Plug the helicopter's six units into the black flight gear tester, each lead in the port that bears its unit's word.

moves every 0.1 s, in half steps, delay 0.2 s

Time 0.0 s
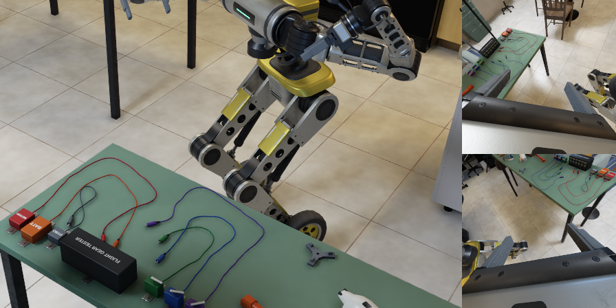C537 R454740742535561428410499456110e437760831 L561729668421561492519537591110e638752703

hold
R500494500 L500494500
R500480500e500482500 L500480500e500480500
R500464500e500464500 L500464500e500464500
R500454500e500454500 L500456500e500456500
R500454500e500454500 L500454500e500454500
R500458500e500458500 L500458500e501456502
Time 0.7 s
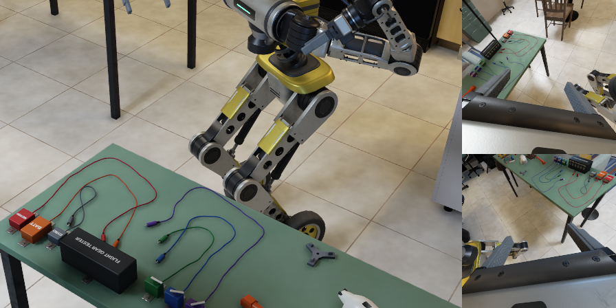C537 R454733742535561428410499456110e436753830 L561722668421561492519537591110e638745702

R500470500e502468503 L500470500e500468504
L500486500
hold
hold
hold
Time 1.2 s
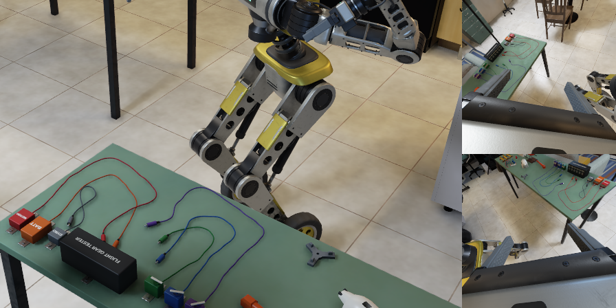C537 R454727742535561428410499456110e437746831 L561716668421561492519537591110e638738703

L500500500
hold
B506500506
B516500518
B528501531
L499500498 B538502542
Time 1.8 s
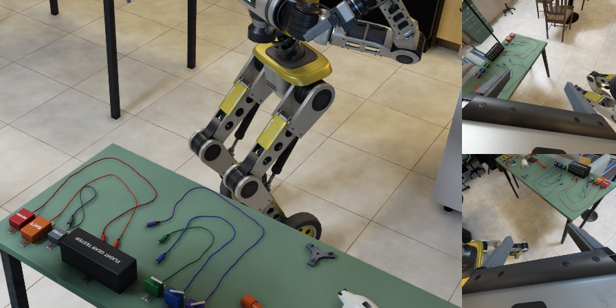C537 R453726739536561429411499454110e433746826 L561715667422561490517537591110e638738703

R501500497 B547502552
B554503560
B560503567
B563504571
R499500498 L502502499 B565504573
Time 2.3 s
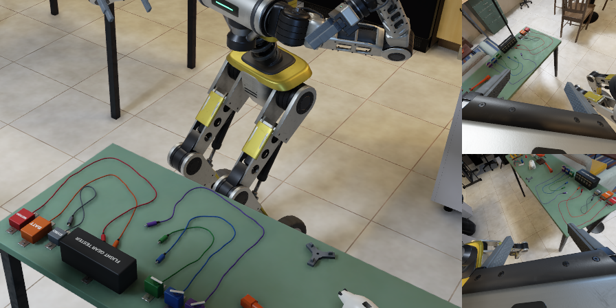C537 R442726704550561438423499437110e404746785 L562715656425561474498537593110e630738707

B564505572
L500500500 B562504569
B557504564
B551503558
B543502549
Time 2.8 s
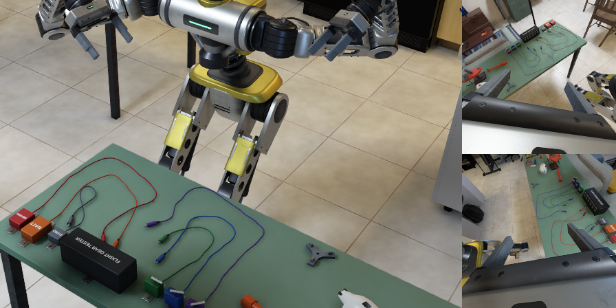C537 R438726656565561454442500418110e381746724 L567715642435561455473537589110e619738709

B534501538
B523501526
L500500500 B512500514
R500498504 L500500500
hold
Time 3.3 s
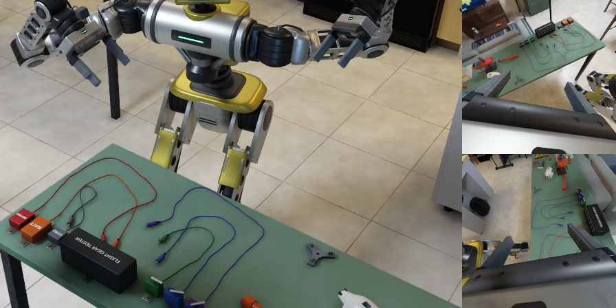C537 R442726632570561463453500411110e375746693 L571716636441561447462537585110e613738709

hold
hold
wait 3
L500500498498502498500
L499500496497504496500
L499500494495506493500
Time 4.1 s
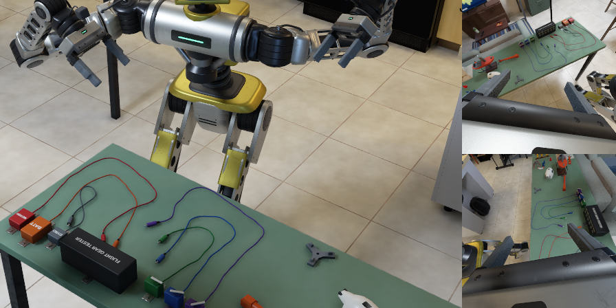C537 R442726633570561463453499412110e375746694 L571716636441561447462537585110e614738709

L499502490493508491500e502496498
L499502488489510489500e500490496
L498502484488512486500e503490490
L496502481486516482500e506490485
L497502479482518480500e506494483
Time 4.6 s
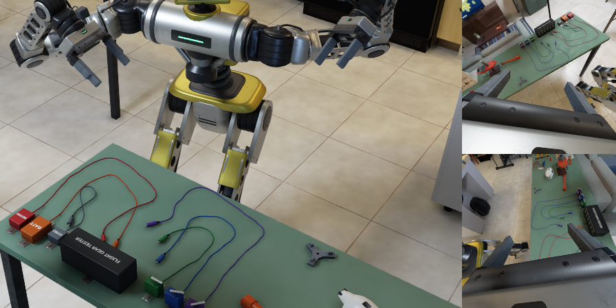C537 R442726633570561462453499412110e375746694 L571716634443563447472546584110e614736707

L497502477481520477500e506494483
L495504473479522475500e506492481
L494504471477526473500e507490479
L492504469475530471500e505484474
L492504467474530469500e505486472
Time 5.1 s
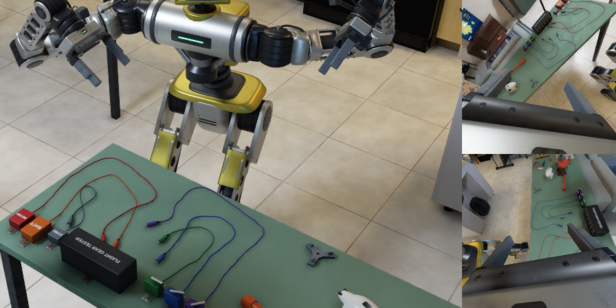C537 R442726633570561463453499412110e375746694 L570717627446565446500564577110e616734702

L490506465474532467500e506488470
L488508464472536464500e506488470
L487508462470540462500e504486464
L485510460469542460500e504488464
L483510458467542460500e503490462
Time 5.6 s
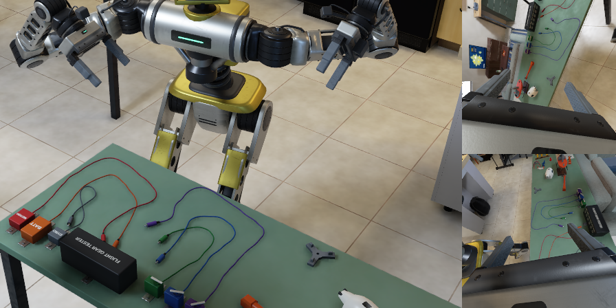C537 R442726633570561463453499412110e375746694 L567718618450568446544573552110e618730693

L481512457467546458500e503490462
L479512457465548455500e501490460
L477512457465550455500e499488460
L475514457465552455500e499490462
L473516456463554455500
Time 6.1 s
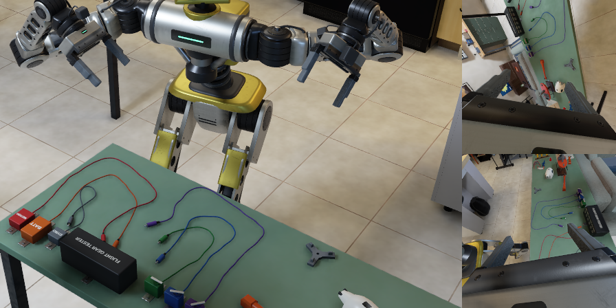C537 R442726633570561462453499412110e375746694 L562722606455570445583555502110e618727682

L471516458462554453500
L469518458462556451500
L465520459464558451500
L463522459463558453500
L463522461462558453500
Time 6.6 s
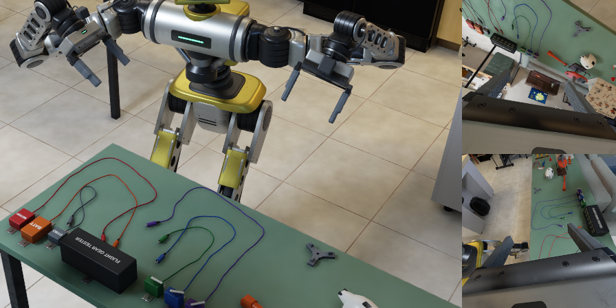C537 R442726633570561462453499412110e375746694 L554726594457571444583506444110e616727669

L460522465462560453500
L458524467462560453500
L458524467461560455500
L455524470461560455500
L455524472461558457500
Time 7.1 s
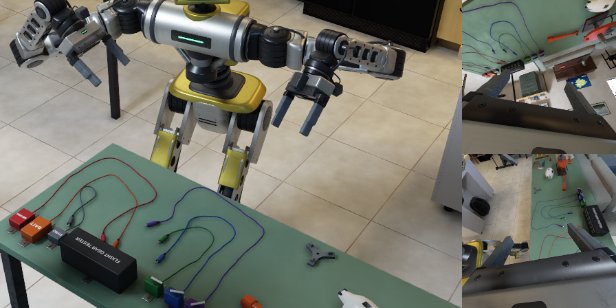C537 R442726633570561463453499412110e375746694 L542733584457570443532453418110e613728657

L453526476461556457500
L452526478461556457500
L452526480461556459500
L454524482463554461500e482520470
Re502502496 L453524486462552463500e480524469
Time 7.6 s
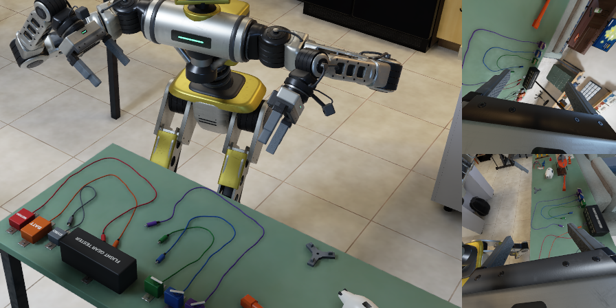C537 R442726633570561463453499412110e375746694 L529740577453567443465426442110e608731647

L453524488462550465500
L455524490464548467500
L457522493464546467500
L456522495465544470500
L458520497467542472500e482524480
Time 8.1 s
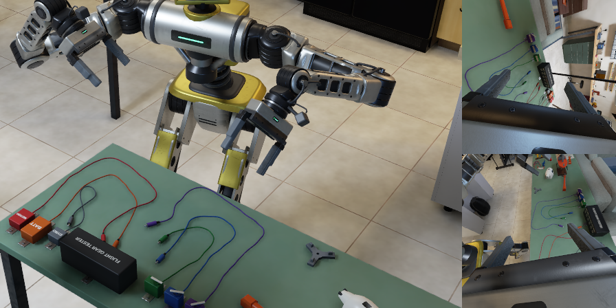C537 R442726633570561463453499412110e375746694 L517746573448564443424435496110e603736639

L462518497467538474500e482524482
L464518498469536476500e482522484
L466516500470534478500
L468514500472530480500
L469514502474528481500
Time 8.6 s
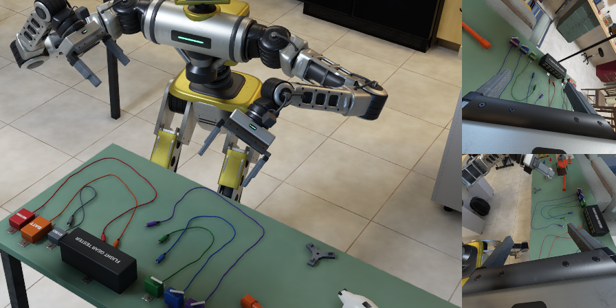C537 R442726633570561463453499412110e375746694 L506752572443560444418462543110e598742634

L473512503478526483500e483518488
L477510503480522485500
L479510503481518488500
L482508502485516490500
L484508502487514492500
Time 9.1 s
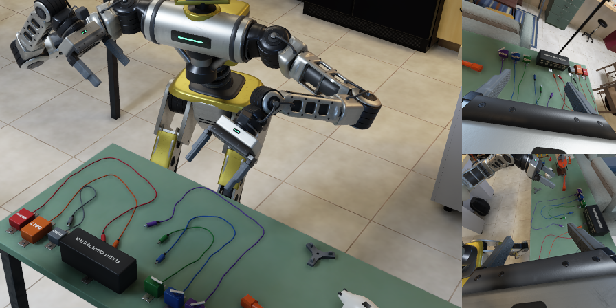C537 R442726633570561463453499412110e375746694 L498755573439558446428487568110e594746631

L488504502489510495500
L492502503493508495500e494510497
L494502501496506498500
L498502500498502498500
hold
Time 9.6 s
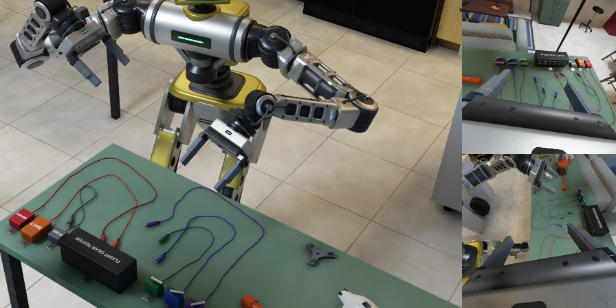C537 R442726633570561463453499412110e375747694 L495756573437556446435499576110e593748630

L500500500
hold
hold
L496506501500500500497
L492516503502498498484
L483538506506494497500
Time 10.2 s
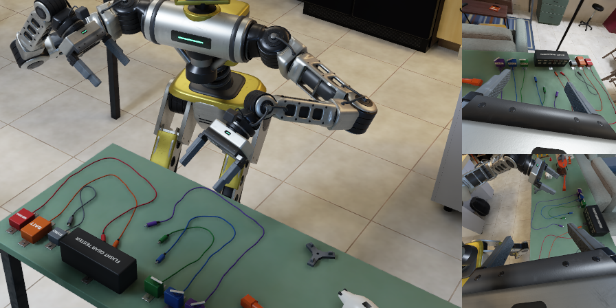C537 R442726633570561463453499412110e375746694 L494757573437556446435500576107e592748630

L475560509507490493484
L466574512509488491500
L464580516511486489484
L464584516511486489500
L464584516511486489487
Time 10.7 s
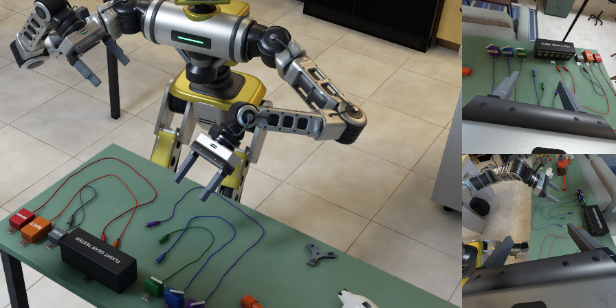C537 R442726633570561463453499412110e375746694 L487774576446564446428499570062e584755626

L466578514511486489500
L470564512509488491497
L481544508505492495500
L489524505502496496500
hold
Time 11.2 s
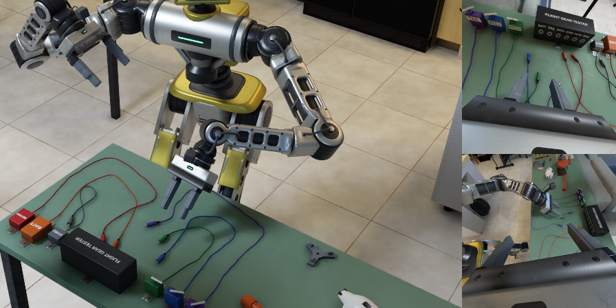C537 R441726633570561463453499412110e375746694 L479792579458573446421500561046e571765623

hold
L500500500
L500500500
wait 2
L497508494500500500493
L492520487500500500477
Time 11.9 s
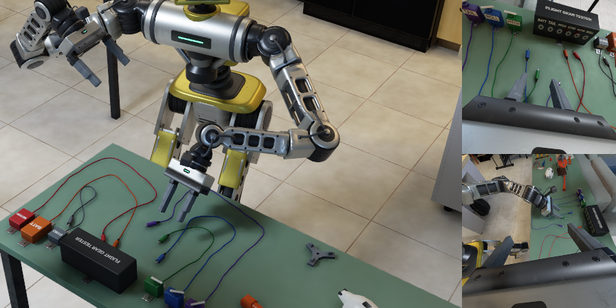C537 R442726633570561463453499412110e375746694 L478793580459574446421500561046e570765623

L486534480
L483544478
L486544482
L491536489
L497524494
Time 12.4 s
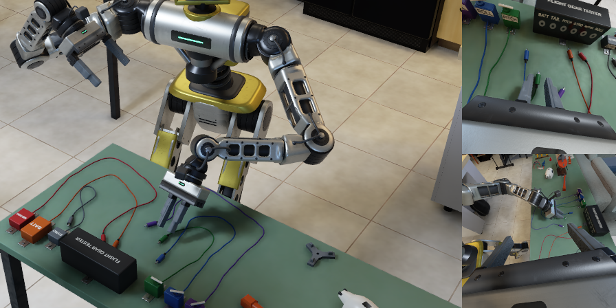C537 R441726633570561463453499412110e375746694 L475803575459574446421500561023e567768623

L498514498500500500497
hold
hold
L500500500
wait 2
L500500500500500502480
hold
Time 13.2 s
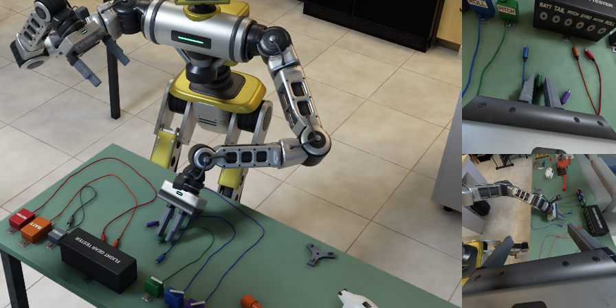C537 R442726633570561463453499412110e375746694 L474806574459574446421500561020e566770624

L500500500500500500500
L500500500
L500498500
L500494500
L493482495
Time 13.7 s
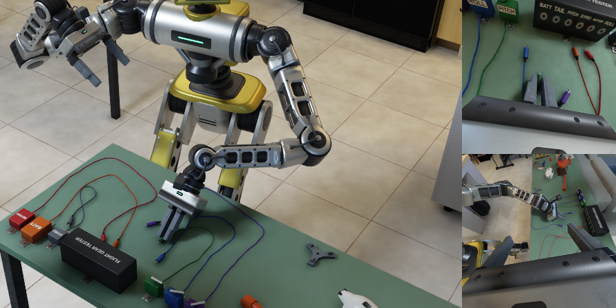C537 R442726633570561463453499412110e375746694 L474806574459574446421500561010e566770624

L479470489500498500500
L458466479500496500500
L435470468500496500500
L423480458500496500500
L421492454500496500500
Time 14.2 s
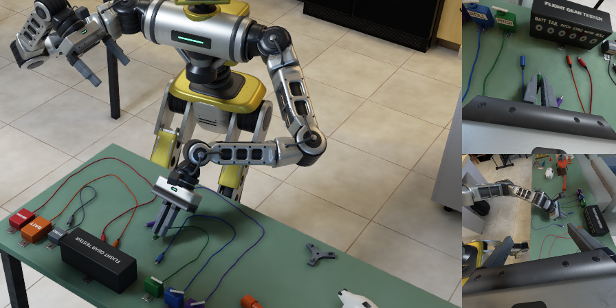C537 R442726633570561463453499412110e375746694 L467800571460574446419499559010e556767620

L435500458498496500500
L456504464
L475504475
L490500487
L497500496
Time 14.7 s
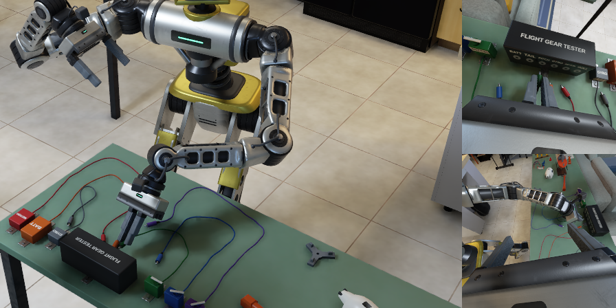C537 R441726633570561463453499412110e375746693 L451799560462574444418500557010e538765617

hold
hold
L500500500
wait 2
L498500498
L497500494
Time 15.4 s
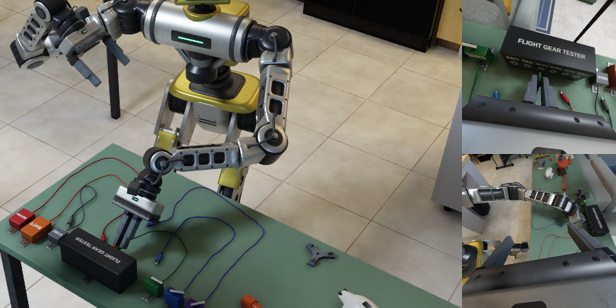C537 R442726633570561463453499412110e375746694 L450799559461573444418500557010e537764617

L493500489
L492500485
L490500483
L489498478
L485496472
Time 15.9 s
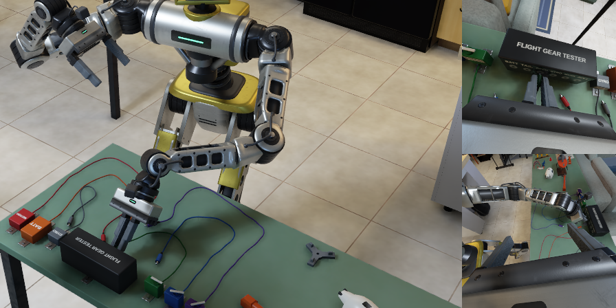C537 R442726633570561462453499412110e375746694 L448799557462574445418500557010e534763617

L484496470
L485494472
L485496472
L485496472
hold
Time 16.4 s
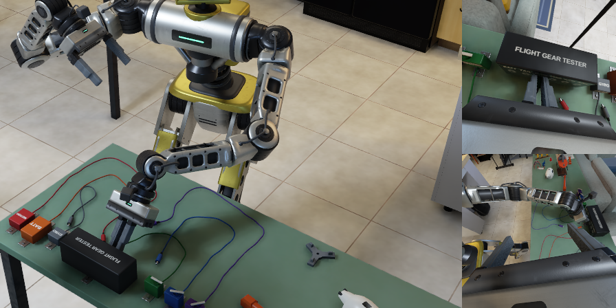C537 R442726634570561462453499412110e375746694 L447799555463576447418500557010e531762617

hold
L490496481495500505500
L494496487496500503500
L497498496498500502500
L498498500
L498498502500500500500
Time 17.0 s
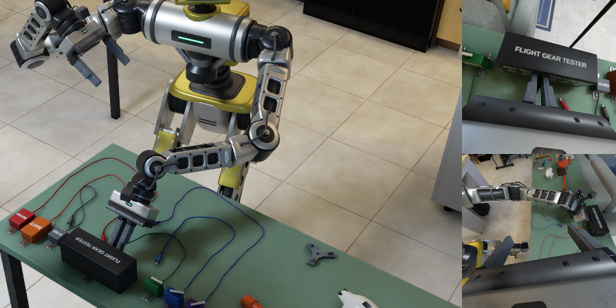C537 R441726633570561462453499412110e375747694 L447799555463576447418500557010e532762617

hold
hold
L498498502500500502510
hold
hold
hold
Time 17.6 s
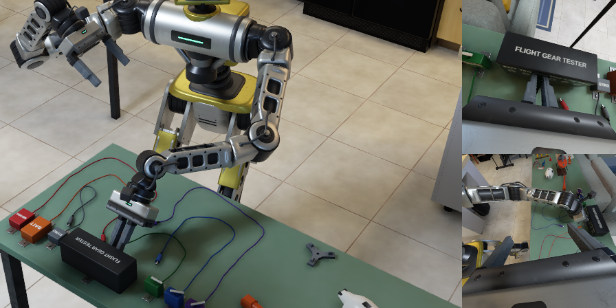C537 R442726633570561463453499412110e375746694 L447799555462576446418499557020e532762617

hold
L502498500
L504494502500502498500
L509484511500504500500
L517476522500506500506
L529478540500514500500
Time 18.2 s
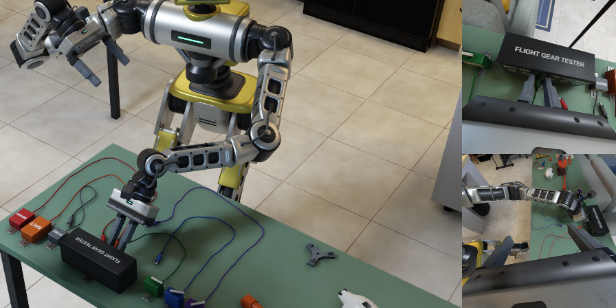C537 R441726633570561463453499412110e375746694 L448797556462576447419499558020e534762616

L541486559500524500508e574516505
L551494573500530502500
L557498580498534502507
L558502582498536500500
L556504582500536500505
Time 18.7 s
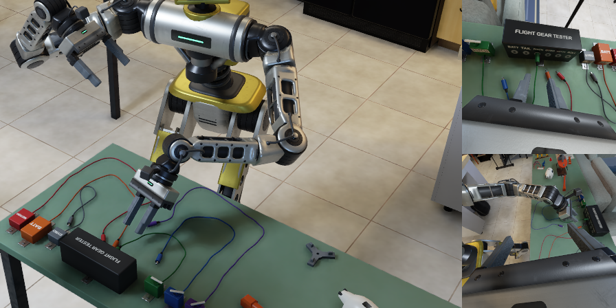C537 R442726633570561463453499412110e375746694 L460793573450575456433500575041e555765618

L549504573500530500500
L539502559500524502500
L524502537502518500500
L514502518502510500500
L505500507
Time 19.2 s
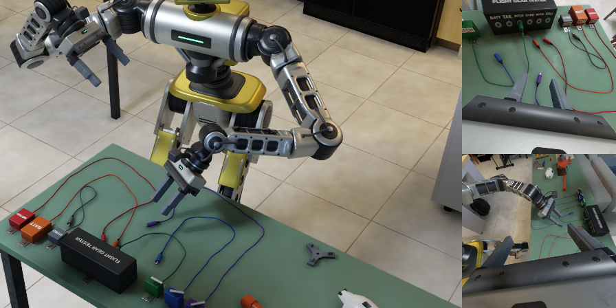C537 R442726633570561463453499412110e375746694 L471794590440574469454500589046e574763623

L502500502500500500500
hold
hold
hold
L494508497500502500494
L487520492500502500477
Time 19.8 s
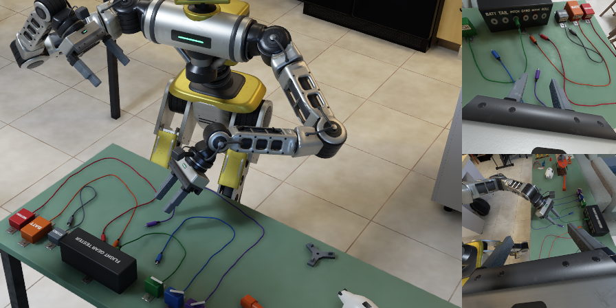C537 R442726633570561463453499412110e375746694 L472794591440574470456500590046e575763624

L477536487500502500500
L474544485500504500500
L479542489
L489534495
L494524497
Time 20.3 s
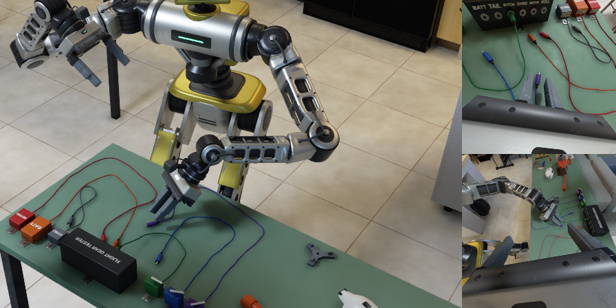C537 R442726633570561463453499412110e375746694 L467803588439574472458500591023e569766623

L496514498500500500497
L498506498500500500497
L500502500
hold
hold
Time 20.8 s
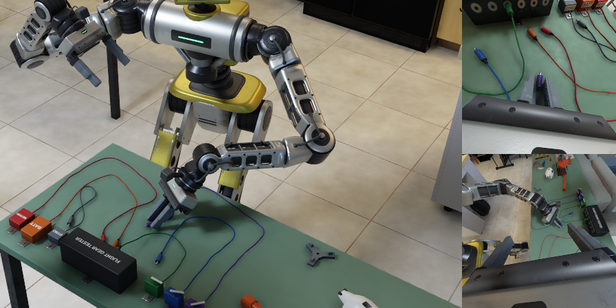C537 R442726633570561463453499412110e375746694 L466807587439574472458500591020e568768624

hold
L502500500
L502500500500500500481
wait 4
L500496500
L500490500
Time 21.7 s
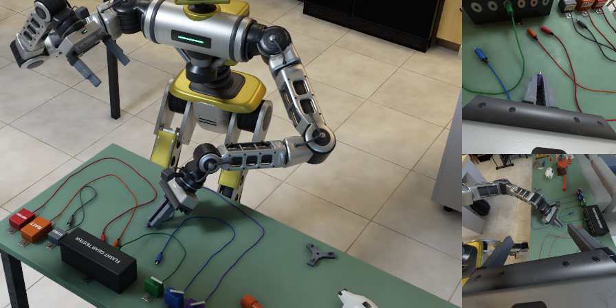C537 R442726633570561463453499412110e375746694 L466807587439574472458500591010e569768624

L499478492500494500500
L496466483500488500500
L492460469500480500500
L488462454500472500500
L483472441500466500500
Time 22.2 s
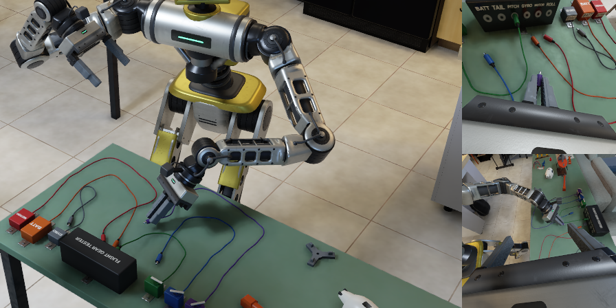C537 R442726633570561463453499412110e375746694 L465800584442574467450500587010e566766622

L482486433500464500500
L481498429498464500500
L481504429498464500500
L478510435500470500500
L479512443500478500500
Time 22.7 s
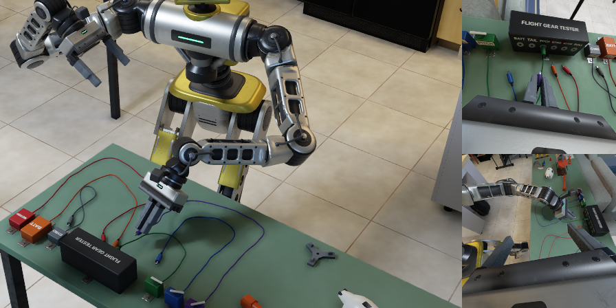C537 R442726633570561463453499412110e375746694 L460797566456574450425500566010e552766618

L481514457498488500500
L484510470498494500500
L490504483
L495502493
hold
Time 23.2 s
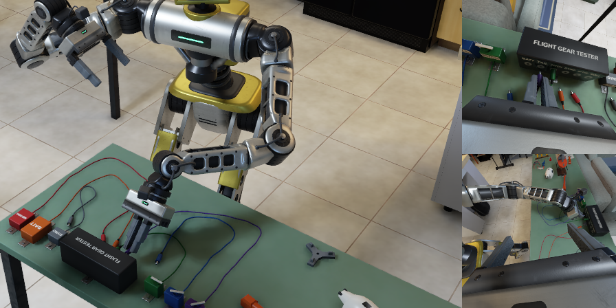C537 R441726633570561463453499412110e375746694 L456799555462574445418500557010e541765617

hold
hold
L498500498
L497500494
L495500489
L492498487
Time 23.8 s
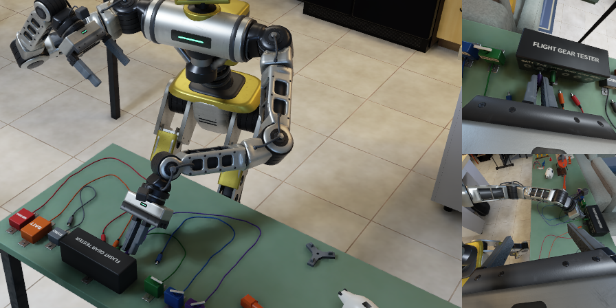C537 R442726633570561463453499412110e375746694 L455799554462574445418500557010e540764617

L490498485
L488498482
L485498476
L483498472
L483498472
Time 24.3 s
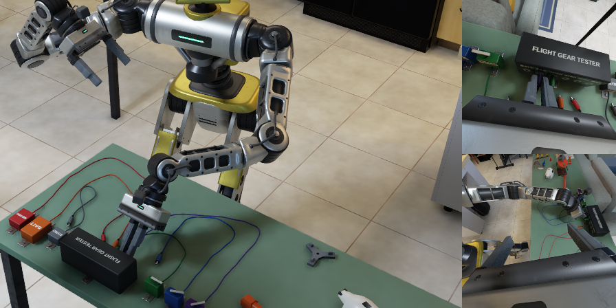C537 R442726634570561462453499412110e375746694 L454799552463576446418500557010e537763617

L485496476
L487496476
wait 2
L490496483496500503500
L493498489
L497498496498500502500
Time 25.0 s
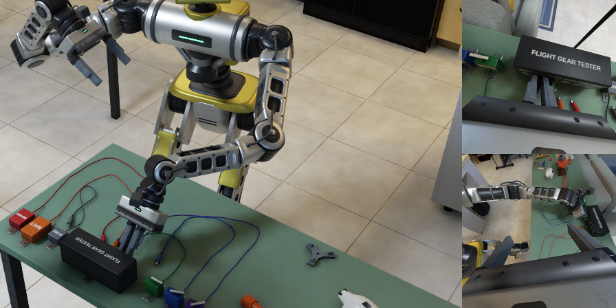C537 R442726634570561462453499412110e375746694 L453800551463576447418500557010e535762617

L498498500
L498498502500500502500
hold
hold
L498498502500500500510
hold
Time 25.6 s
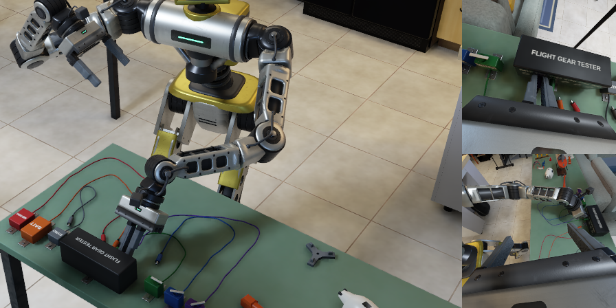C537 R441726633570561463453499412110e375746694 L453800551463576447418500557010e535762616

hold
hold
L502500500
L504494502
L503484510500498500503
L501472522498496502500
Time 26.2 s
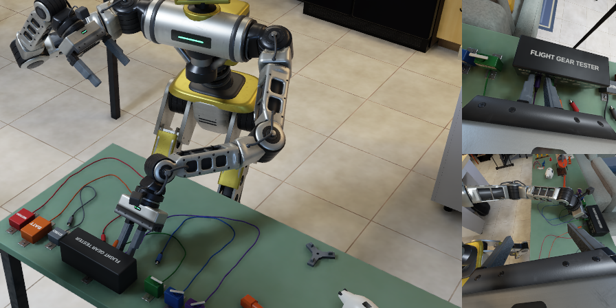C537 R442726633570561463453499412110e375746694 L453799551463576447418500557020e536762616

L495472542498488502510e505512505
L486486561498480502500
L479496574496474501511
L478498578494472503500
L482500564496478503500
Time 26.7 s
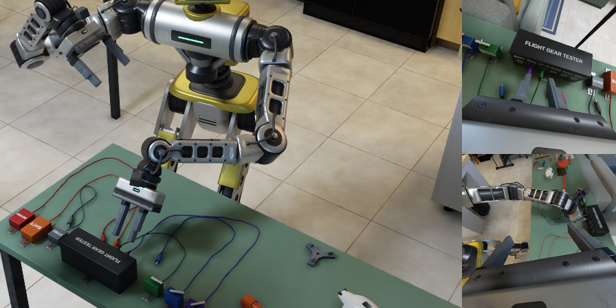C537 R442726633570561463453499412110e375746694 L450794564470574440410500544044e535765618

L487502541498486502500
L494500519
L499500506500498500500
L500500502500500500503
hold
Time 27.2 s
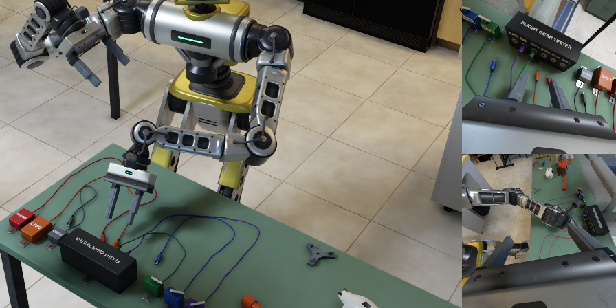C537 R442726633570561463453499412110e375746694 L448794574476572435406499533044e531768620

hold
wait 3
L499510494500498498493
L496520485500498498476
L493534477500498500500
L494546471500496500500
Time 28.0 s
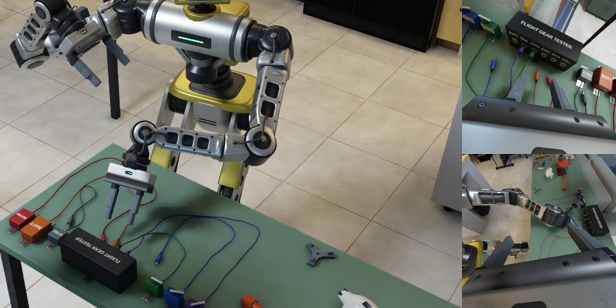C537 R442726633570561463453499412110e375746694 L447795574477572435405500533025e530768621

L495544477
L496536487
L497524494
L499514496500500502497
hold
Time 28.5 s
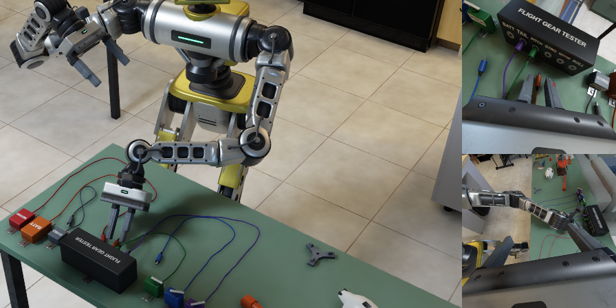C537 R442726633570561463453499412110e375746694 L446806568479572434405500531023e527770622

hold
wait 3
L500500502
L502500502500500500481
L502500502
hold
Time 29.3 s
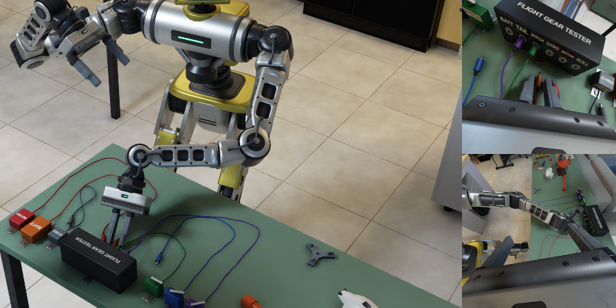C537 R442726633570561463453499412110e375746694 L446807568478572434405499531018e528771623

hold
hold
L500498502
L501494504
L503480508500502500500
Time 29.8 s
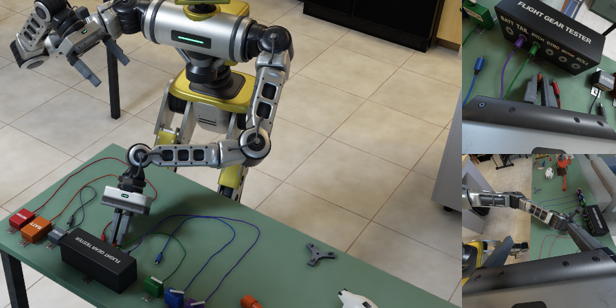C537 R442726633570561463453499412110e375746694 L446806568478572434405499531010e528771623

L507466511500504500500
L513458506500510500500
L523458497500516500500
L537470476500520500500
L548486458500522500500
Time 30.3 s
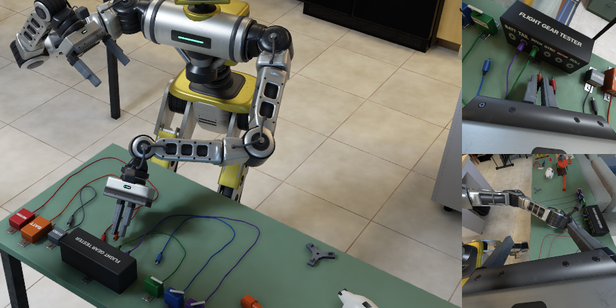C537 R441726633570561463453499412110e375746694 L448799570474572435407499536010e534768620

L553500446500522500500
L549506444500520500500
L535512448500516500500
L518512456498510500500
L502510466498504500500
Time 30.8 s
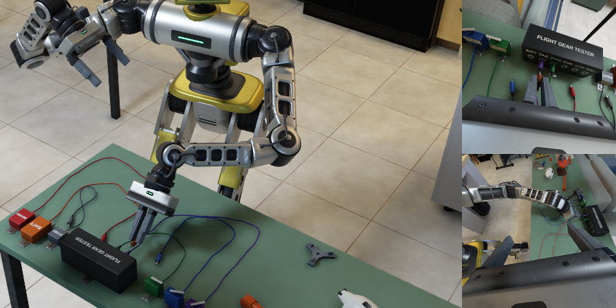C537 R442726633570561463453499412110e375746694 L461797558463572442416499554010e548765617

L495508477500502500500
L494504487
L497502496
hold
L498500500
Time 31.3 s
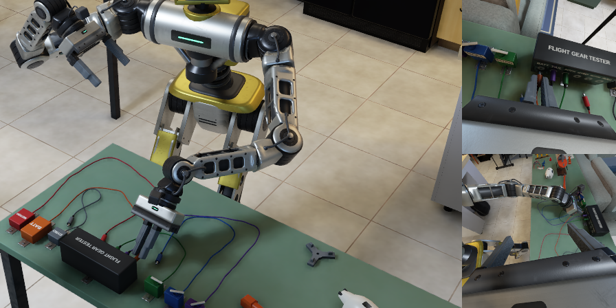C537 R442726633570561463453499412110e375746694 L461799551460572443418500557010e546764617

hold
L500500500
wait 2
L500500498
L499500494
L493500489
L492500487
L490498485
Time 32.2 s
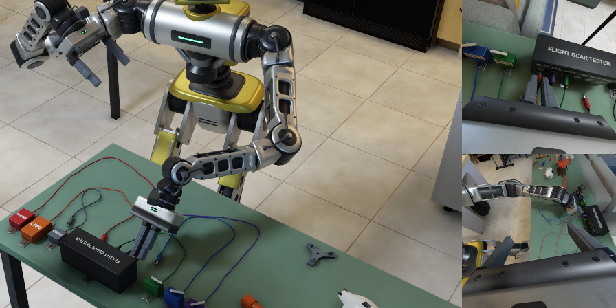C537 R442726633570561463453499412110e375746694 L461799550460572443418500557010e545764617

L488498480
L485498474
L485498472
L487498476
L487496474
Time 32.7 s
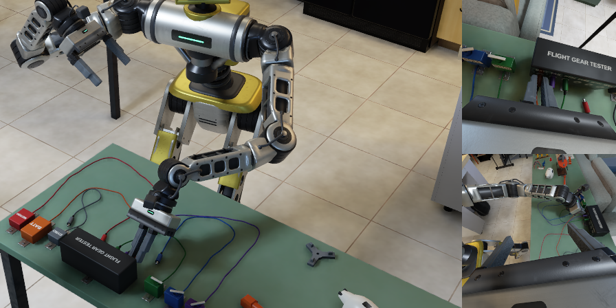C537 R442726634570561462453499412110e375746694 L459799547461574444418500557010e541762616

L487496474
hold
hold
L492498483496500503500
L493498489
L497498496498500502500
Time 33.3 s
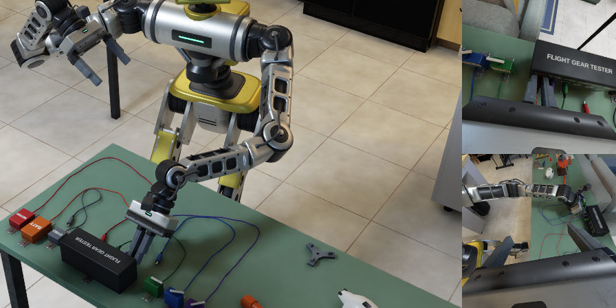C537 R442726634570561462453499412110e375746694 L458799547462574445418500557010e540762616

L498498500
L498498502500500502500
hold
hold
L498498502500500500510
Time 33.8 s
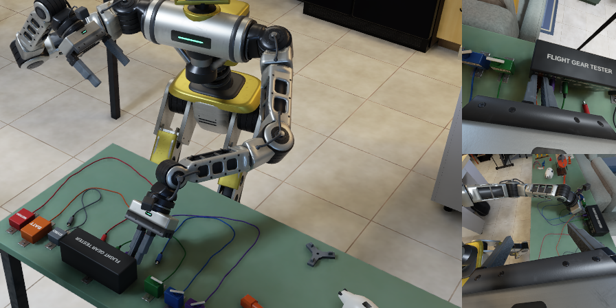C537 R441726633570561463453499412110e375746694 L458799547461574445418499557010e541762616

hold
L500500502
hold
L502500500
L502496500
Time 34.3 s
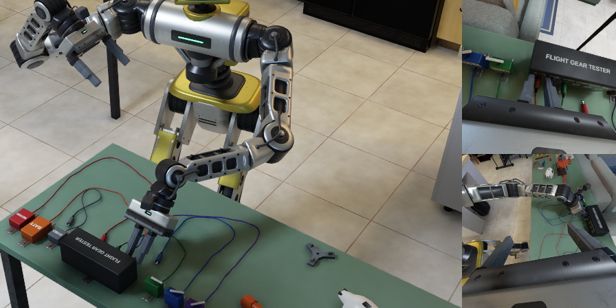C537 R442726633570561463453499412110e375746694 L458799547461574445418499557020e540762616

L501488504
L501480510500498500500
L496478520500492500504
L486482531500484500500
L475486539498476500506
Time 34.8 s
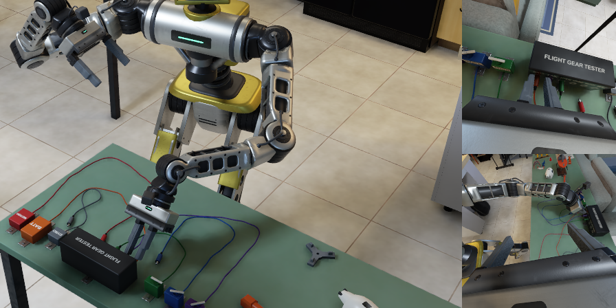C537 R442726633570561463453499412110e375746694 L458795550463574444416499554022e541761616

L468494544498470500500
L464500548498468500505
L464500550500468500500
L463498552500466500505
L464500550498466500500
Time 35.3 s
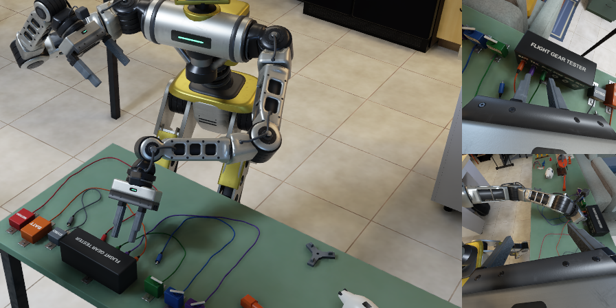C537 R442726633570561463453499412110e375746694 L450794562479573435405499530033e530763618

L464500550498468500504
L466500550498468500500
L468500546498470500503
L471500541500474500500
L480500530500482500500
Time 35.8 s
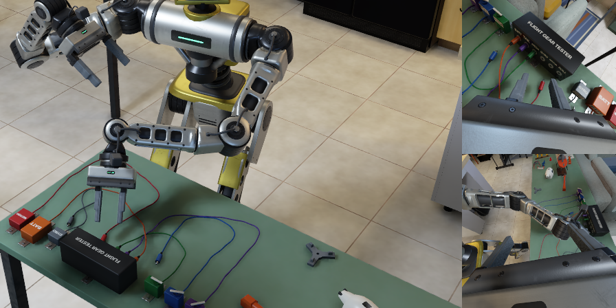C537 R442726633570561463453499412110e375746694 L440794576500572431400500500045e511763625

L488500517500490500500
hold
L498500502
hold
hold
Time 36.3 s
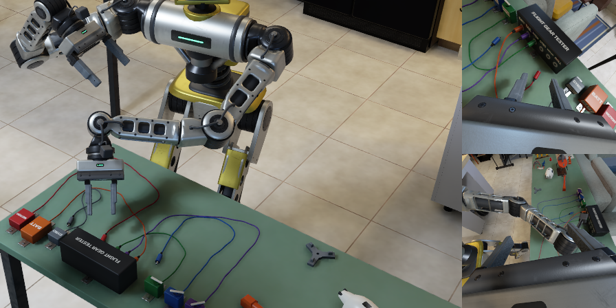C537 R442726633570561463453499412110e375746694 L437794580506572431400499490045e504762628

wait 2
L502500498500502500500
L502502496500504500495
L503506494500512500500
L503506492500520500493
L503508488500528500500
L504512486500532500492
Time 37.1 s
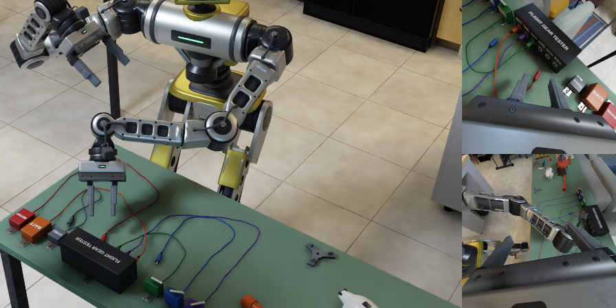C537 R441726633570561463453499412110e375746694 L438794579500572431400500499034e508763626

L504518484500532500500
L502524484500528500496
L500534484500518500500
L500538486500510500500
L499534490
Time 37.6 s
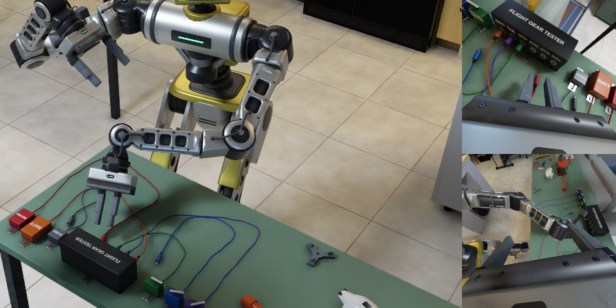C537 R442726633570561463453499412110e375746694 L438800575483572433403500525022e519766623

L499526492
L499516496
L498508500
hold
hold
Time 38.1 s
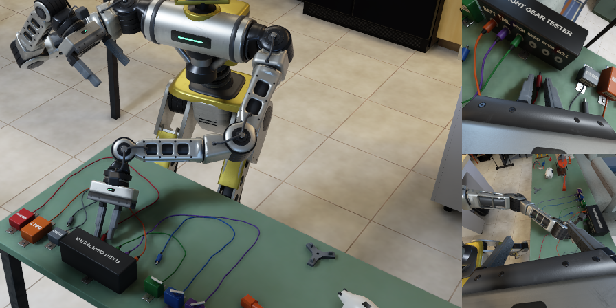C537 R442726633570561463453499412110e375746694 L438806573481572433404500527022e519768624

hold
L500500500500500500479
hold
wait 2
L500498500
L502496502
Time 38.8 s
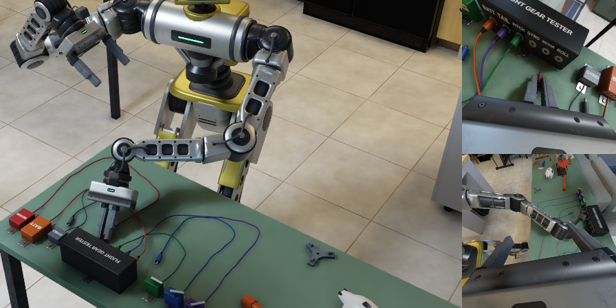C537 R442726633570561463453499412110e375746694 L438807573481572433404500527010e519768624

L501486506500502500500
L503474510500506500500
L502464512500512500500
L505460511500520500500
L506468503500526500500
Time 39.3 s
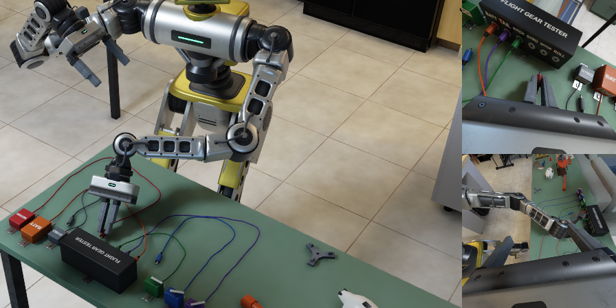C537 R442726633570561463453499412110e375746694 L438801575478572434405500531010e521767622

L508480487500530500500
L505494474500530500500
L502508466500524500500
L496514465500514502500
L492510471500506502500
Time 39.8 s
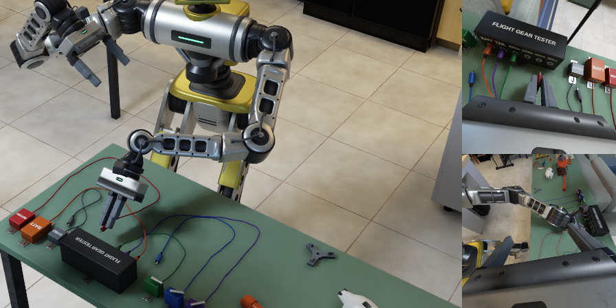C537 R442726633570561463453499412110e375746694 L440797571462572442416500554010e530765618

L490506481500502500500
L493502491
hold
L500500498
hold
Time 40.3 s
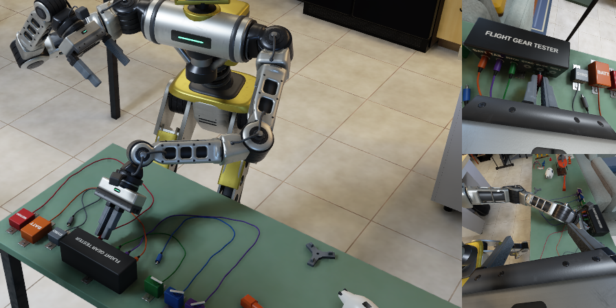C537 R442726633570561463453499412110e375746694 L438799566460572443418500557010e529764618

hold
hold
L498500498
L497502494
L494500487
L490500483
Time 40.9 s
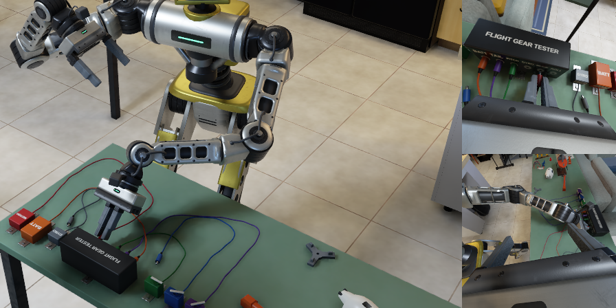C537 R442726633570561463453499412110e375746694 L438799565461572443417500556010e528764618

L487498478
L483498472
L484498470
L487496474
L487496474
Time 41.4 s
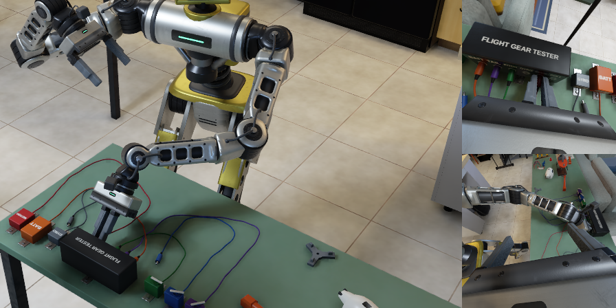C537 R442726634570561462453499412110e375746694 L436799563462574445418500557010e524762619

hold
L489496476
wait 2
L490496483496500503500
L493498489
L497498496498500502500
L498498500
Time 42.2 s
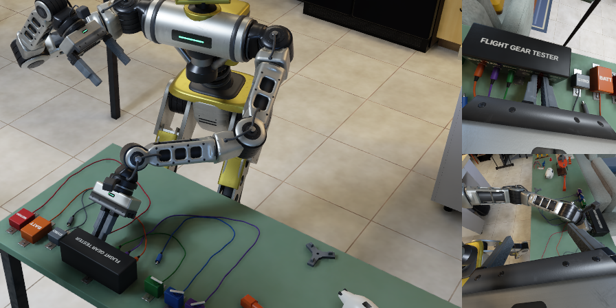C537 R442726633570561462453499412110e375746694 L436799563462574445418500557010e524762618

L498498502500500502500
hold
hold
L498498502500500500510
hold
L500498502
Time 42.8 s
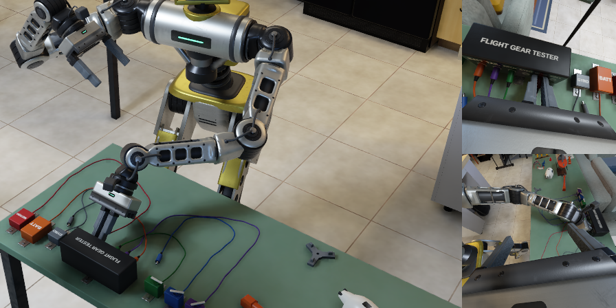C537 R441726633570561463453499412110e375746694 L436799563462574445418499557010e524762618

hold
L502500500
L502496500
L510486503500498500500
L524478505500496500503
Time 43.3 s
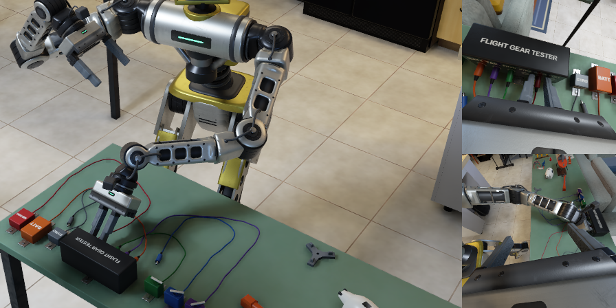C537 R442726633570561463453499412110e375746694 L436799563461574445418499557020e524761618

L546476506500490500509
L574482503498482500500
L597492502498476502518e573520499
L609498499498472502500
L605502499500472500519
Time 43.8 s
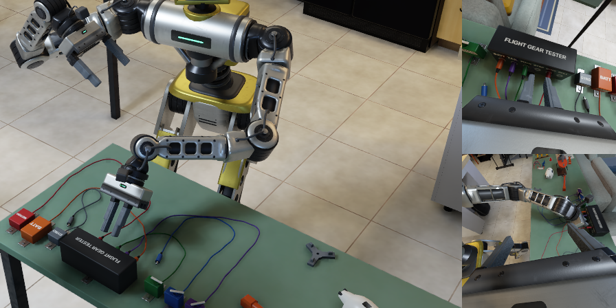C537 R441726633570561463453499412110e375746694 L448794564467573440412500548020e538763617

L593502497500474500500
L571502499498480500500
L542500499500488500500
L518500498
hold
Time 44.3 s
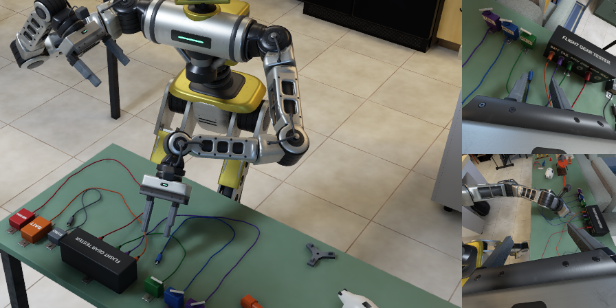C537 R442726633570561463453499412110e375746694 L472794564480572434404499528045e553765618

hold
hold
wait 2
L499510494500500500494
L499520488500500500478
L497534479
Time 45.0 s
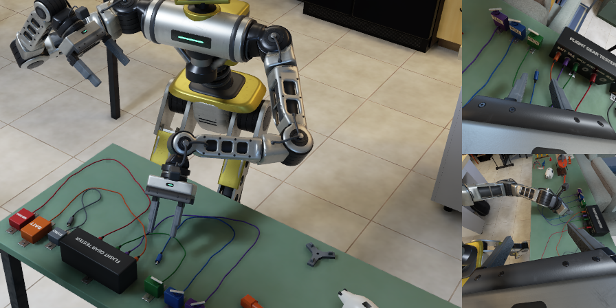C537 R442726633570561463453499412110e375746694 L474794564481573434404499527043e553765618

L496544471498502500500
L497544477
L498536488
L499524494
L499514496500500500497
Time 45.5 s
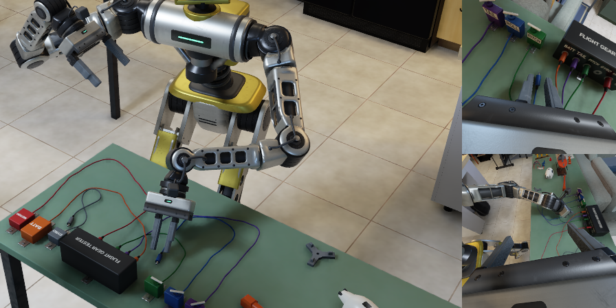C537 R442726633570561463453499412110e375746694 L473804558481572434404500527023e551768619

L500506500500500500497
hold
L500500500
hold
hold
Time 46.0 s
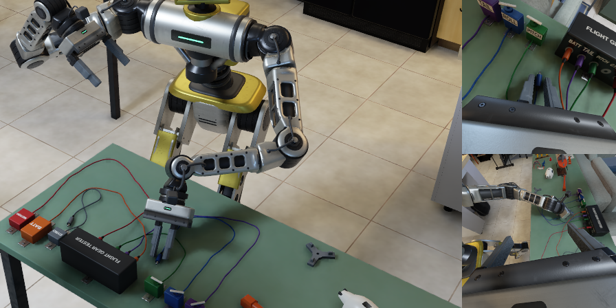C537 R442726633570561463453499412110e375746694 L473807558481572433404500527020e551769620

hold
hold
L500500500500500500480
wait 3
L500498500
L500494500
L496484501500502500500
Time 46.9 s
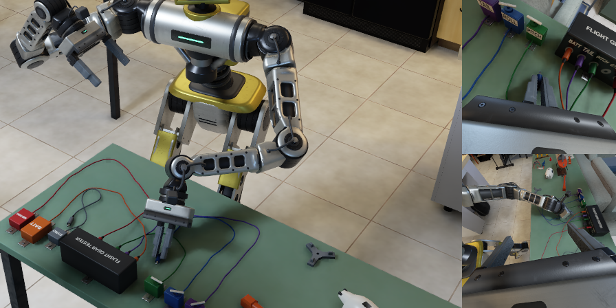C537 R442726633570561463453499412110e375746694 L473807558481572434404500527009e551769620

L487470506500504500500
L468460514500508500500
L446458526500516500500
L429466536500520500500
L416482542500522500500
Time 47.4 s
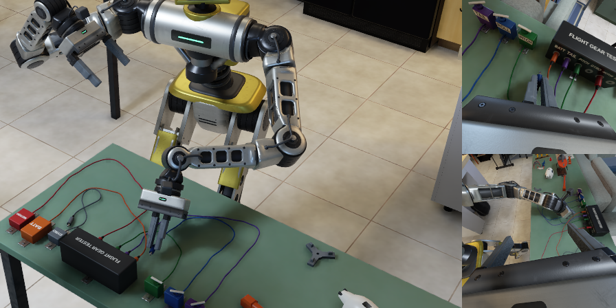C537 R442726633570561463453499412110e375746694 L466798561476572435406499534009e547766618

L406494543500522500500
L404502543500522500500
L413508534500520500500
L427512519500516502500
L447512504500512502500
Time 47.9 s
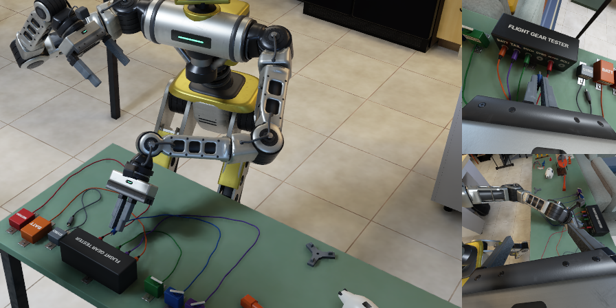C537 R441726633570561463453499412110e375746694 L441797572464572441415500552009e532765618

L467510492
L481506488
L491502491
hold
hold
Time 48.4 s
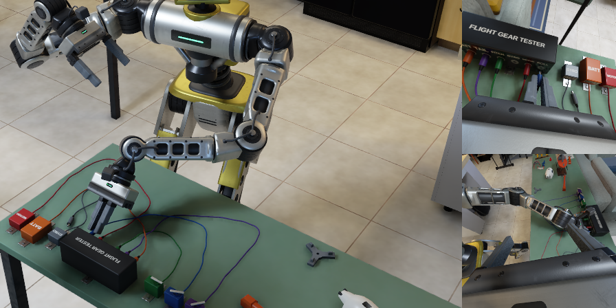C537 R442726633570561463453499412110e375746694 L433799570460572443418499557009e524764620

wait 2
L498502498
L497502494
L495500489
L494500487
L492500485
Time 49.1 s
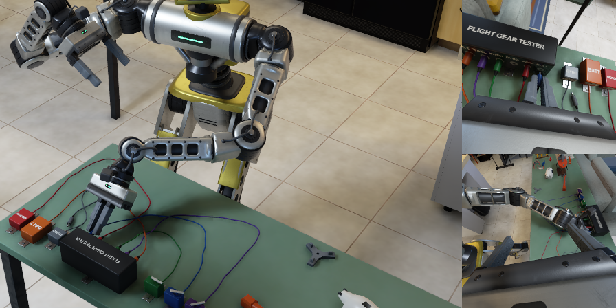C537 R442726633570561463453499412110e375746694 L432799569460572443418499557009e523763620

L488498480
L487498474
L485498472496500501500
L484498470
L487498474
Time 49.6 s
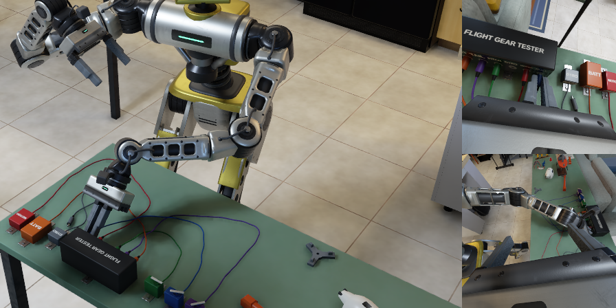C537 R442726634570561462453499412110e375746694 L431799567461574445418499557009e520762620

hold
hold
hold
L492498483496500503500
L493498489498500504500
L497498496498500502500
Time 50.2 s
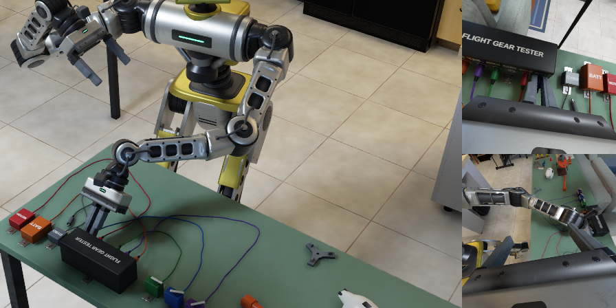C537 R442726634570561462453499412110e375746694 L430799566462574445418500557009e519761620

L498498500500500502500
L498498502
L498498502500500500500
hold
hold
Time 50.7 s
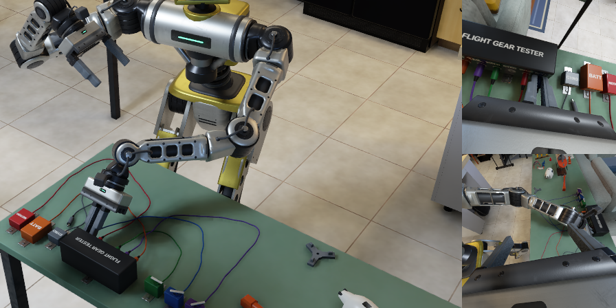C537 R441726633570561463453499412110e375746694 L430799567462574445418500557009e519761620

L500498502500500500510
hold
hold
hold
L502500500
L502496500
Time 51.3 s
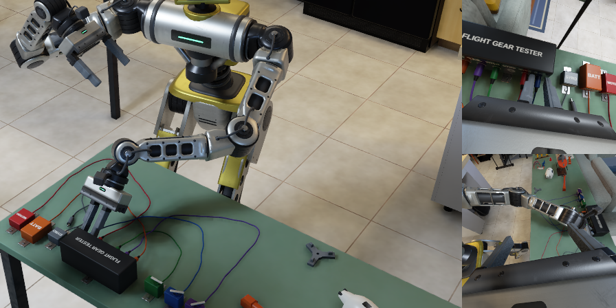C537 R442726633570561463453499412110e375746694 L430799567462574445418500557019e519761620

L501490506500498500500
L500480514500496500500
L495476526500490500507
L485480538498480502500
L475488551498474502507
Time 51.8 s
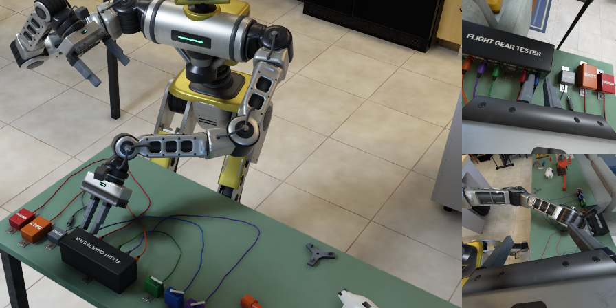C537 R442726633570561463453499412110e375746694 L429795571465574443414499552026e519761620

L469494559498468500500
L466498562498464500507
L466500564498464500500
L471500559498468500505
L475500551498472500500
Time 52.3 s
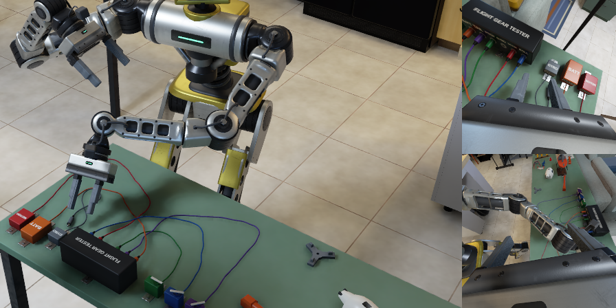C537 R442726633570561463453499412110e375746694 L422794586482572434403499526040e503760628

L481500536500480500500
L489500521500490500500
L495500507500496500500
hold
L500500500
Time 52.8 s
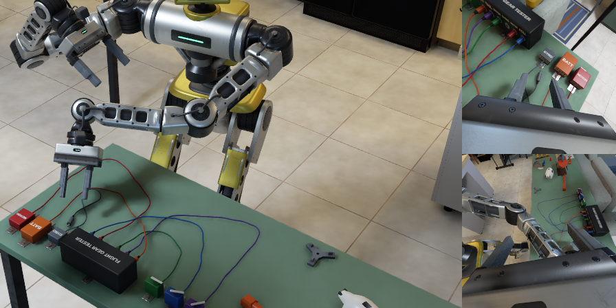C537 R442726633570561463453499412110e375746694 L417794595493572431401500510045e493759636

hold
hold
L500500500
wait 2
L499508494500504500495
L498516488500510500479
L495532479500520500500
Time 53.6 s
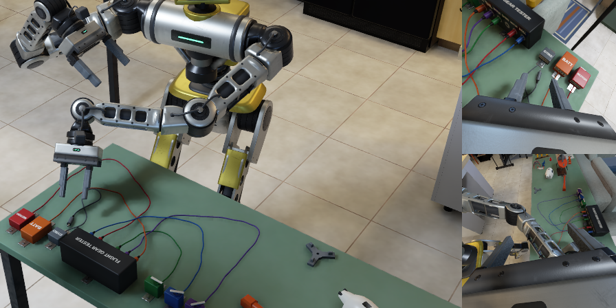C537 R442726633570561463453499412110e375746694 L417794594492572431401500511045e494759636

L491544473500526500496
L495546475500520500500
L496538485500510502500
L497526494
L499516496
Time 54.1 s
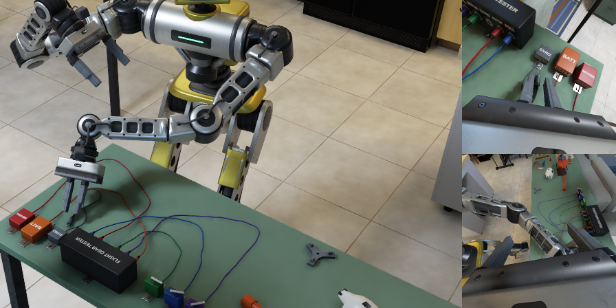C537 R442726633570561463453499412110e375746694 L416803589481572433404500527020e498763634

hold
hold
hold
hold
L500500500500500500480
hold
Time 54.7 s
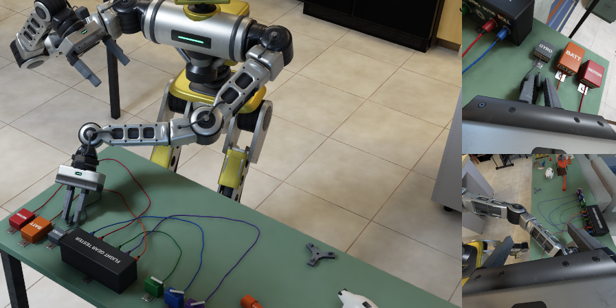C537 R442726633570561463453499412110e375746694 L415806588480572433404499528020e498763635

hold
hold
hold
L500498502
L501492504
L505478509500502500500
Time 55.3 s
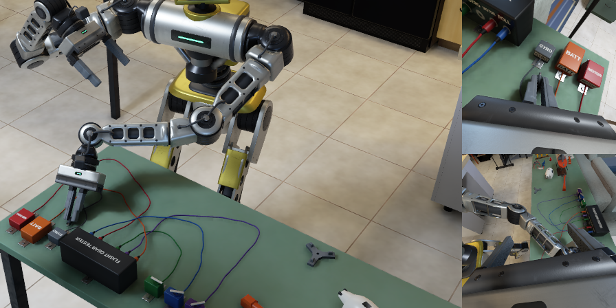C537 R442726633570561463453499412110e375746694 L415806588480572433404499528010e498763635

L509464511500506500500
L518456504500510500500
L529458492500512498500
L546472473500516498500
L560488457500518500500
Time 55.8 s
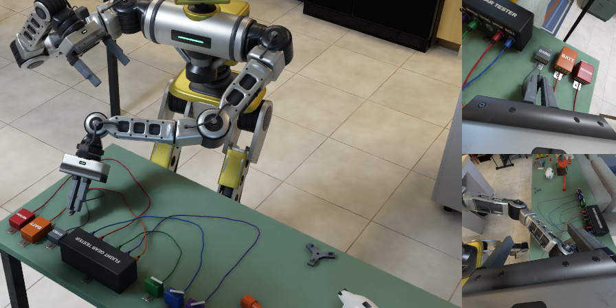C537 R442726633570561463453499412110e375746694 L420797589476572435406499534010e505763629

L569498444500518502500
L572504440500518500500
L570506440500518500500
L564506441500518500500
L547510445500514500500
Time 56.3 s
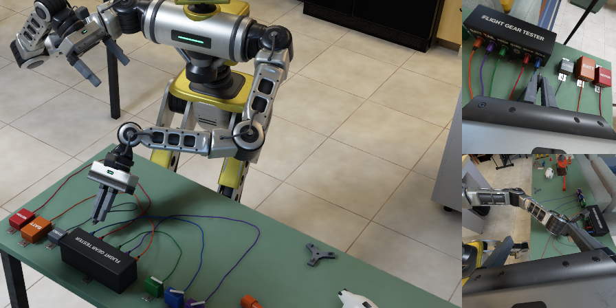C537 R442726633570561463453499412110e375746694 L438796575465572440413499550010e528764619

L528512451500510500500
L509512463
L497508473
L492504487
hold
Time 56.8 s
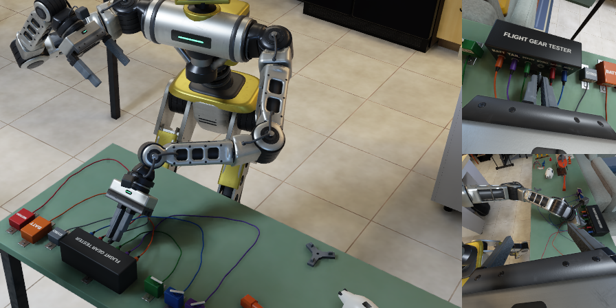C537 R442726633570561463453499412110e375746694 L444799563460572443418499557010e535763617

L498500498
hold
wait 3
L500500502
hold
hold
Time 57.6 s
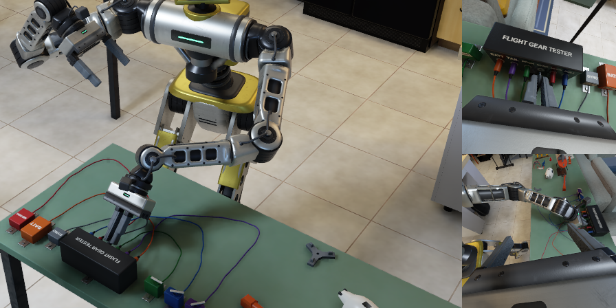C537 R442726633570561463453499412110e375746694 L444799562460572443417499556010e534763617

hold
L498500498
L497502496
L493500491
L494500487
L492500485
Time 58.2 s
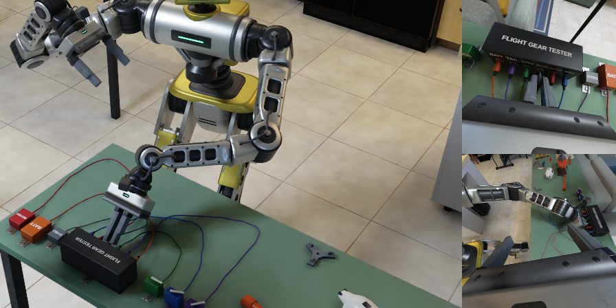C537 R442726633570561463453499412110e375746694 L443799561460572443417499556010e533762617

L490498481
L487498476
L483498474
L485498474
L487496476
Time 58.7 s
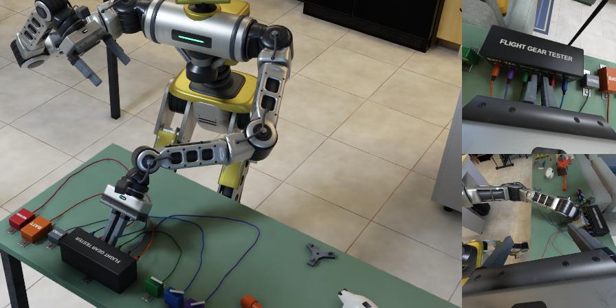C537 R442726633570561462453499412110e375746694 L442799559461573444417499556010e529761617

L485498476
L487496478493500505500
hold
hold
hold
L490498485496500503500
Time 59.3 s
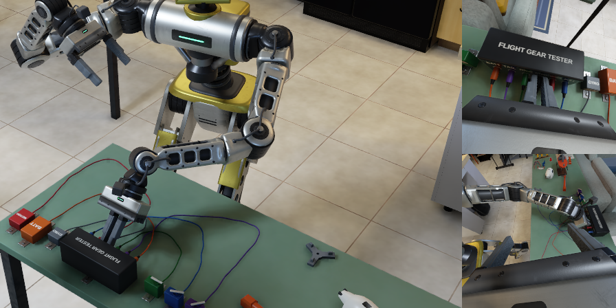C537 R442726634570561462453499412110e375746694 L441799559462574445418500557010e529760617

L493498491
L496498498498500502500
L498498502500500502500
L498498504
L498498504500500500500
hold
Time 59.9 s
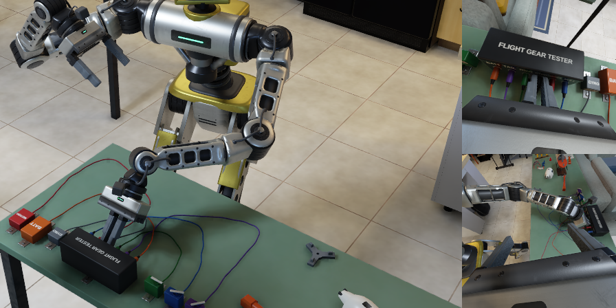C537 R441726633570561463453499412110e375746694 L441799559462574445418500557010e529761617

hold
L500498504500502500510
hold
L500500502
hold
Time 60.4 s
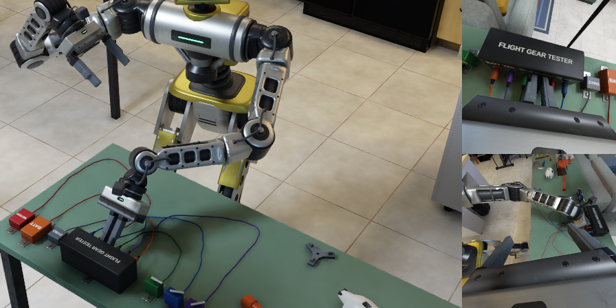C537 R441726633570561463453499412110e375746694 L441799559461574445418500557020e529761617

L500500500
L502496502
L505486505500500502503
L511474509
L518464520498500502515
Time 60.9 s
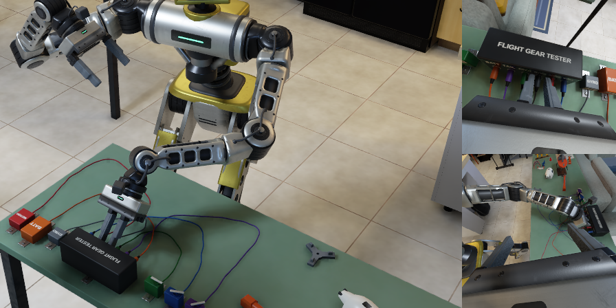C537 R442726633570561463453499412110e375746694 L441798560461574445418500557020e530760617

L530458532494502503500
L543454540491504507522
L551454547491504509500
L554456549489504509522
L554456549489506507500
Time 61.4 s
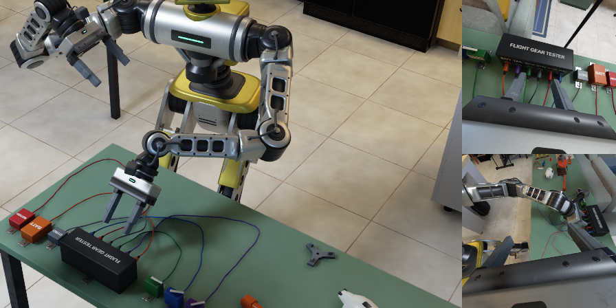C537 R442726633570561463453499412110e375746694 L450787567457569442419499559060e545760615

L551458547489506507515e565504510
L543464540491504507500
L533474530493502505503
L520484517
L507494507
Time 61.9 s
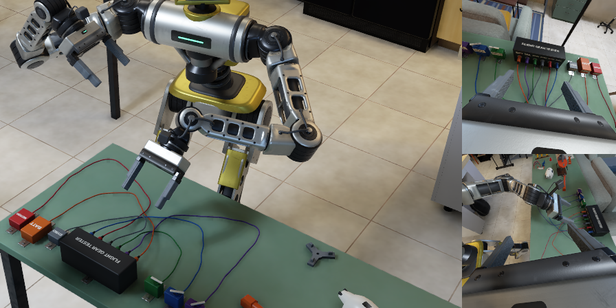C537 R442726633570561463453499412110e375746694 L463776580450560437422499562100e561761618

L502498502
hold
hold
hold
hold
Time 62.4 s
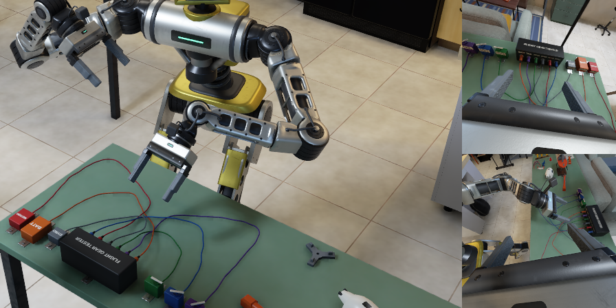C537 R442726633570561463453499412110e375746694 L465775581450559437422500562100e563760618

hold
hold
hold
hold
hold
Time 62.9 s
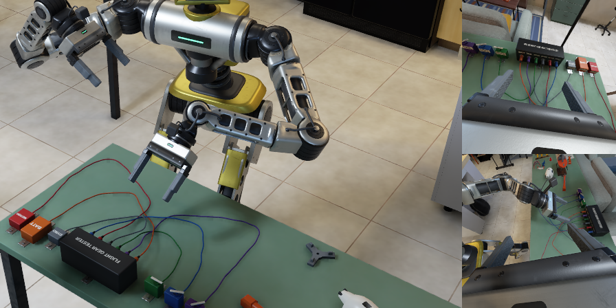C537 R442726633570561463453499412110e375746694 L465775581450559437422500562100e563760618

done
